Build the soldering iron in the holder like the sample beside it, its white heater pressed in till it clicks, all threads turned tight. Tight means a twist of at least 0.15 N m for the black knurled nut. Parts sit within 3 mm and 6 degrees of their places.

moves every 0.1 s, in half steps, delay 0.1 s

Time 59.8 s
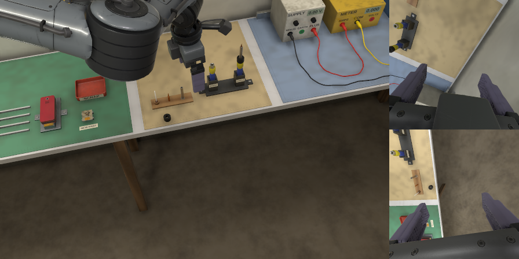C555 R490688423503600504533503406094e471594354 L482695545503600499453502588094e404646510

hold
B502497496
B509488485
B517475470
B523464457
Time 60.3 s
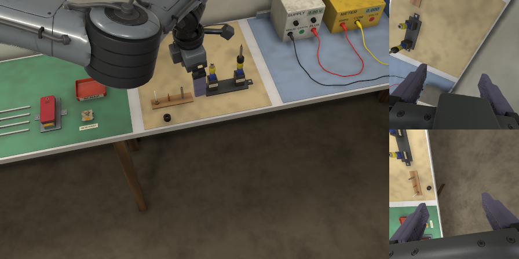C555 R492689417503600504530503405094e472594350 L488695539503600499455502589094e408646508

B528456447
B531452442
B532451440
B530453443
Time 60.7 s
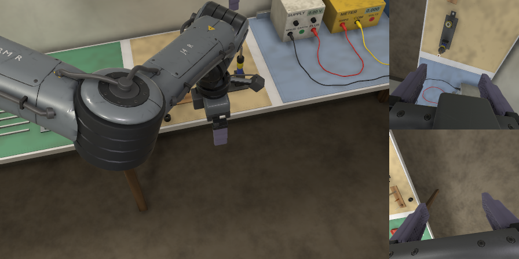C555 R505688379504600504514503401094e473594320 L521695500503600499471502596094e434646485

B526458450
B521467460
B514478473
B506490488
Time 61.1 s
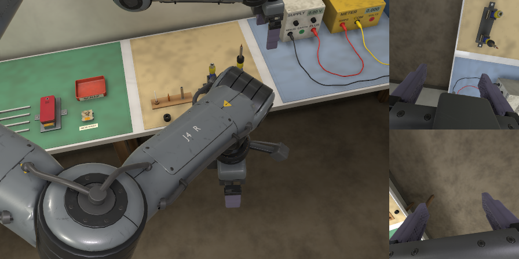C555 R511688345504600503500503400094e470594288 L544695462502600498484502599094e457646458

hold
hold
hold
hold
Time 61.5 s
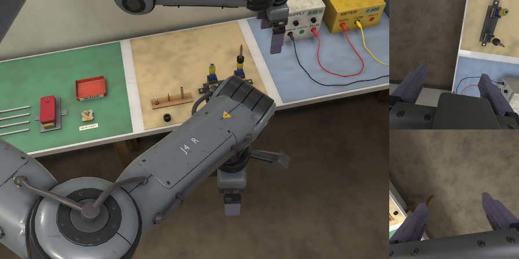C555 R510688343504600503499503400094e469594284 L544695460502600498485502599094e460646454

hold
hold
L490506500500506500460
L475514502502512498460
L451526504503524496460
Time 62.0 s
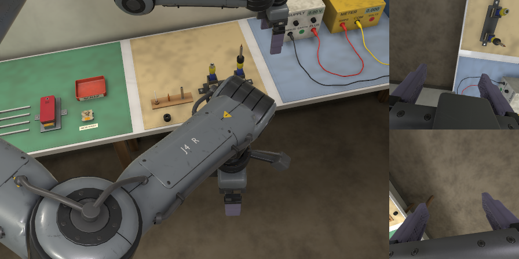C555 R511688343504600503499503400094e469594284 L544695460503600498487502599094e459646454

L432536507505538497460
L420544509507552495460
L414548508507562495463
L410550508509566495500
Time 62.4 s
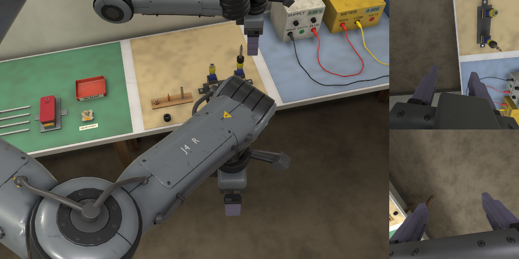C555 R511688343504600503499503400094e469594284 L530703461506600501515498599048e443654455

L411550510511570494500
L411552510513576494500
L411552510515578496500
L413552512517580497500
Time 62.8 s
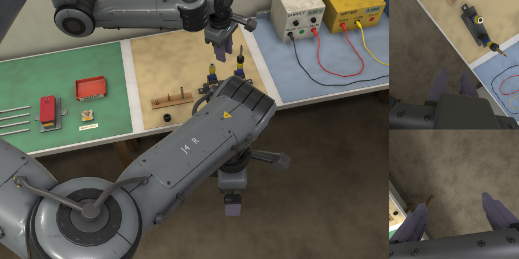C555 R511688343504600503499503400094e469594284 L511714463511599504564489576026e418658449

L415552513519580497500e394486481
L413552510520580499500e397480498
L413552512522582500500e405474511
L416554509522580502500e410470530
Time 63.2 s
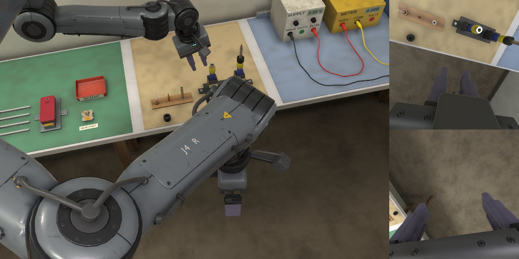C555 R511688343504600503499503400094e469594284 L491725466517598510595481524026e395655445

L415554511522576502500e418466554
L415554513522574502500e428462571
L415556511522572503500e443460580
L419560511522566503500e461464579
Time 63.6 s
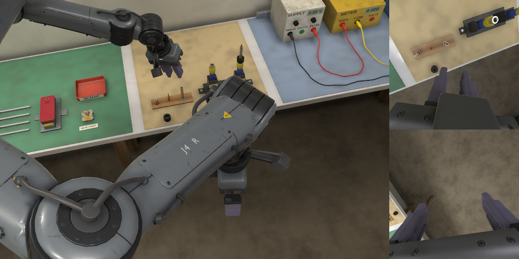C555 R511688343504600503499503400094e469594284 L472737469524596515591483463026e377648456

L423560512520560503500e475468569
L429560513517552505500e489478553
L441558513515540505500e502488537
L466546509512528502500
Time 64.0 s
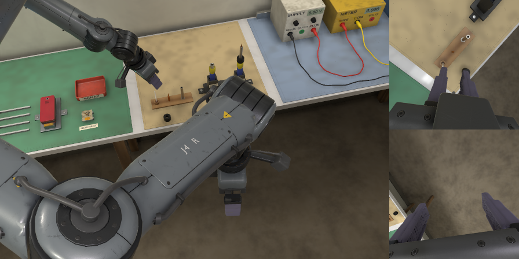C555 R510688343504600503499503400094e469594284 L455751471528594517564495424026e371641471

L487532506506516501500
L497516504502506500500
hold
hold
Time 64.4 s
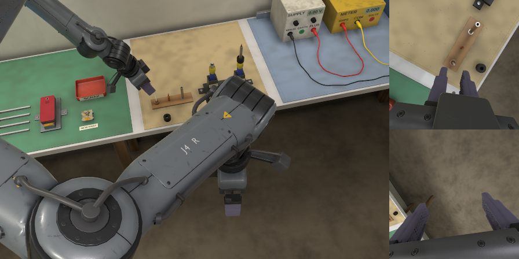C555 R511688343504600503499503400094e469594284 L451758473530594519553500415026e373641474

hold
L502506500
L504516503
L507530505
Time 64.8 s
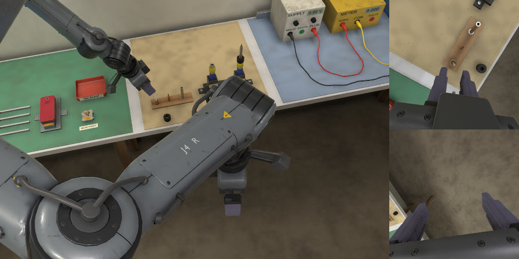C555 R511688343504600503499503400094e469594284 L451759473530594519553500415026e373642474

L509538508500500500489
L511538506
L511532506
L507526505
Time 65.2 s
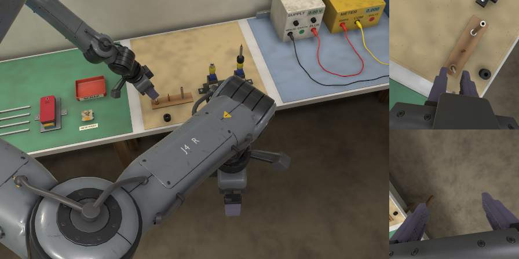C555 R511688343504600503499503400094e469594284 L453767475530594519553500415026e379645472

L506518503
L502510500
hold
hold
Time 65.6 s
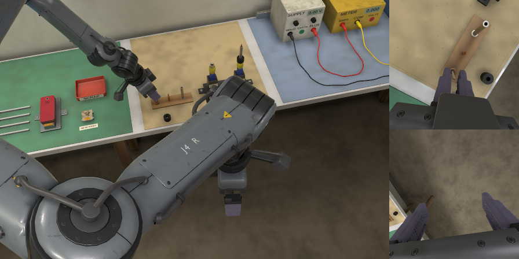C555 R511688343504600503499503400094e469594284 L454770475530594519553500415015e382647471

L500500500500500500485
hold
hold
hold
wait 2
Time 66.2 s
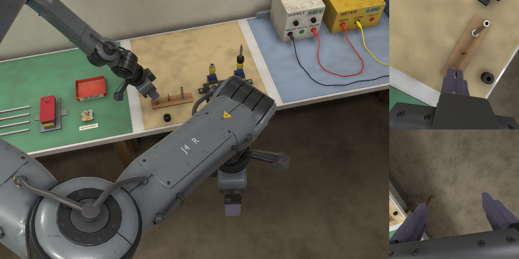C555 R511688343504600503499503400094e469594284 L454771475530594519553500415003e382647471

hold
hold
L500486500
L504472501
L519458507
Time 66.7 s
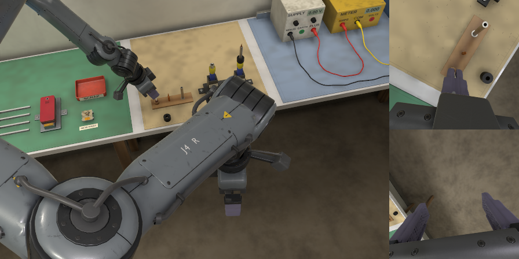C555 R511688343504600503499503400094e469594284 L454768475530594519553500415002e382647471

L537446512
L558436519500502500500
L573436524
L583438527500504500500
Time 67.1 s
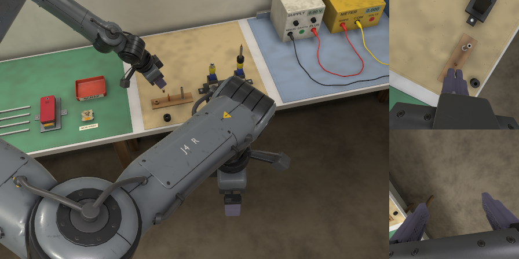C555 R510688343504600503499503400094e469594284 L463756478530594518552500415002e379645475

L585442526500504500500
L585444526500504500500e539510520
L587446526500506500500
L587448528500506500500
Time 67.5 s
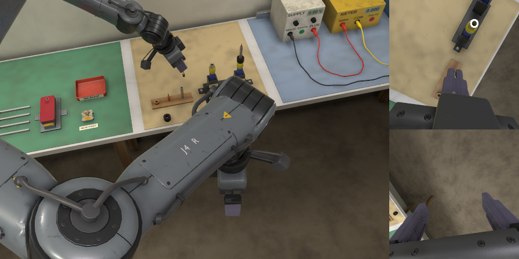C555 R511689343504600503499503400094e469594284 L482743484531594517549500413002e386646480

L587452526500506500500
L581462523
L571474522500502500500
L542498513
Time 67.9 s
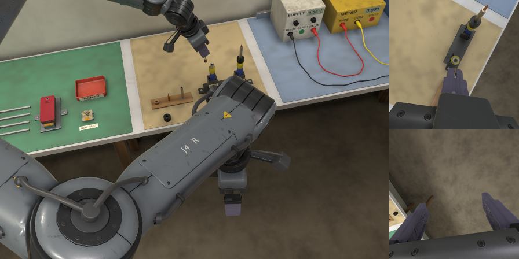C555 R511688343504600503499503400094e469594284 L501734489531594516546500411002e398649481

L515518505
L500522500
L500512500
hold
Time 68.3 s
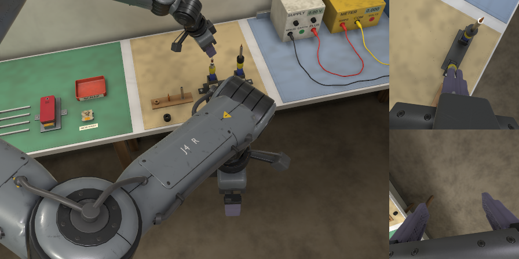C555 R511688343504600503499503400094e469594284 L504736490531594516546500411002e404651480

hold
hold
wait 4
L498508502
L498514502
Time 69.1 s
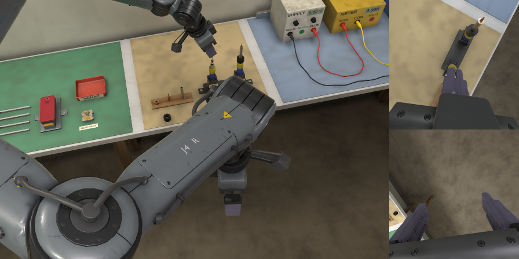C555 R511688343504600503499503400094e469594284 L504737491531594516546500411002e404651480

L500518500
L500518500
L500520500
L500522500
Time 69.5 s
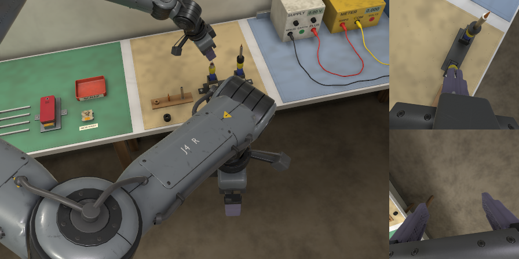C555 R511688343504600503499503400094e469594284 L504741491531594516546500411002e405651480

L502520500
L496520499
L496520499
hold
hold
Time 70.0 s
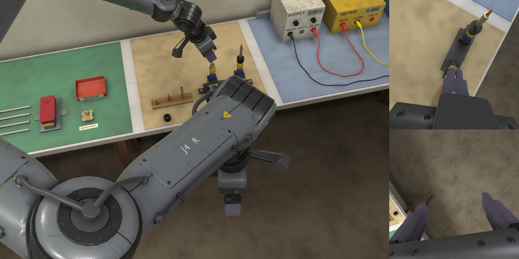C555 R511689343504600503499503400094e469594284 L504742491532593516546500411002e406651480

L496516499
L496510499
L496506499
L498502500500500502513
L498500500
hold
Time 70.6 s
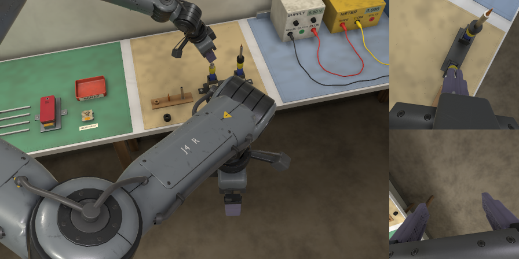C555 R511689343504600503499503400094e469594284 L504742491531594516546500411002e406651480

hold
hold
hold
L498500500
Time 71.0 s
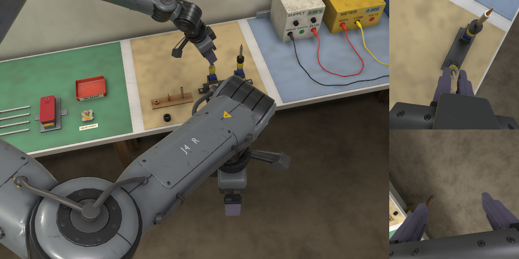C555 R511688343504600503499503400094e469594284 L504742491531594516546500411015e406651480

L490498496
L479496491500500500511
L458500483
L439510476
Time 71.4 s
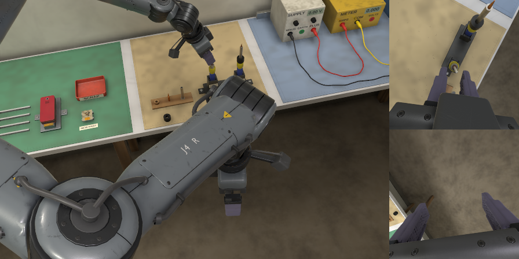C555 R511688343504600503499503400094e469594284 L501742489531594516546500411026e404651480

L424524472e442484505
L418532469500498500500
L418536471500496498500
L418542471
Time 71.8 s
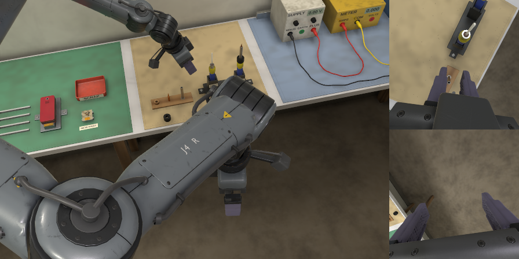C555 R511688343504600503499503400094e469594284 L484747483531594517547500412026e392648480

L419548473500498500500
L423550474500496500500
L435552475
L448552484
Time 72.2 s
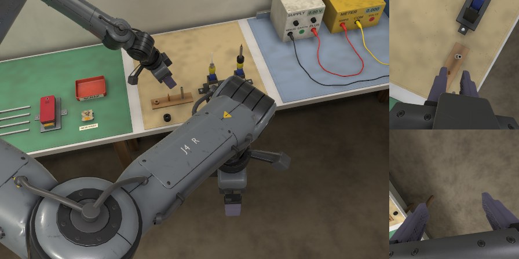C555 R511688343504600503499503400094e469594284 L467758477531593517549500413026e383646477

L473540492
L490528496500498500500
L498514500
hold
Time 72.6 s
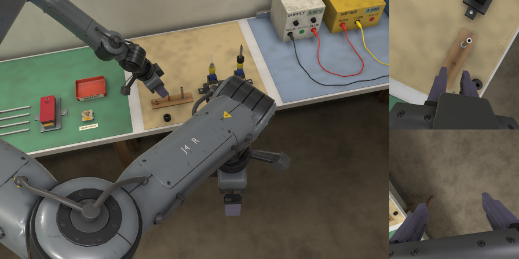C555 R511688343504600503499503400094e469594284 L461766475531593518550500413026e383647473

hold
hold
L504512503
L509524506500500500491
L515534506
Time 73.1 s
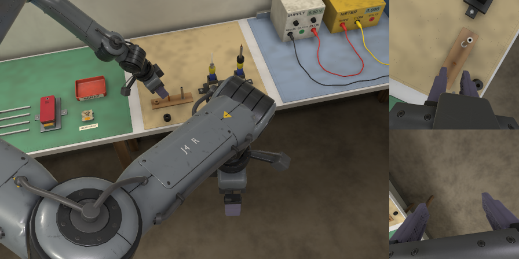C555 R510688343504600503499503400094e469594284 L461767476531593518550500413026e384648473

L515540508
L511536508
L509528506
hold
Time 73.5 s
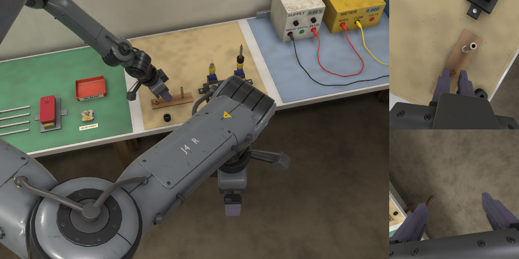C555 R511688343504600503499503400094e469594284 L464775477531593518550500413017e392652471

L502504500
hold
L500500500500500500483
hold
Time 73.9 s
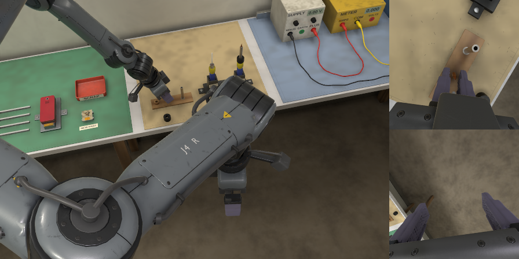C555 R511688343504600503499503400094e469594284 L465777478531593518550500413017e394652470

hold
hold
hold
hold
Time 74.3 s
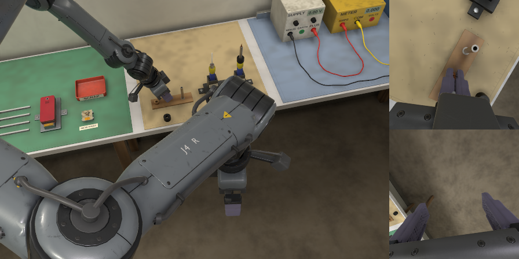C555 R511688343504600503499503400094e469594284 L465777478531593518550500413006e394652470

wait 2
L500488500
L500472500
L508452503e472484524
L521436507
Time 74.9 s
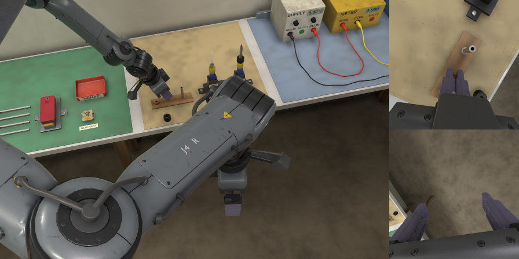C555 R511688343504600503499503400094e469594284 L465773478531593518550500413006e392651471

L538422514
L552418518500502500500
L562416520
L565418523500502500500
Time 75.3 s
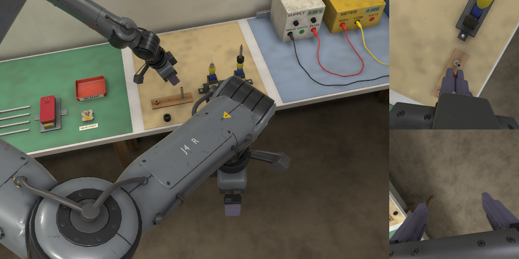C555 R511688343504600503499503400094e469594284 L474755481531593517549500413006e387647477

L567422523500504498500
L569426523
L573426524500502500500
L573430524500504500500
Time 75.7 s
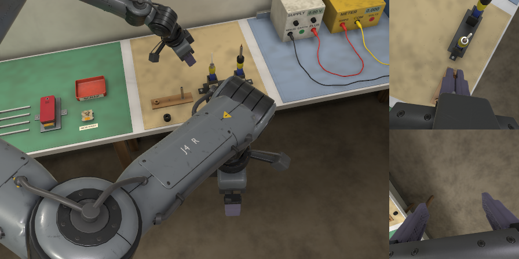C555 R511688343504600503499503400094e469594284 L489738486532593517547500412006e390647481

L569440523
L562454520
L539486512
L515514506e521500509
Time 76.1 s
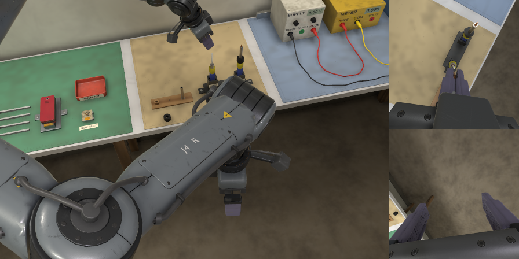C555 R511688343504600503499503400094e469594284 L504726490533593516546500411006e399650480

L502520502
L502512500
L500506498
hold
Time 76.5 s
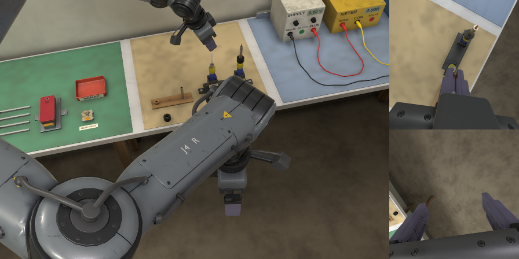C555 R511688343504600503499503400094e469594284 L504730491532593517546500411006e402650481

hold
hold
L500506500
L500514500
L500516500
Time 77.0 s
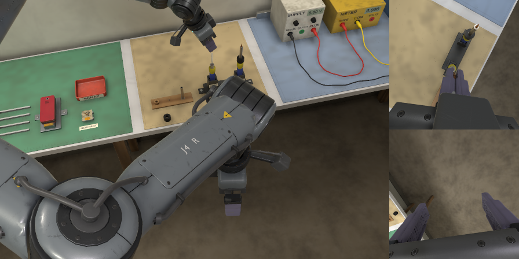C555 R511688343504600503499503400094e469594284 L504731491532593517546500411006e402650481

L500518500
L500522500
L500524500
L500522500
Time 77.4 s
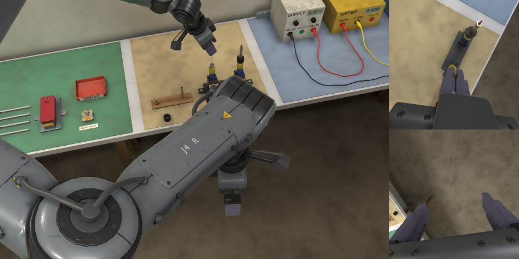C555 R511688343504600503499503400094e469594284 L504735491532593516546500411006e403650481

L500516500
hold
L500502500
hold
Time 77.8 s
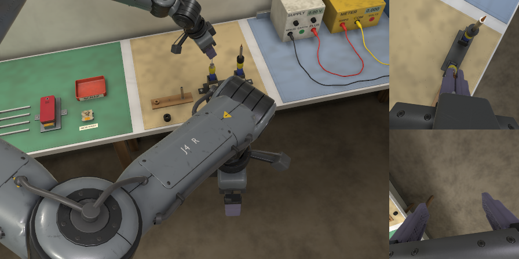C555 R511688343504600503499503400094e469594284 L504738491532593517546500411006e404650481

hold
L498500500500500500511
hold
hold
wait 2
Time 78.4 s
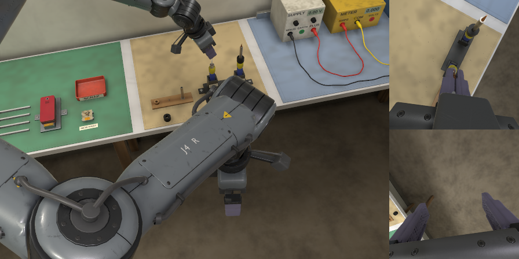C555 R511688343504600503499503400094e469594284 L504738491533593517546500411006e404650481

hold
hold
L493498495
L480496489
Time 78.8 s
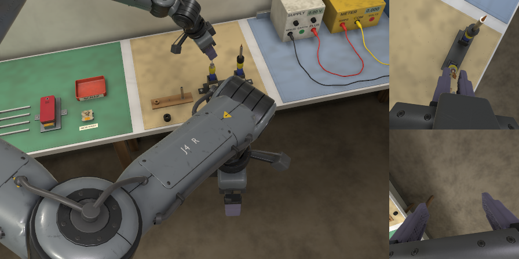C555 R511688343504600503499503400094e469594284 L504738491532593517546500411017e404650481

L456506481
L439520476500500500511
L428534470
L424544468
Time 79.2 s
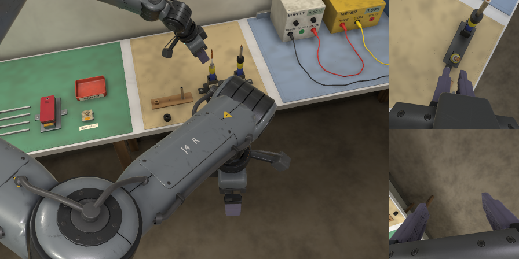C555 R511688343504600503499503400094e469594284 L496740487532593517546500411017e397649481

L426556468
L431562473502498500500
L443562477502498498500
L456560483
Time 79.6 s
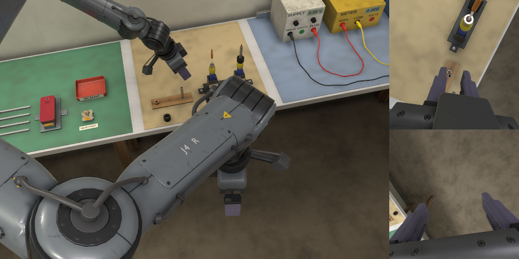C555 R511688343504600503499503400094e469594284 L480751480532593517546500411028e389647479

L477546492
L494528499
L500514500
hold
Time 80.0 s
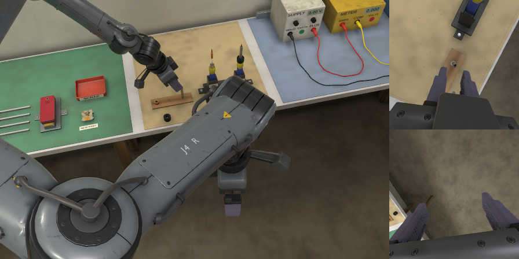C555 R511688343504600503499503400094e469594284 L474761478533593518547500412028e389649476

hold
hold
L504510503
L508522503500500500493
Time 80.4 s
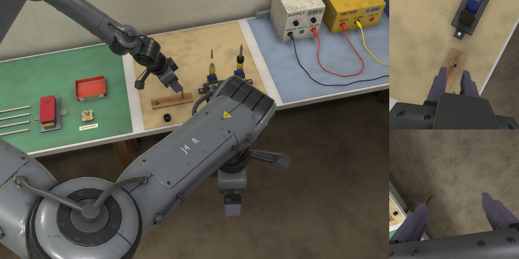C555 R511688343504600503499503400094e469594284 L474762478533593518547500412028e390649476

L512532504
L513538506
L513534508
L509524506
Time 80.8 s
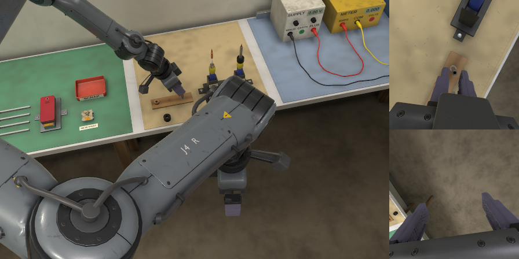C555 R511688343504600503499503400094e469594284 L476770479533593518547500412021e396652473

L504512503
hold
hold
L500500500500500500479
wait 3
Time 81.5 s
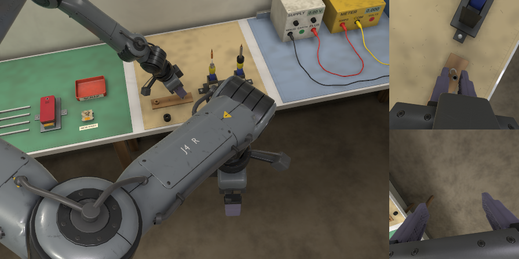C555 R511688343504600503499503400094e469594284 L477772480533593518547500412021e399653472

hold
hold
hold
hold
L500486500e492494513
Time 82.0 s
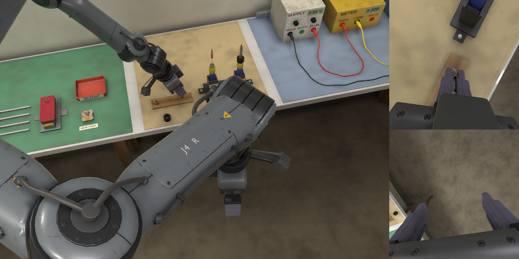C555 R511688343504600503499503400094e469594284 L477772480533593518547500412009e399653472

L500472500
L502454502
L504440503
L511420506
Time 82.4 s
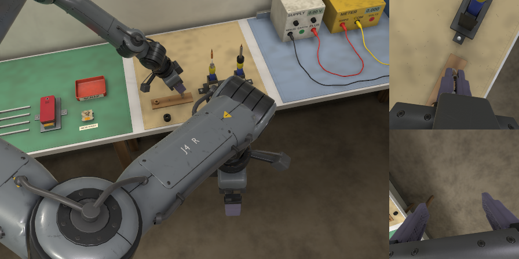C555 R511688343504600503499503400094e469594284 L477766480533593518547500412009e395651475

L519406507
L529402511
L538404516
L545406519e499492518
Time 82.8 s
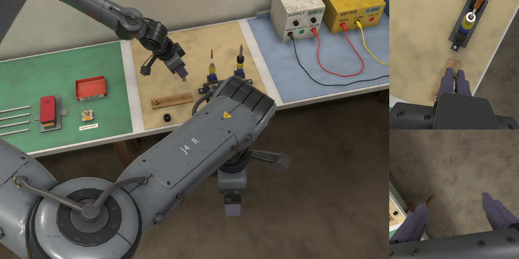C555 R511688343504600503499503400094e469594284 L481746481533593518547500412009e387646481

L551410520
L559414522500502500500
L563422524
L563436526
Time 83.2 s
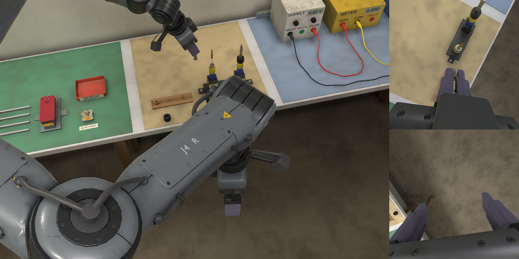C555 R511688343504600503499503400094e469594284 L492726486533593517546500411009e389646482

L559454524
L538488514
L513516506
L500520500
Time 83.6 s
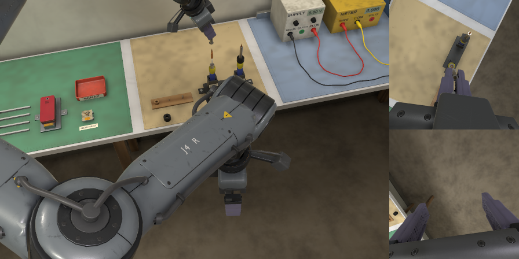C555 R511688343504600503499503400094e469594284 L504717491533593517546500411009e398650479

L500512500
hold
L500502500
hold
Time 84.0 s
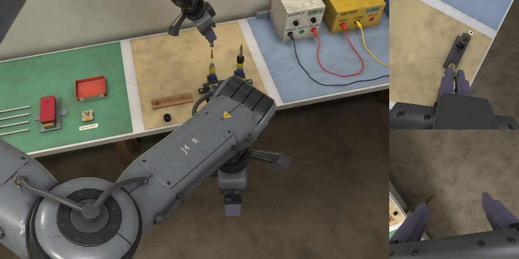C555 R511688343504600503499503400094e469594284 L504720491533593517546500411009e399650480

hold
L500508500
L498516500
L498524500
L500532500
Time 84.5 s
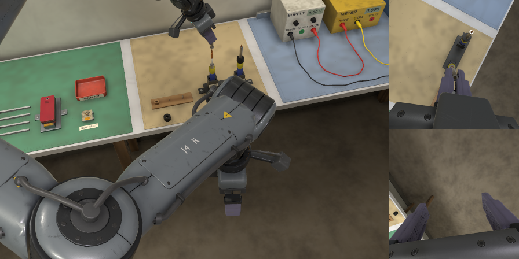C555 R511688343504600503499503400094e469594284 L504722491533593517546500411009e399650480

L500538500
L500542500
L500544500
L500544498
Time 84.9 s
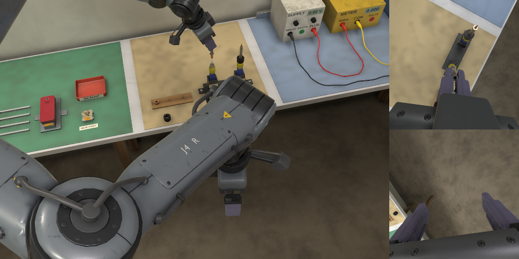C555 R511688343504600503499503400094e469594284 L504730491533593517546500411009e401650482

L500540498e515500506
L500536500
L500526502
L500518498
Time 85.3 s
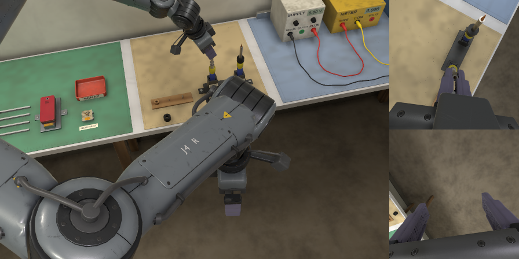C555 R511688343504600503499503400094e469594284 L504739491533593518546500411009e404650482

L500510498
hold
hold
hold
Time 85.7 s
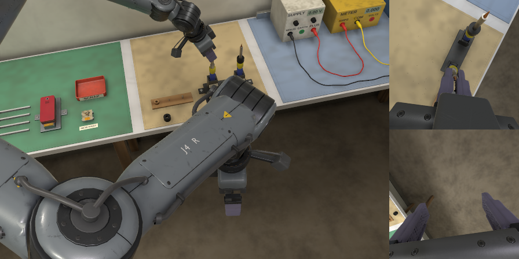C555 R511688343504600503499503400094e469594284 L504741491533593517546500411009e405650482

L498502500500500500511
hold
hold
hold
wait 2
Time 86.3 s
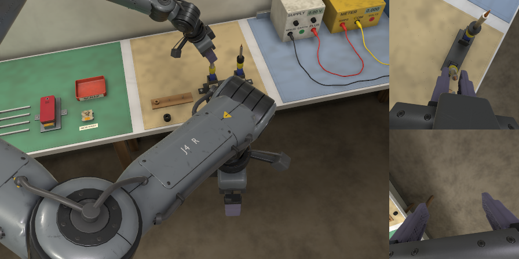C555 R511688343504600503499503400094e469594284 L504741491533593517546500411020e405650482

L494498497
L483498489
L467506477498498502523
L450518460496494501500
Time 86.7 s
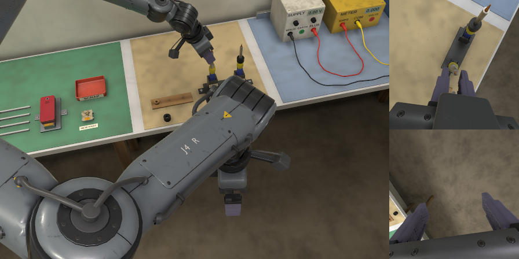C555 R511688343504600503499503400094e469594284 L502741489533593517546500411020e403650482

L434534447489480504500
L427548440481462507500
L429554440476446510500
L427560440475436514500
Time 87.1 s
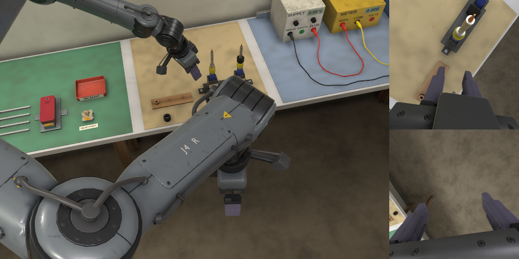C555 R511688343504600503499503400094e469594284 L487749477526596513564493423041e395651474

L429562440475432516500
L433566441477432517500
L438566445481438517500
L445566453487446516500
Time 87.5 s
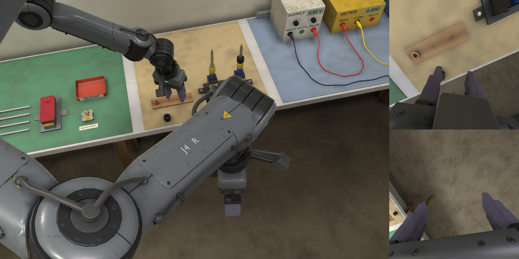C555 R511688343504600503499503400094e469594284 L472764464509599504594493466043e394655455

L459556465492460513500
L477540480495476507500
L491522494499488504500
L498508500500496502500
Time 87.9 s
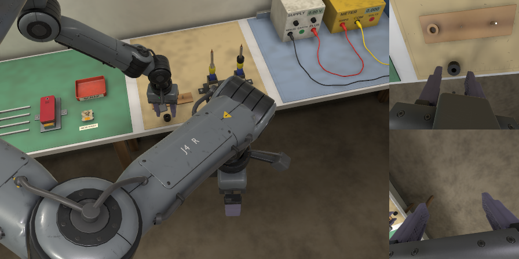C555 R511688343504600503499503400094e469594284 L464775458501600500600499492043e399656445

hold
L500500500
hold
L502506500
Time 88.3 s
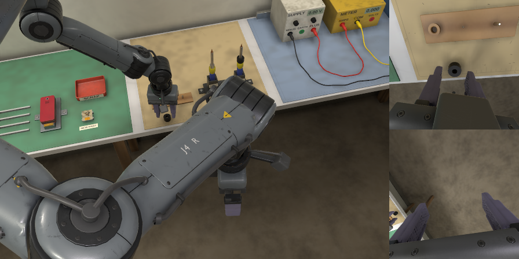C555 R511688343504600503499503400094e469594284 L464775458500600499600500493043e400657445

L502516502
L502524502502500500492
L500526502
L500520500
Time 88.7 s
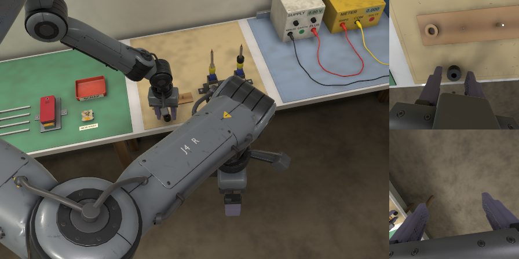C555 R511688343504600503499503400094e469594284 L464779458500600500600500493043e403657446

hold
L500502500
L500500500500500500466
hold
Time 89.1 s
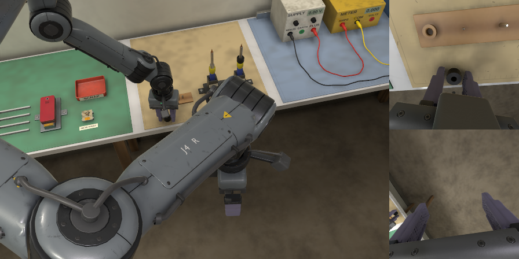C555 R511688343504600503499503400094e469594284 L464781458500600500600500493028e406658446

hold
hold
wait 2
L500488500e487498506
L502472502
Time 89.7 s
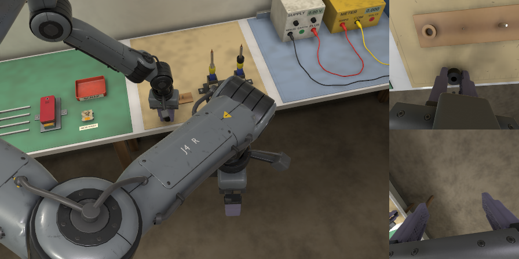C555 R511688343504600503499503400094e469594284 L464781458500600500600500493024e406658446

L514450514500498500500
L531434523498492500500
L543422535500474500500
L548418540500454500500
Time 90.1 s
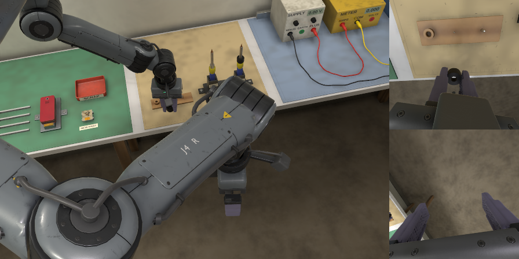C555 R511688343504600503499503400094e469594284 L469768462500600500600500498024e400657446

L552420541500438500500
L556420543500428500500
L557420546500420502500
L556422545500416502500
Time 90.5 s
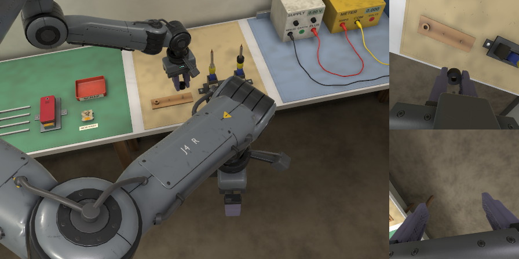C555 R511688343504600503499503400094e469594284 L480750471501600500589500545024e403657439

L556424545502416500500
L556424545502418500500
L557424546500422500500
L559428548500428500500
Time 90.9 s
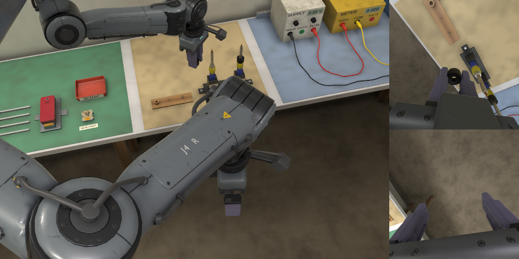C555 R511688343504600503499503400094e469594284 L493733481501600500544500590024e414658440

L556438545500442502500
L548450540500456502500
L530482525500474500500
L511512510500490500500
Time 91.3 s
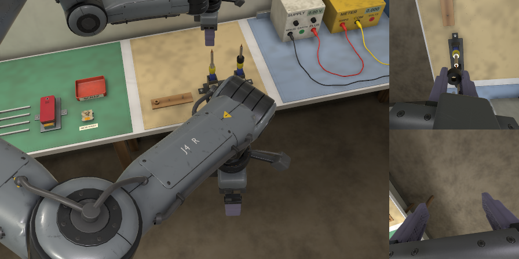C555 R511688343504600503499503400094e469594284 L504721490500600500505500600024e426658450

L500520498
L502512500
hold
L498502500
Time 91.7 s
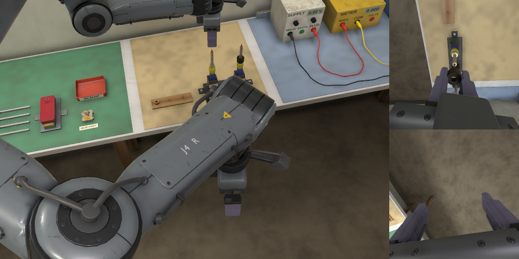C555 R511688343504600503499503400094e469594284 L505724491500600500503500600024e429657449

hold
hold
L502512500
L502526500e503498492
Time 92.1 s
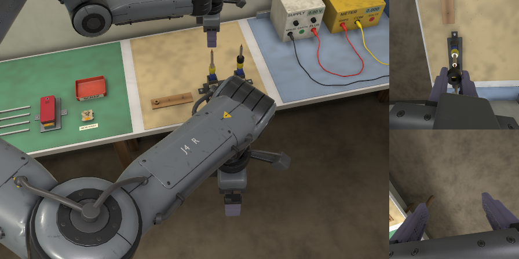C555 R511688343504600503499503400094e469594284 L504724491500600500503500600024e429657449

L500536500e508498489
L500540502
L502534500
L500526500
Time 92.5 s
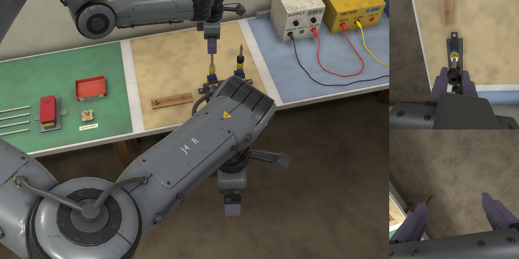C555 R511688343504600503499503400094e469594284 L505732491500600499503501600024e431657447

L500522500
L500524500
L500532500
L500542500
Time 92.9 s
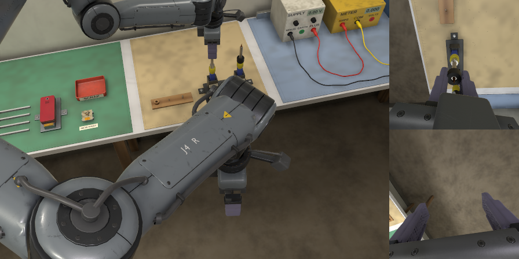C555 R511688343504600503499503400094e469594284 L505738491500600500503500600024e434656445

L500546498
L500544500
L500534500
L500522500
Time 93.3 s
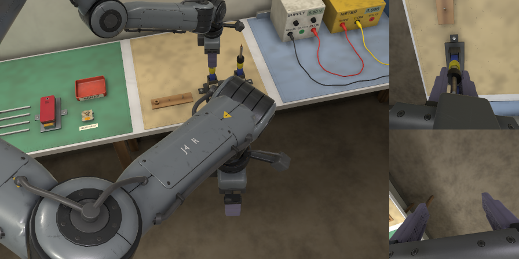C555 R511688343504600503499503400094e469594284 L505748491500600500503500600024e438655445

L500510500
hold
L500502500
hold
L500502500500502500500
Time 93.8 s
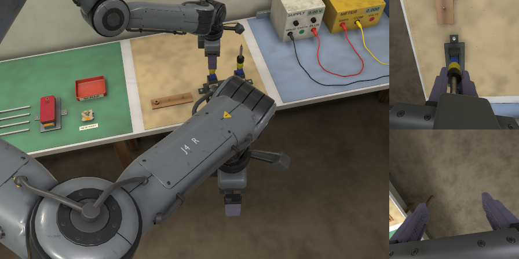C555 R511688343504600503499503400094e469594284 L505750491500600500503500600024e440655445

L498502500500514500500
L498504500500534500500
L498504500500568500500
L498504500500596500500e462510532
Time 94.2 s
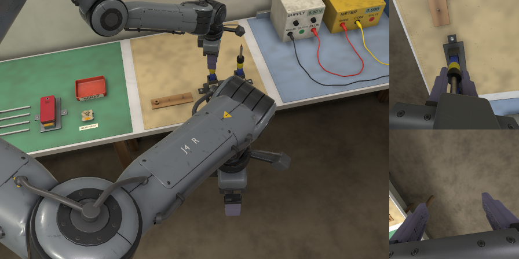C555 R511688343504600503499503400094e469594284 L505750491500600500522500598024e439655446

L498504502500608500500
L498504502500610498500
L498502500500610498500
L500502500500610500500
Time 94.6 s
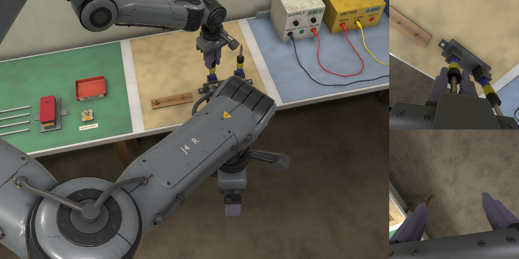C555 R511688343504600503499503400094e469594284 L505750491500600500585500552024e432657453

L500502502500612500500
L500502502500612498500e490492551
L500502502500610500500
L502502502500610500500
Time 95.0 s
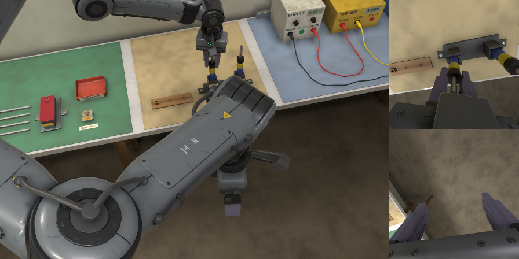C555 R511688343504600503499503400094e469594284 L504750491500600500596500472024e429656462

L502502502500610498500
L502502500500612498500
L502502500500612498500
L502502500500610498500
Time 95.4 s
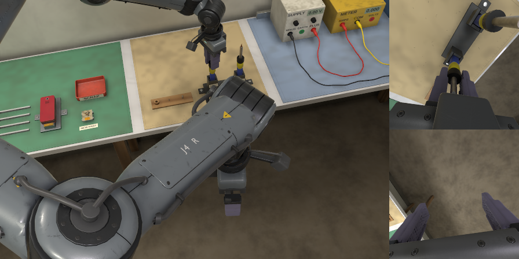C555 R510689343504600503499503400094e469594284 L504750491500600500544500410024e430653473

L502502500500610498500
L502502500500612500500
L502502500500612500500
L502502498500610498500
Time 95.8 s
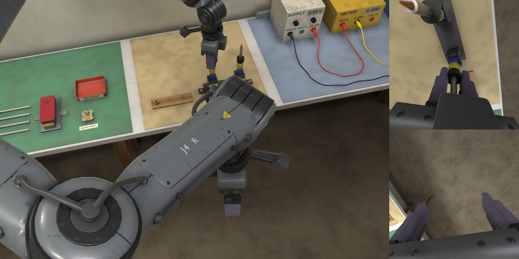C555 R511689343504600503499503400094e469594284 L504750491499600500463500407024e434648484

L502502498500610498500
L502502498500610500500
L502502498500610500500
L500502498500612498500
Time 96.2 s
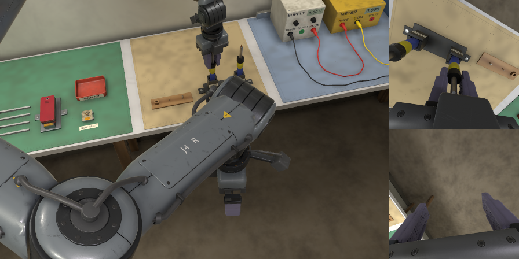C555 R511688343504600503499503400094e469594284 L504750491499600500406499465024e439642492

L500502498500612498500
L500502498500610500500
L500502498500608500500
L500502498500610500500
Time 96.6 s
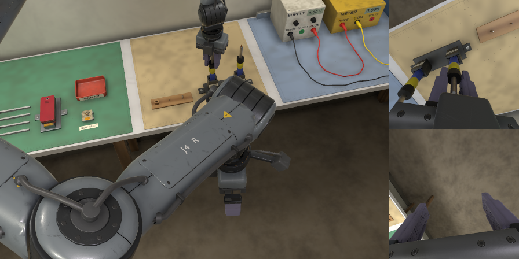C555 R511688343504600503499503400094e469594284 L505750491500600500411500546024e444636497

L500502498500610500500
L500500498500608500500
L500500500500608500500
L500500500500610500500
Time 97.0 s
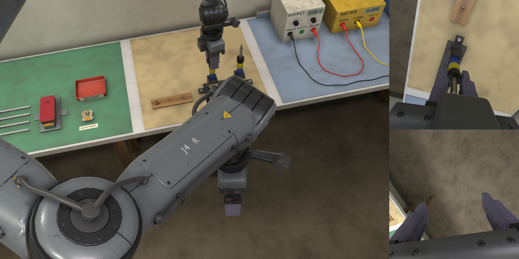C555 R511688343504600503499503400094e469594284 L505750491500600500474500597024e449631500

L500500500500610500500
L500500500500602500510e511488506
L500500500500562500509
hold
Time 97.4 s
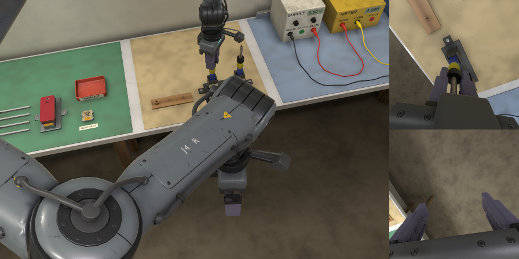C555 R511688343504600503499503400094e469594284 L505750491500600500549500587024e453627502

L500500500500502500500
L500500500500492500500
L500500500500454500500
L500502500500412500500
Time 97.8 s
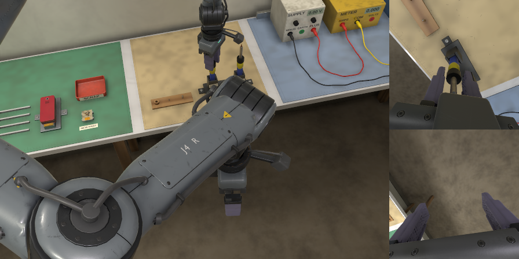C555 R511688343504600503499503400094e469594284 L505750491500600500546500589033e453627502

L498502500500394500500
L500500500500392500500
L502500500500390500500
L500500500500390500500
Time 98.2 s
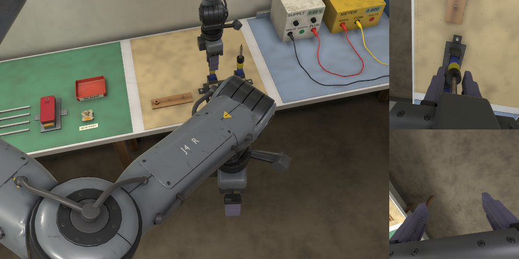C555 R511688343504600503499503400094e469594284 L505750491500600500469500595033e449631501

L498500500500392500500
L500500500500392500500
L500500500500390500500
L500500500500390500500e473526479
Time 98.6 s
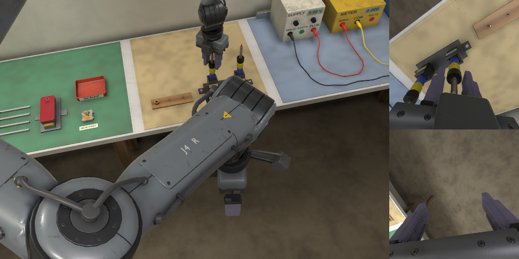C555 R511688343504600503499503400094e469594284 L505750491500600500409500541033e445635498

L500502500500392500500
L498502500502392500500
L500500500502390500500
L500500500500390500500
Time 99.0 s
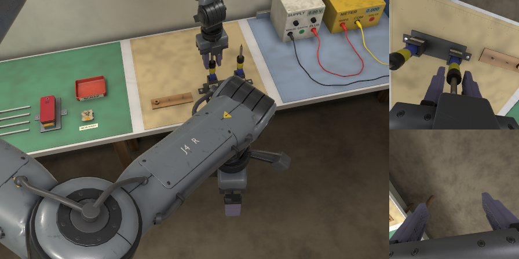C555 R511688343504600503499503400094e469594284 L504750491500600500409500460033e440641494

L500500500500392500500
L500500500500392500500
L502500498500392500500
L500502498500392500500
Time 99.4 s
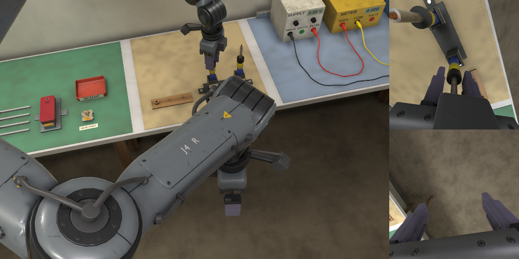C555 R511688343504600503499503400094e469594284 L505750491500600500469500405033e435646487

L500500500500392500500
L500500500500392500500
L500500500502392500500
L500500500502392500500
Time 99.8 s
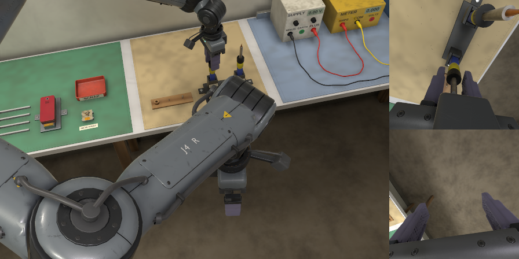C555 R511688343504600503499503400094e469594284 L505750491500600499549500413033e431651477

L500500500500392500500
L500500500500392500500
L500500500502392500500
L502500500502392500500
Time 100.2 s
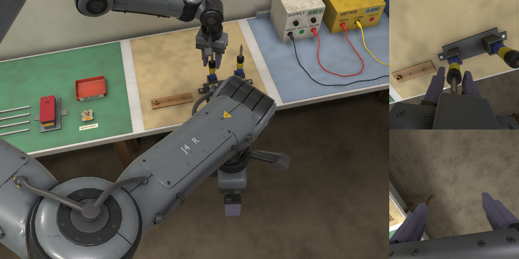C555 R511688343504600503499503400094e469594284 L504750491500600499598500478033e429655466

L502500500502392500500
L502500500502392500500
L500500500502392500500
L500500500502392500500
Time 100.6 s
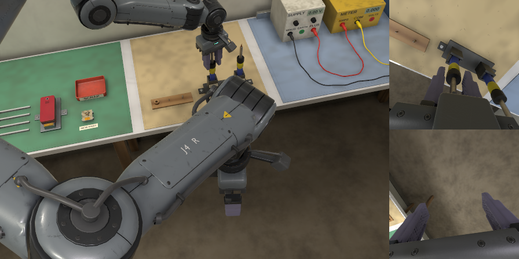C555 R511688343504600503499503400094e469594284 L504750491500600499582501558033e431657455

L502500500502392500500
L500500500502400500500
L500500500500440500500
L500500500500480500500
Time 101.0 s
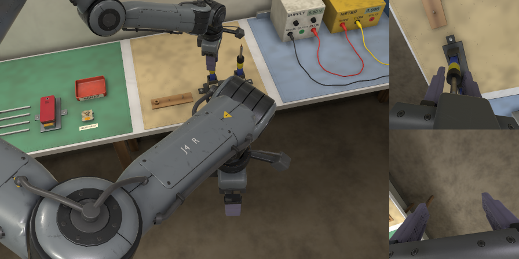C555 R511688343504600503499503400094e469594284 L505750491500600500519500598033e437656447

L500500502
L500500500502502500484
hold
hold
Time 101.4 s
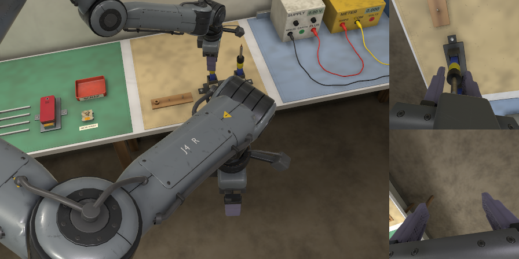C555 R511688343504600503499503400094e469594284 L505750491500600500516500599033e438655446

hold
hold
hold
hold
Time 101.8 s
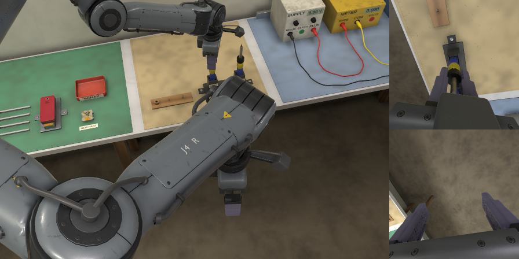C555 R511688343504600503499503400094e469594284 L505750491500600500516500599024e438655446

L500500500500500500492
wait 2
L500502500500514500500e490502511
L500502500500536500500
L500502500500568500500
L500502500500596500500
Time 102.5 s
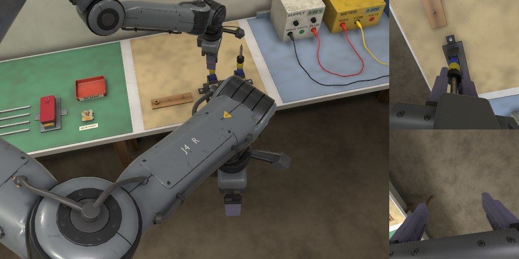C555 R511688343504600503499503400094e469594284 L505750491500600500528500596024e436656448

L500502500500606500500
L500502500500610500500
L500502500500610500500
L500502500500610500500e484498548
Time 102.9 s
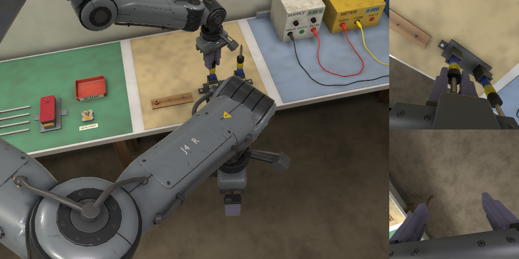C555 R511688343504600503499503400094e469594284 L505750491500600500587500550024e431656455

L500502500500612500500
L500502500500612500500
L500502500500610500500
L500502500500610500500
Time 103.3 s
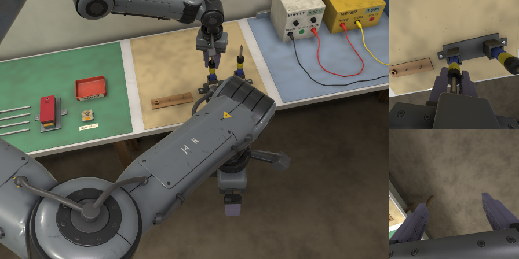C555 R511688343504600503499503400094e469594284 L504750491500600500595500469024e429656465

L502502500500612498500
L502502500500610498500
L502502500500610500500
L502500500500610500500
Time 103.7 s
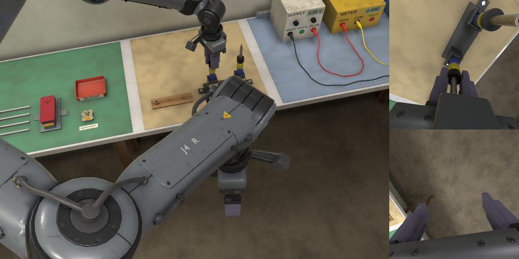C555 R511688343504600503499503400094e469594284 L504750491500600500541500409024e430652476

L502500500500610498500
L502500500500610498500
L502500500500610500500
L502500500500610500500
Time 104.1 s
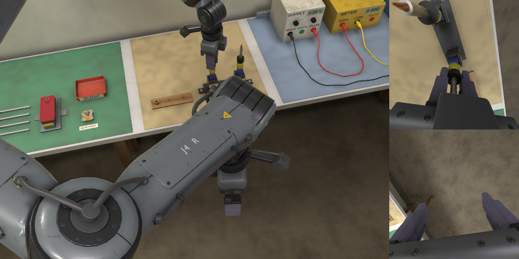C555 R511688343504600503499503400094e469594284 L504750491500600500460500408024e434647486

L502500500500610500500
L502500498500610500500
L502500498500608500500
L502500498500608500500
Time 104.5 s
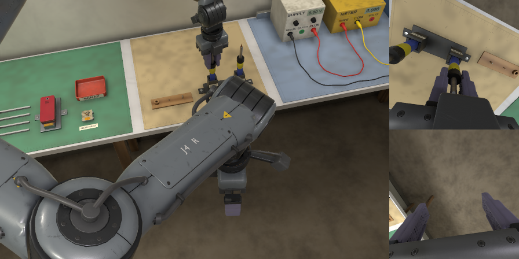C555 R511688343504600503499503400094e469594284 L504750491500600500405500469024e440641494

L500500500500610500500
L500500500500608500500
L500500500500608500500
L500500498500610500500
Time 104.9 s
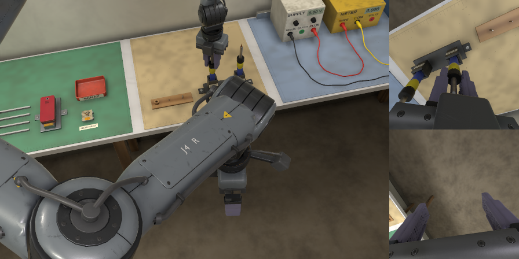C555 R511688343504600503499503400094e469594284 L504750491500600500413500549024e445635498

L500500498500610500500
L500500500500608500500
L500500500500608500500
L500500500500608500500
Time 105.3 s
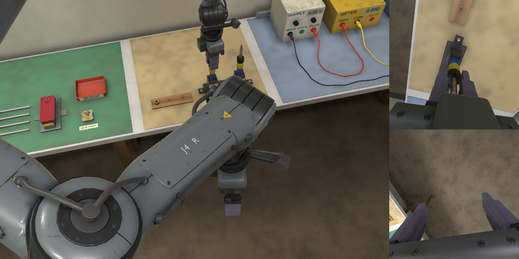C555 R511688343504600503499503400094e469594284 L504750491500600500478500597024e450631501

L500500500500608500500
L500500500500602500510
L500500500500564500500
L500500500500522500500
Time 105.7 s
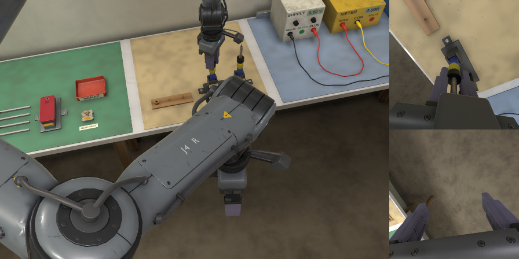C555 R511688343504600503499503400094e469594284 L504750491500600500555500583024e454626502

hold
L502500500500492500500
L502500500500452500500
L500500500500412500500
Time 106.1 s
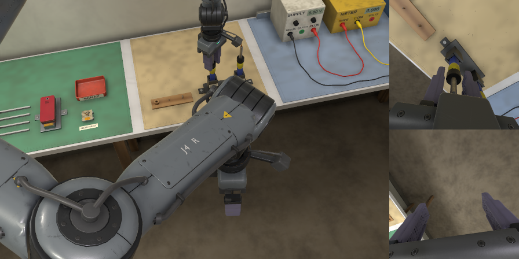C555 R511688343504600503499503400094e469594284 L505750491500600500561500579034e455626502

L498500500500394500500e475522494
L498500498500390500500
L498500500500390500500
L502500500500392500500
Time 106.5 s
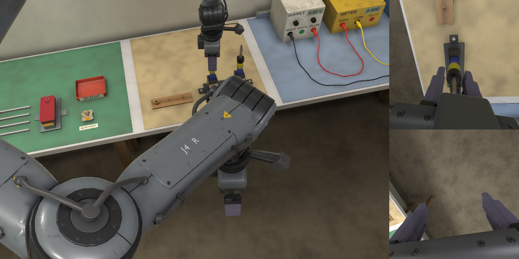C555 R511688343504600503499503400094e469594284 L504750491500600500492500600034e450630501

L502500500500392500500
L500500500500390500500
L498502500500390500500
L500502500500392500500
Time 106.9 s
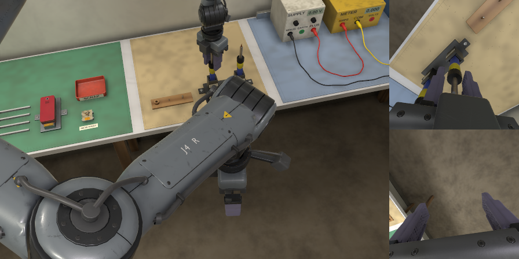C555 R511688343504600503499503400094e469594284 L505750491500600500421500561034e446634499

L500500500500392500500
L500500500500392500500e473526477
L500500500500392500500
L498500498500390500500
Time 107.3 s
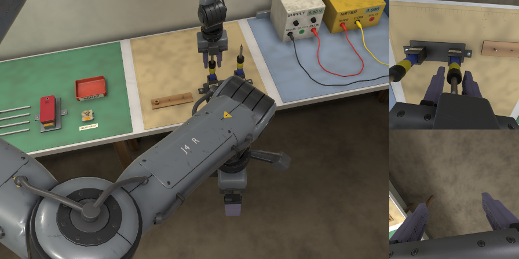C555 R511688343504600503499503400094e469594284 L505750491500600500402500483034e441639495

L500500500500390500500
L500500500500392500500
L500502500500392500500
L502500500500392500500
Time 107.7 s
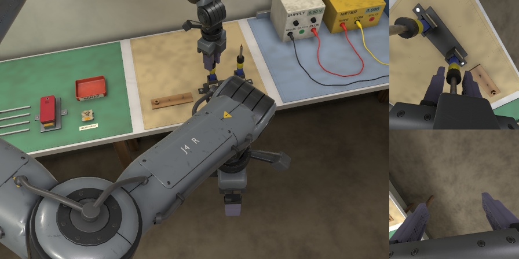C555 R511688343504600503499503400094e469594284 L504750491500600500447500415034e436645489

L500500500500392500500
L500500500502392500500
L500500500502392500500
L500500500500392500500
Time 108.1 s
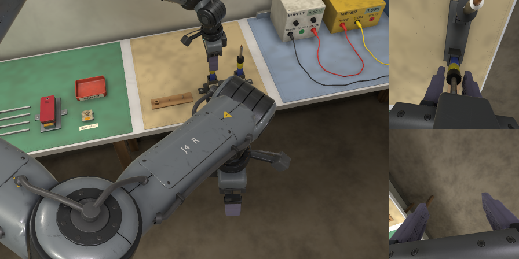C555 R511688343504600503499503400094e469594284 L505750491500600500527500404034e431650480

L500500500500392500500
L500502500500392500500
L502500500500392500500
L502500500502392500500
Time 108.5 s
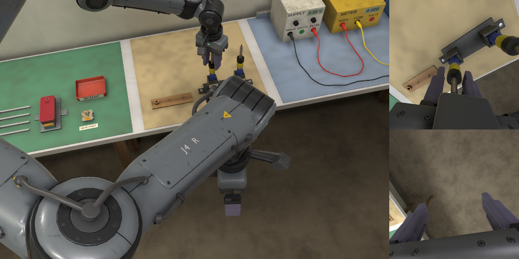C555 R511688343504600503499503400094e469594284 L504750491500600499590500456034e429655468

L500500500502392500500
L500500498502392500500
L502500500502392500500
L502500500502392500500
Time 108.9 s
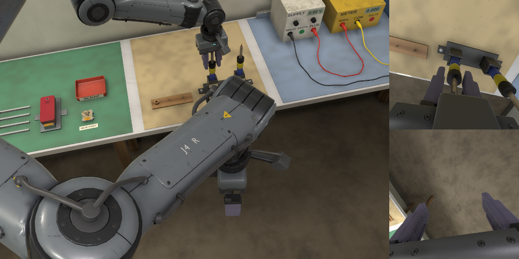C555 R511688343504600503499503400094e469594284 L504750491500600500593500537034e430656457

L500500500500394500500
L500500500500400500500e521498471
L500498500502438500500
hold
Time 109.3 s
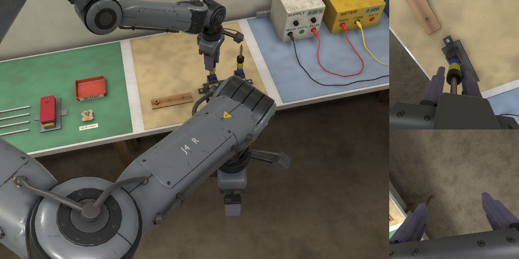C555 R511688343504600503499503400094e469594284 L505750491500600499537501593034e435656449

hold
L502500500500500500483
L502500500500500500500
hold
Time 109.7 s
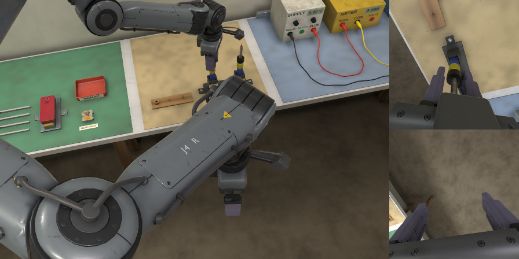C555 R511688343504600503499503400094e469594284 L504750491500600500529500596034e435656448

hold
hold
hold
hold
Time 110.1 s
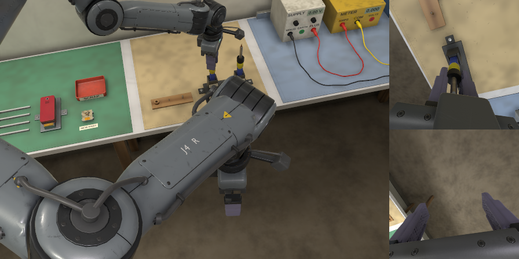C555 R511688343504600503499503400094e469594284 L505750491500600500529500596024e436656448

hold
L500502500500516500490
L500502500500536500500
L500504500500568500500
L500502500500596500500
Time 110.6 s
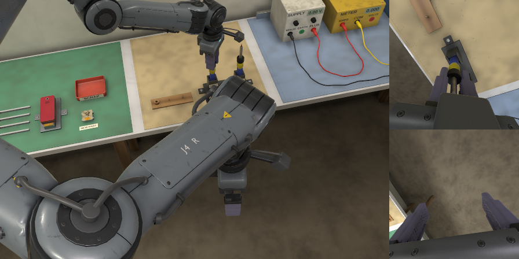C555 R511688343504600503499503400094e469594284 L505750491500600500547500588024e435656449

L500502500500608500500
L500502502500610500500
L500502502500610500500e484496548
L500502500500610500500
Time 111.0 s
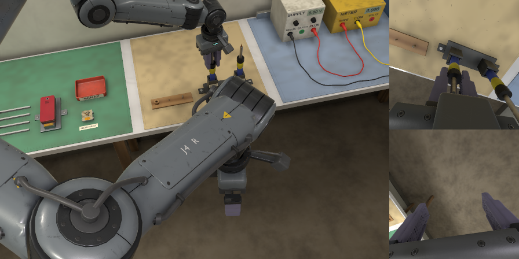C555 R511688343504600503499503400094e469594284 L505750491500600500596500528024e430657457

L500502500500610500500
L500502500500610498500
L500502500500610498500
L502502500500612500500
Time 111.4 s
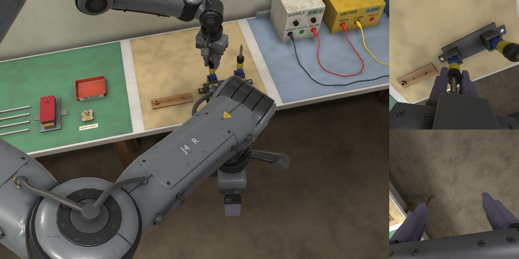C555 R511688343504600503499503400094e469594284 L504750491500600500585500448024e429655467

L502502500500612500500e516478561
L502502500500610500500
L502502500500610500500
L502502500500610500500
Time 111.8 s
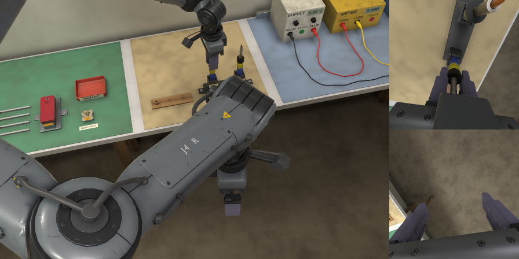C555 R510689343504600503499503400094e469594284 L504750491500600500518500402024e431651479

L502502500500610500500
L502502500500610500500
L502502500500610500500
L502502498500610500500
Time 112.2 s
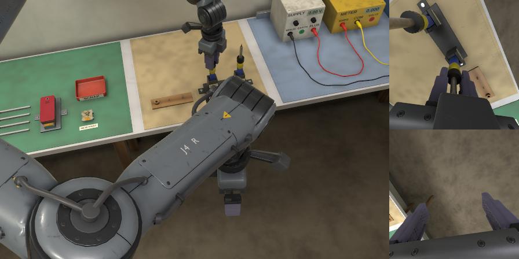C555 R511689343504600503499503400094e469594284 L504750491500600500440500420024e436645489

L502502498500610500500
L502502498500610500500
L500502498500610500500
L500502498500610500500
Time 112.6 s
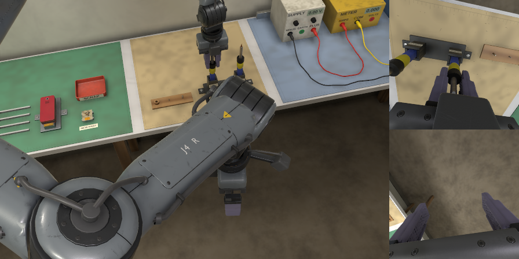C555 R511688343504600503499503400094e469594284 L504750491500600500400500491024e441639495

L500502498498612500500
L500502498498610500500
L500500498500610500500
L500500498500610500500
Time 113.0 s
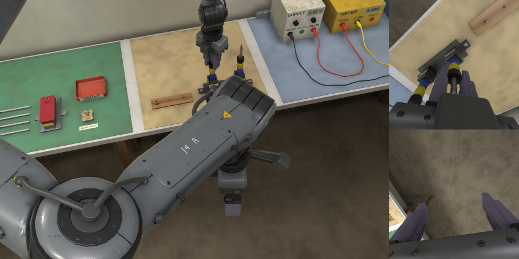C555 R511688343504600503499503400094e469594284 L504750491500600500427500568024e447634499

L500500498500608500500
L500500500500610500500
L500500500500610500500
L500500500500610500500
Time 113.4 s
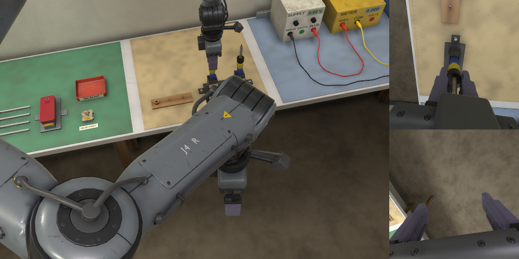C555 R511688343504600503499503400094e469594284 L505751491500600500500500600025e451629501

L500500500500612500500e516486503
L500500500500604500500
L500500500500566500500
L502500500500526500500
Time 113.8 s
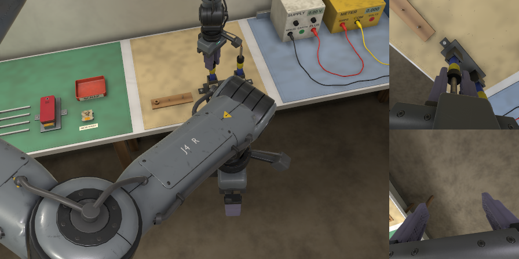C555 R511688343504600503499503400094e469594284 L504751491500600500569500572025e455626502

hold
hold
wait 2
L500500500500490500500
L500500500500482500500
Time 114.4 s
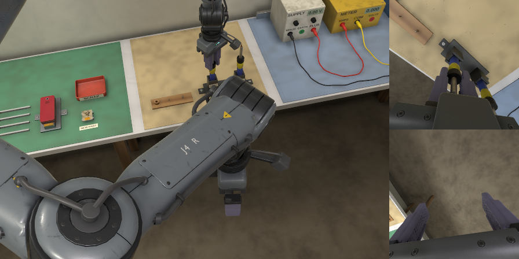C555 R511688343504600503499503400094e469594284 L504751491500600500573500569024e456626502

L500500500500488500500
L500500500500496500520
hold
hold
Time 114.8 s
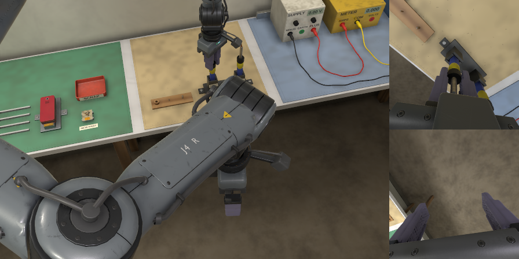C555 R511688343504600503499503400094e469594284 L505751491500600500566500575024e455626502

hold
hold
hold
L500498500
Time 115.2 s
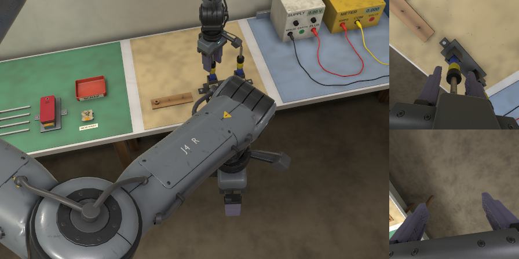C555 R511688343504600503499503400094e469594284 L505751491500600500566500575044e455626502

L500488500
L500472500
L500446502
L500424502
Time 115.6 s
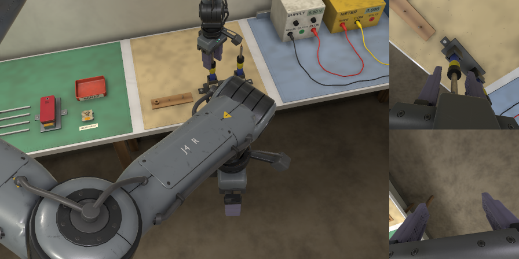C555 R511688343504600503499503400094e469594284 L504746491500600500566500575044e455624504

L500408502
L498402498
L482404489
L463416480
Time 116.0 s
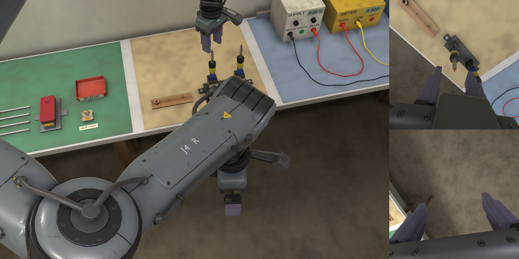C555 R511688343504600503499503400094e469594284 L504726490500600500566500575044e451613515

L442442472
L434466467
L448482473
L466490482
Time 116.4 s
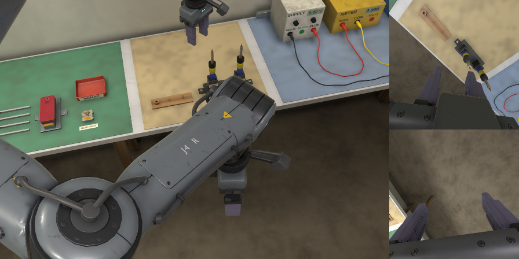C555 R510688343504600503499503400094e469594284 L492714484500600500566500575044e445602522

L485496494
hold
L500500500
hold
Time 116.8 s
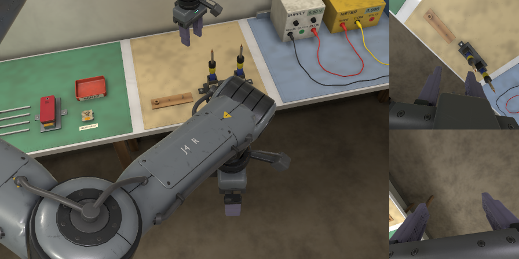C555 R511688343504600503499503400094e469594284 L489713483500600500566500575044e444601523

hold
hold
hold
hold
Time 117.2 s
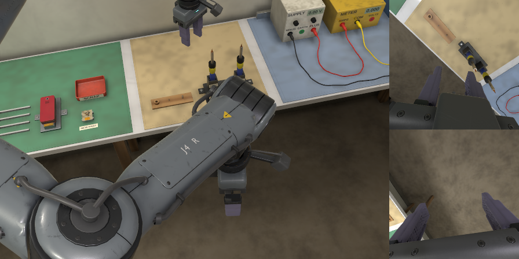C555 R511688343504600503499503400094e469594284 L489713483500600500566500575044e444601523

hold
hold
hold
hold
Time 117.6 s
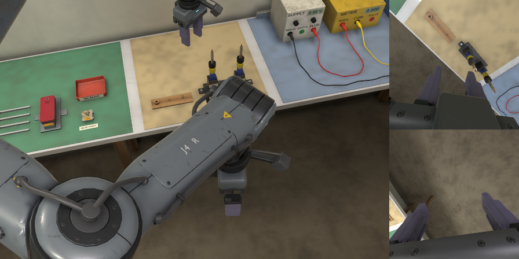C555 R511688343504600503499503400094e469594284 L489713483500600500566500575044e444601523

done
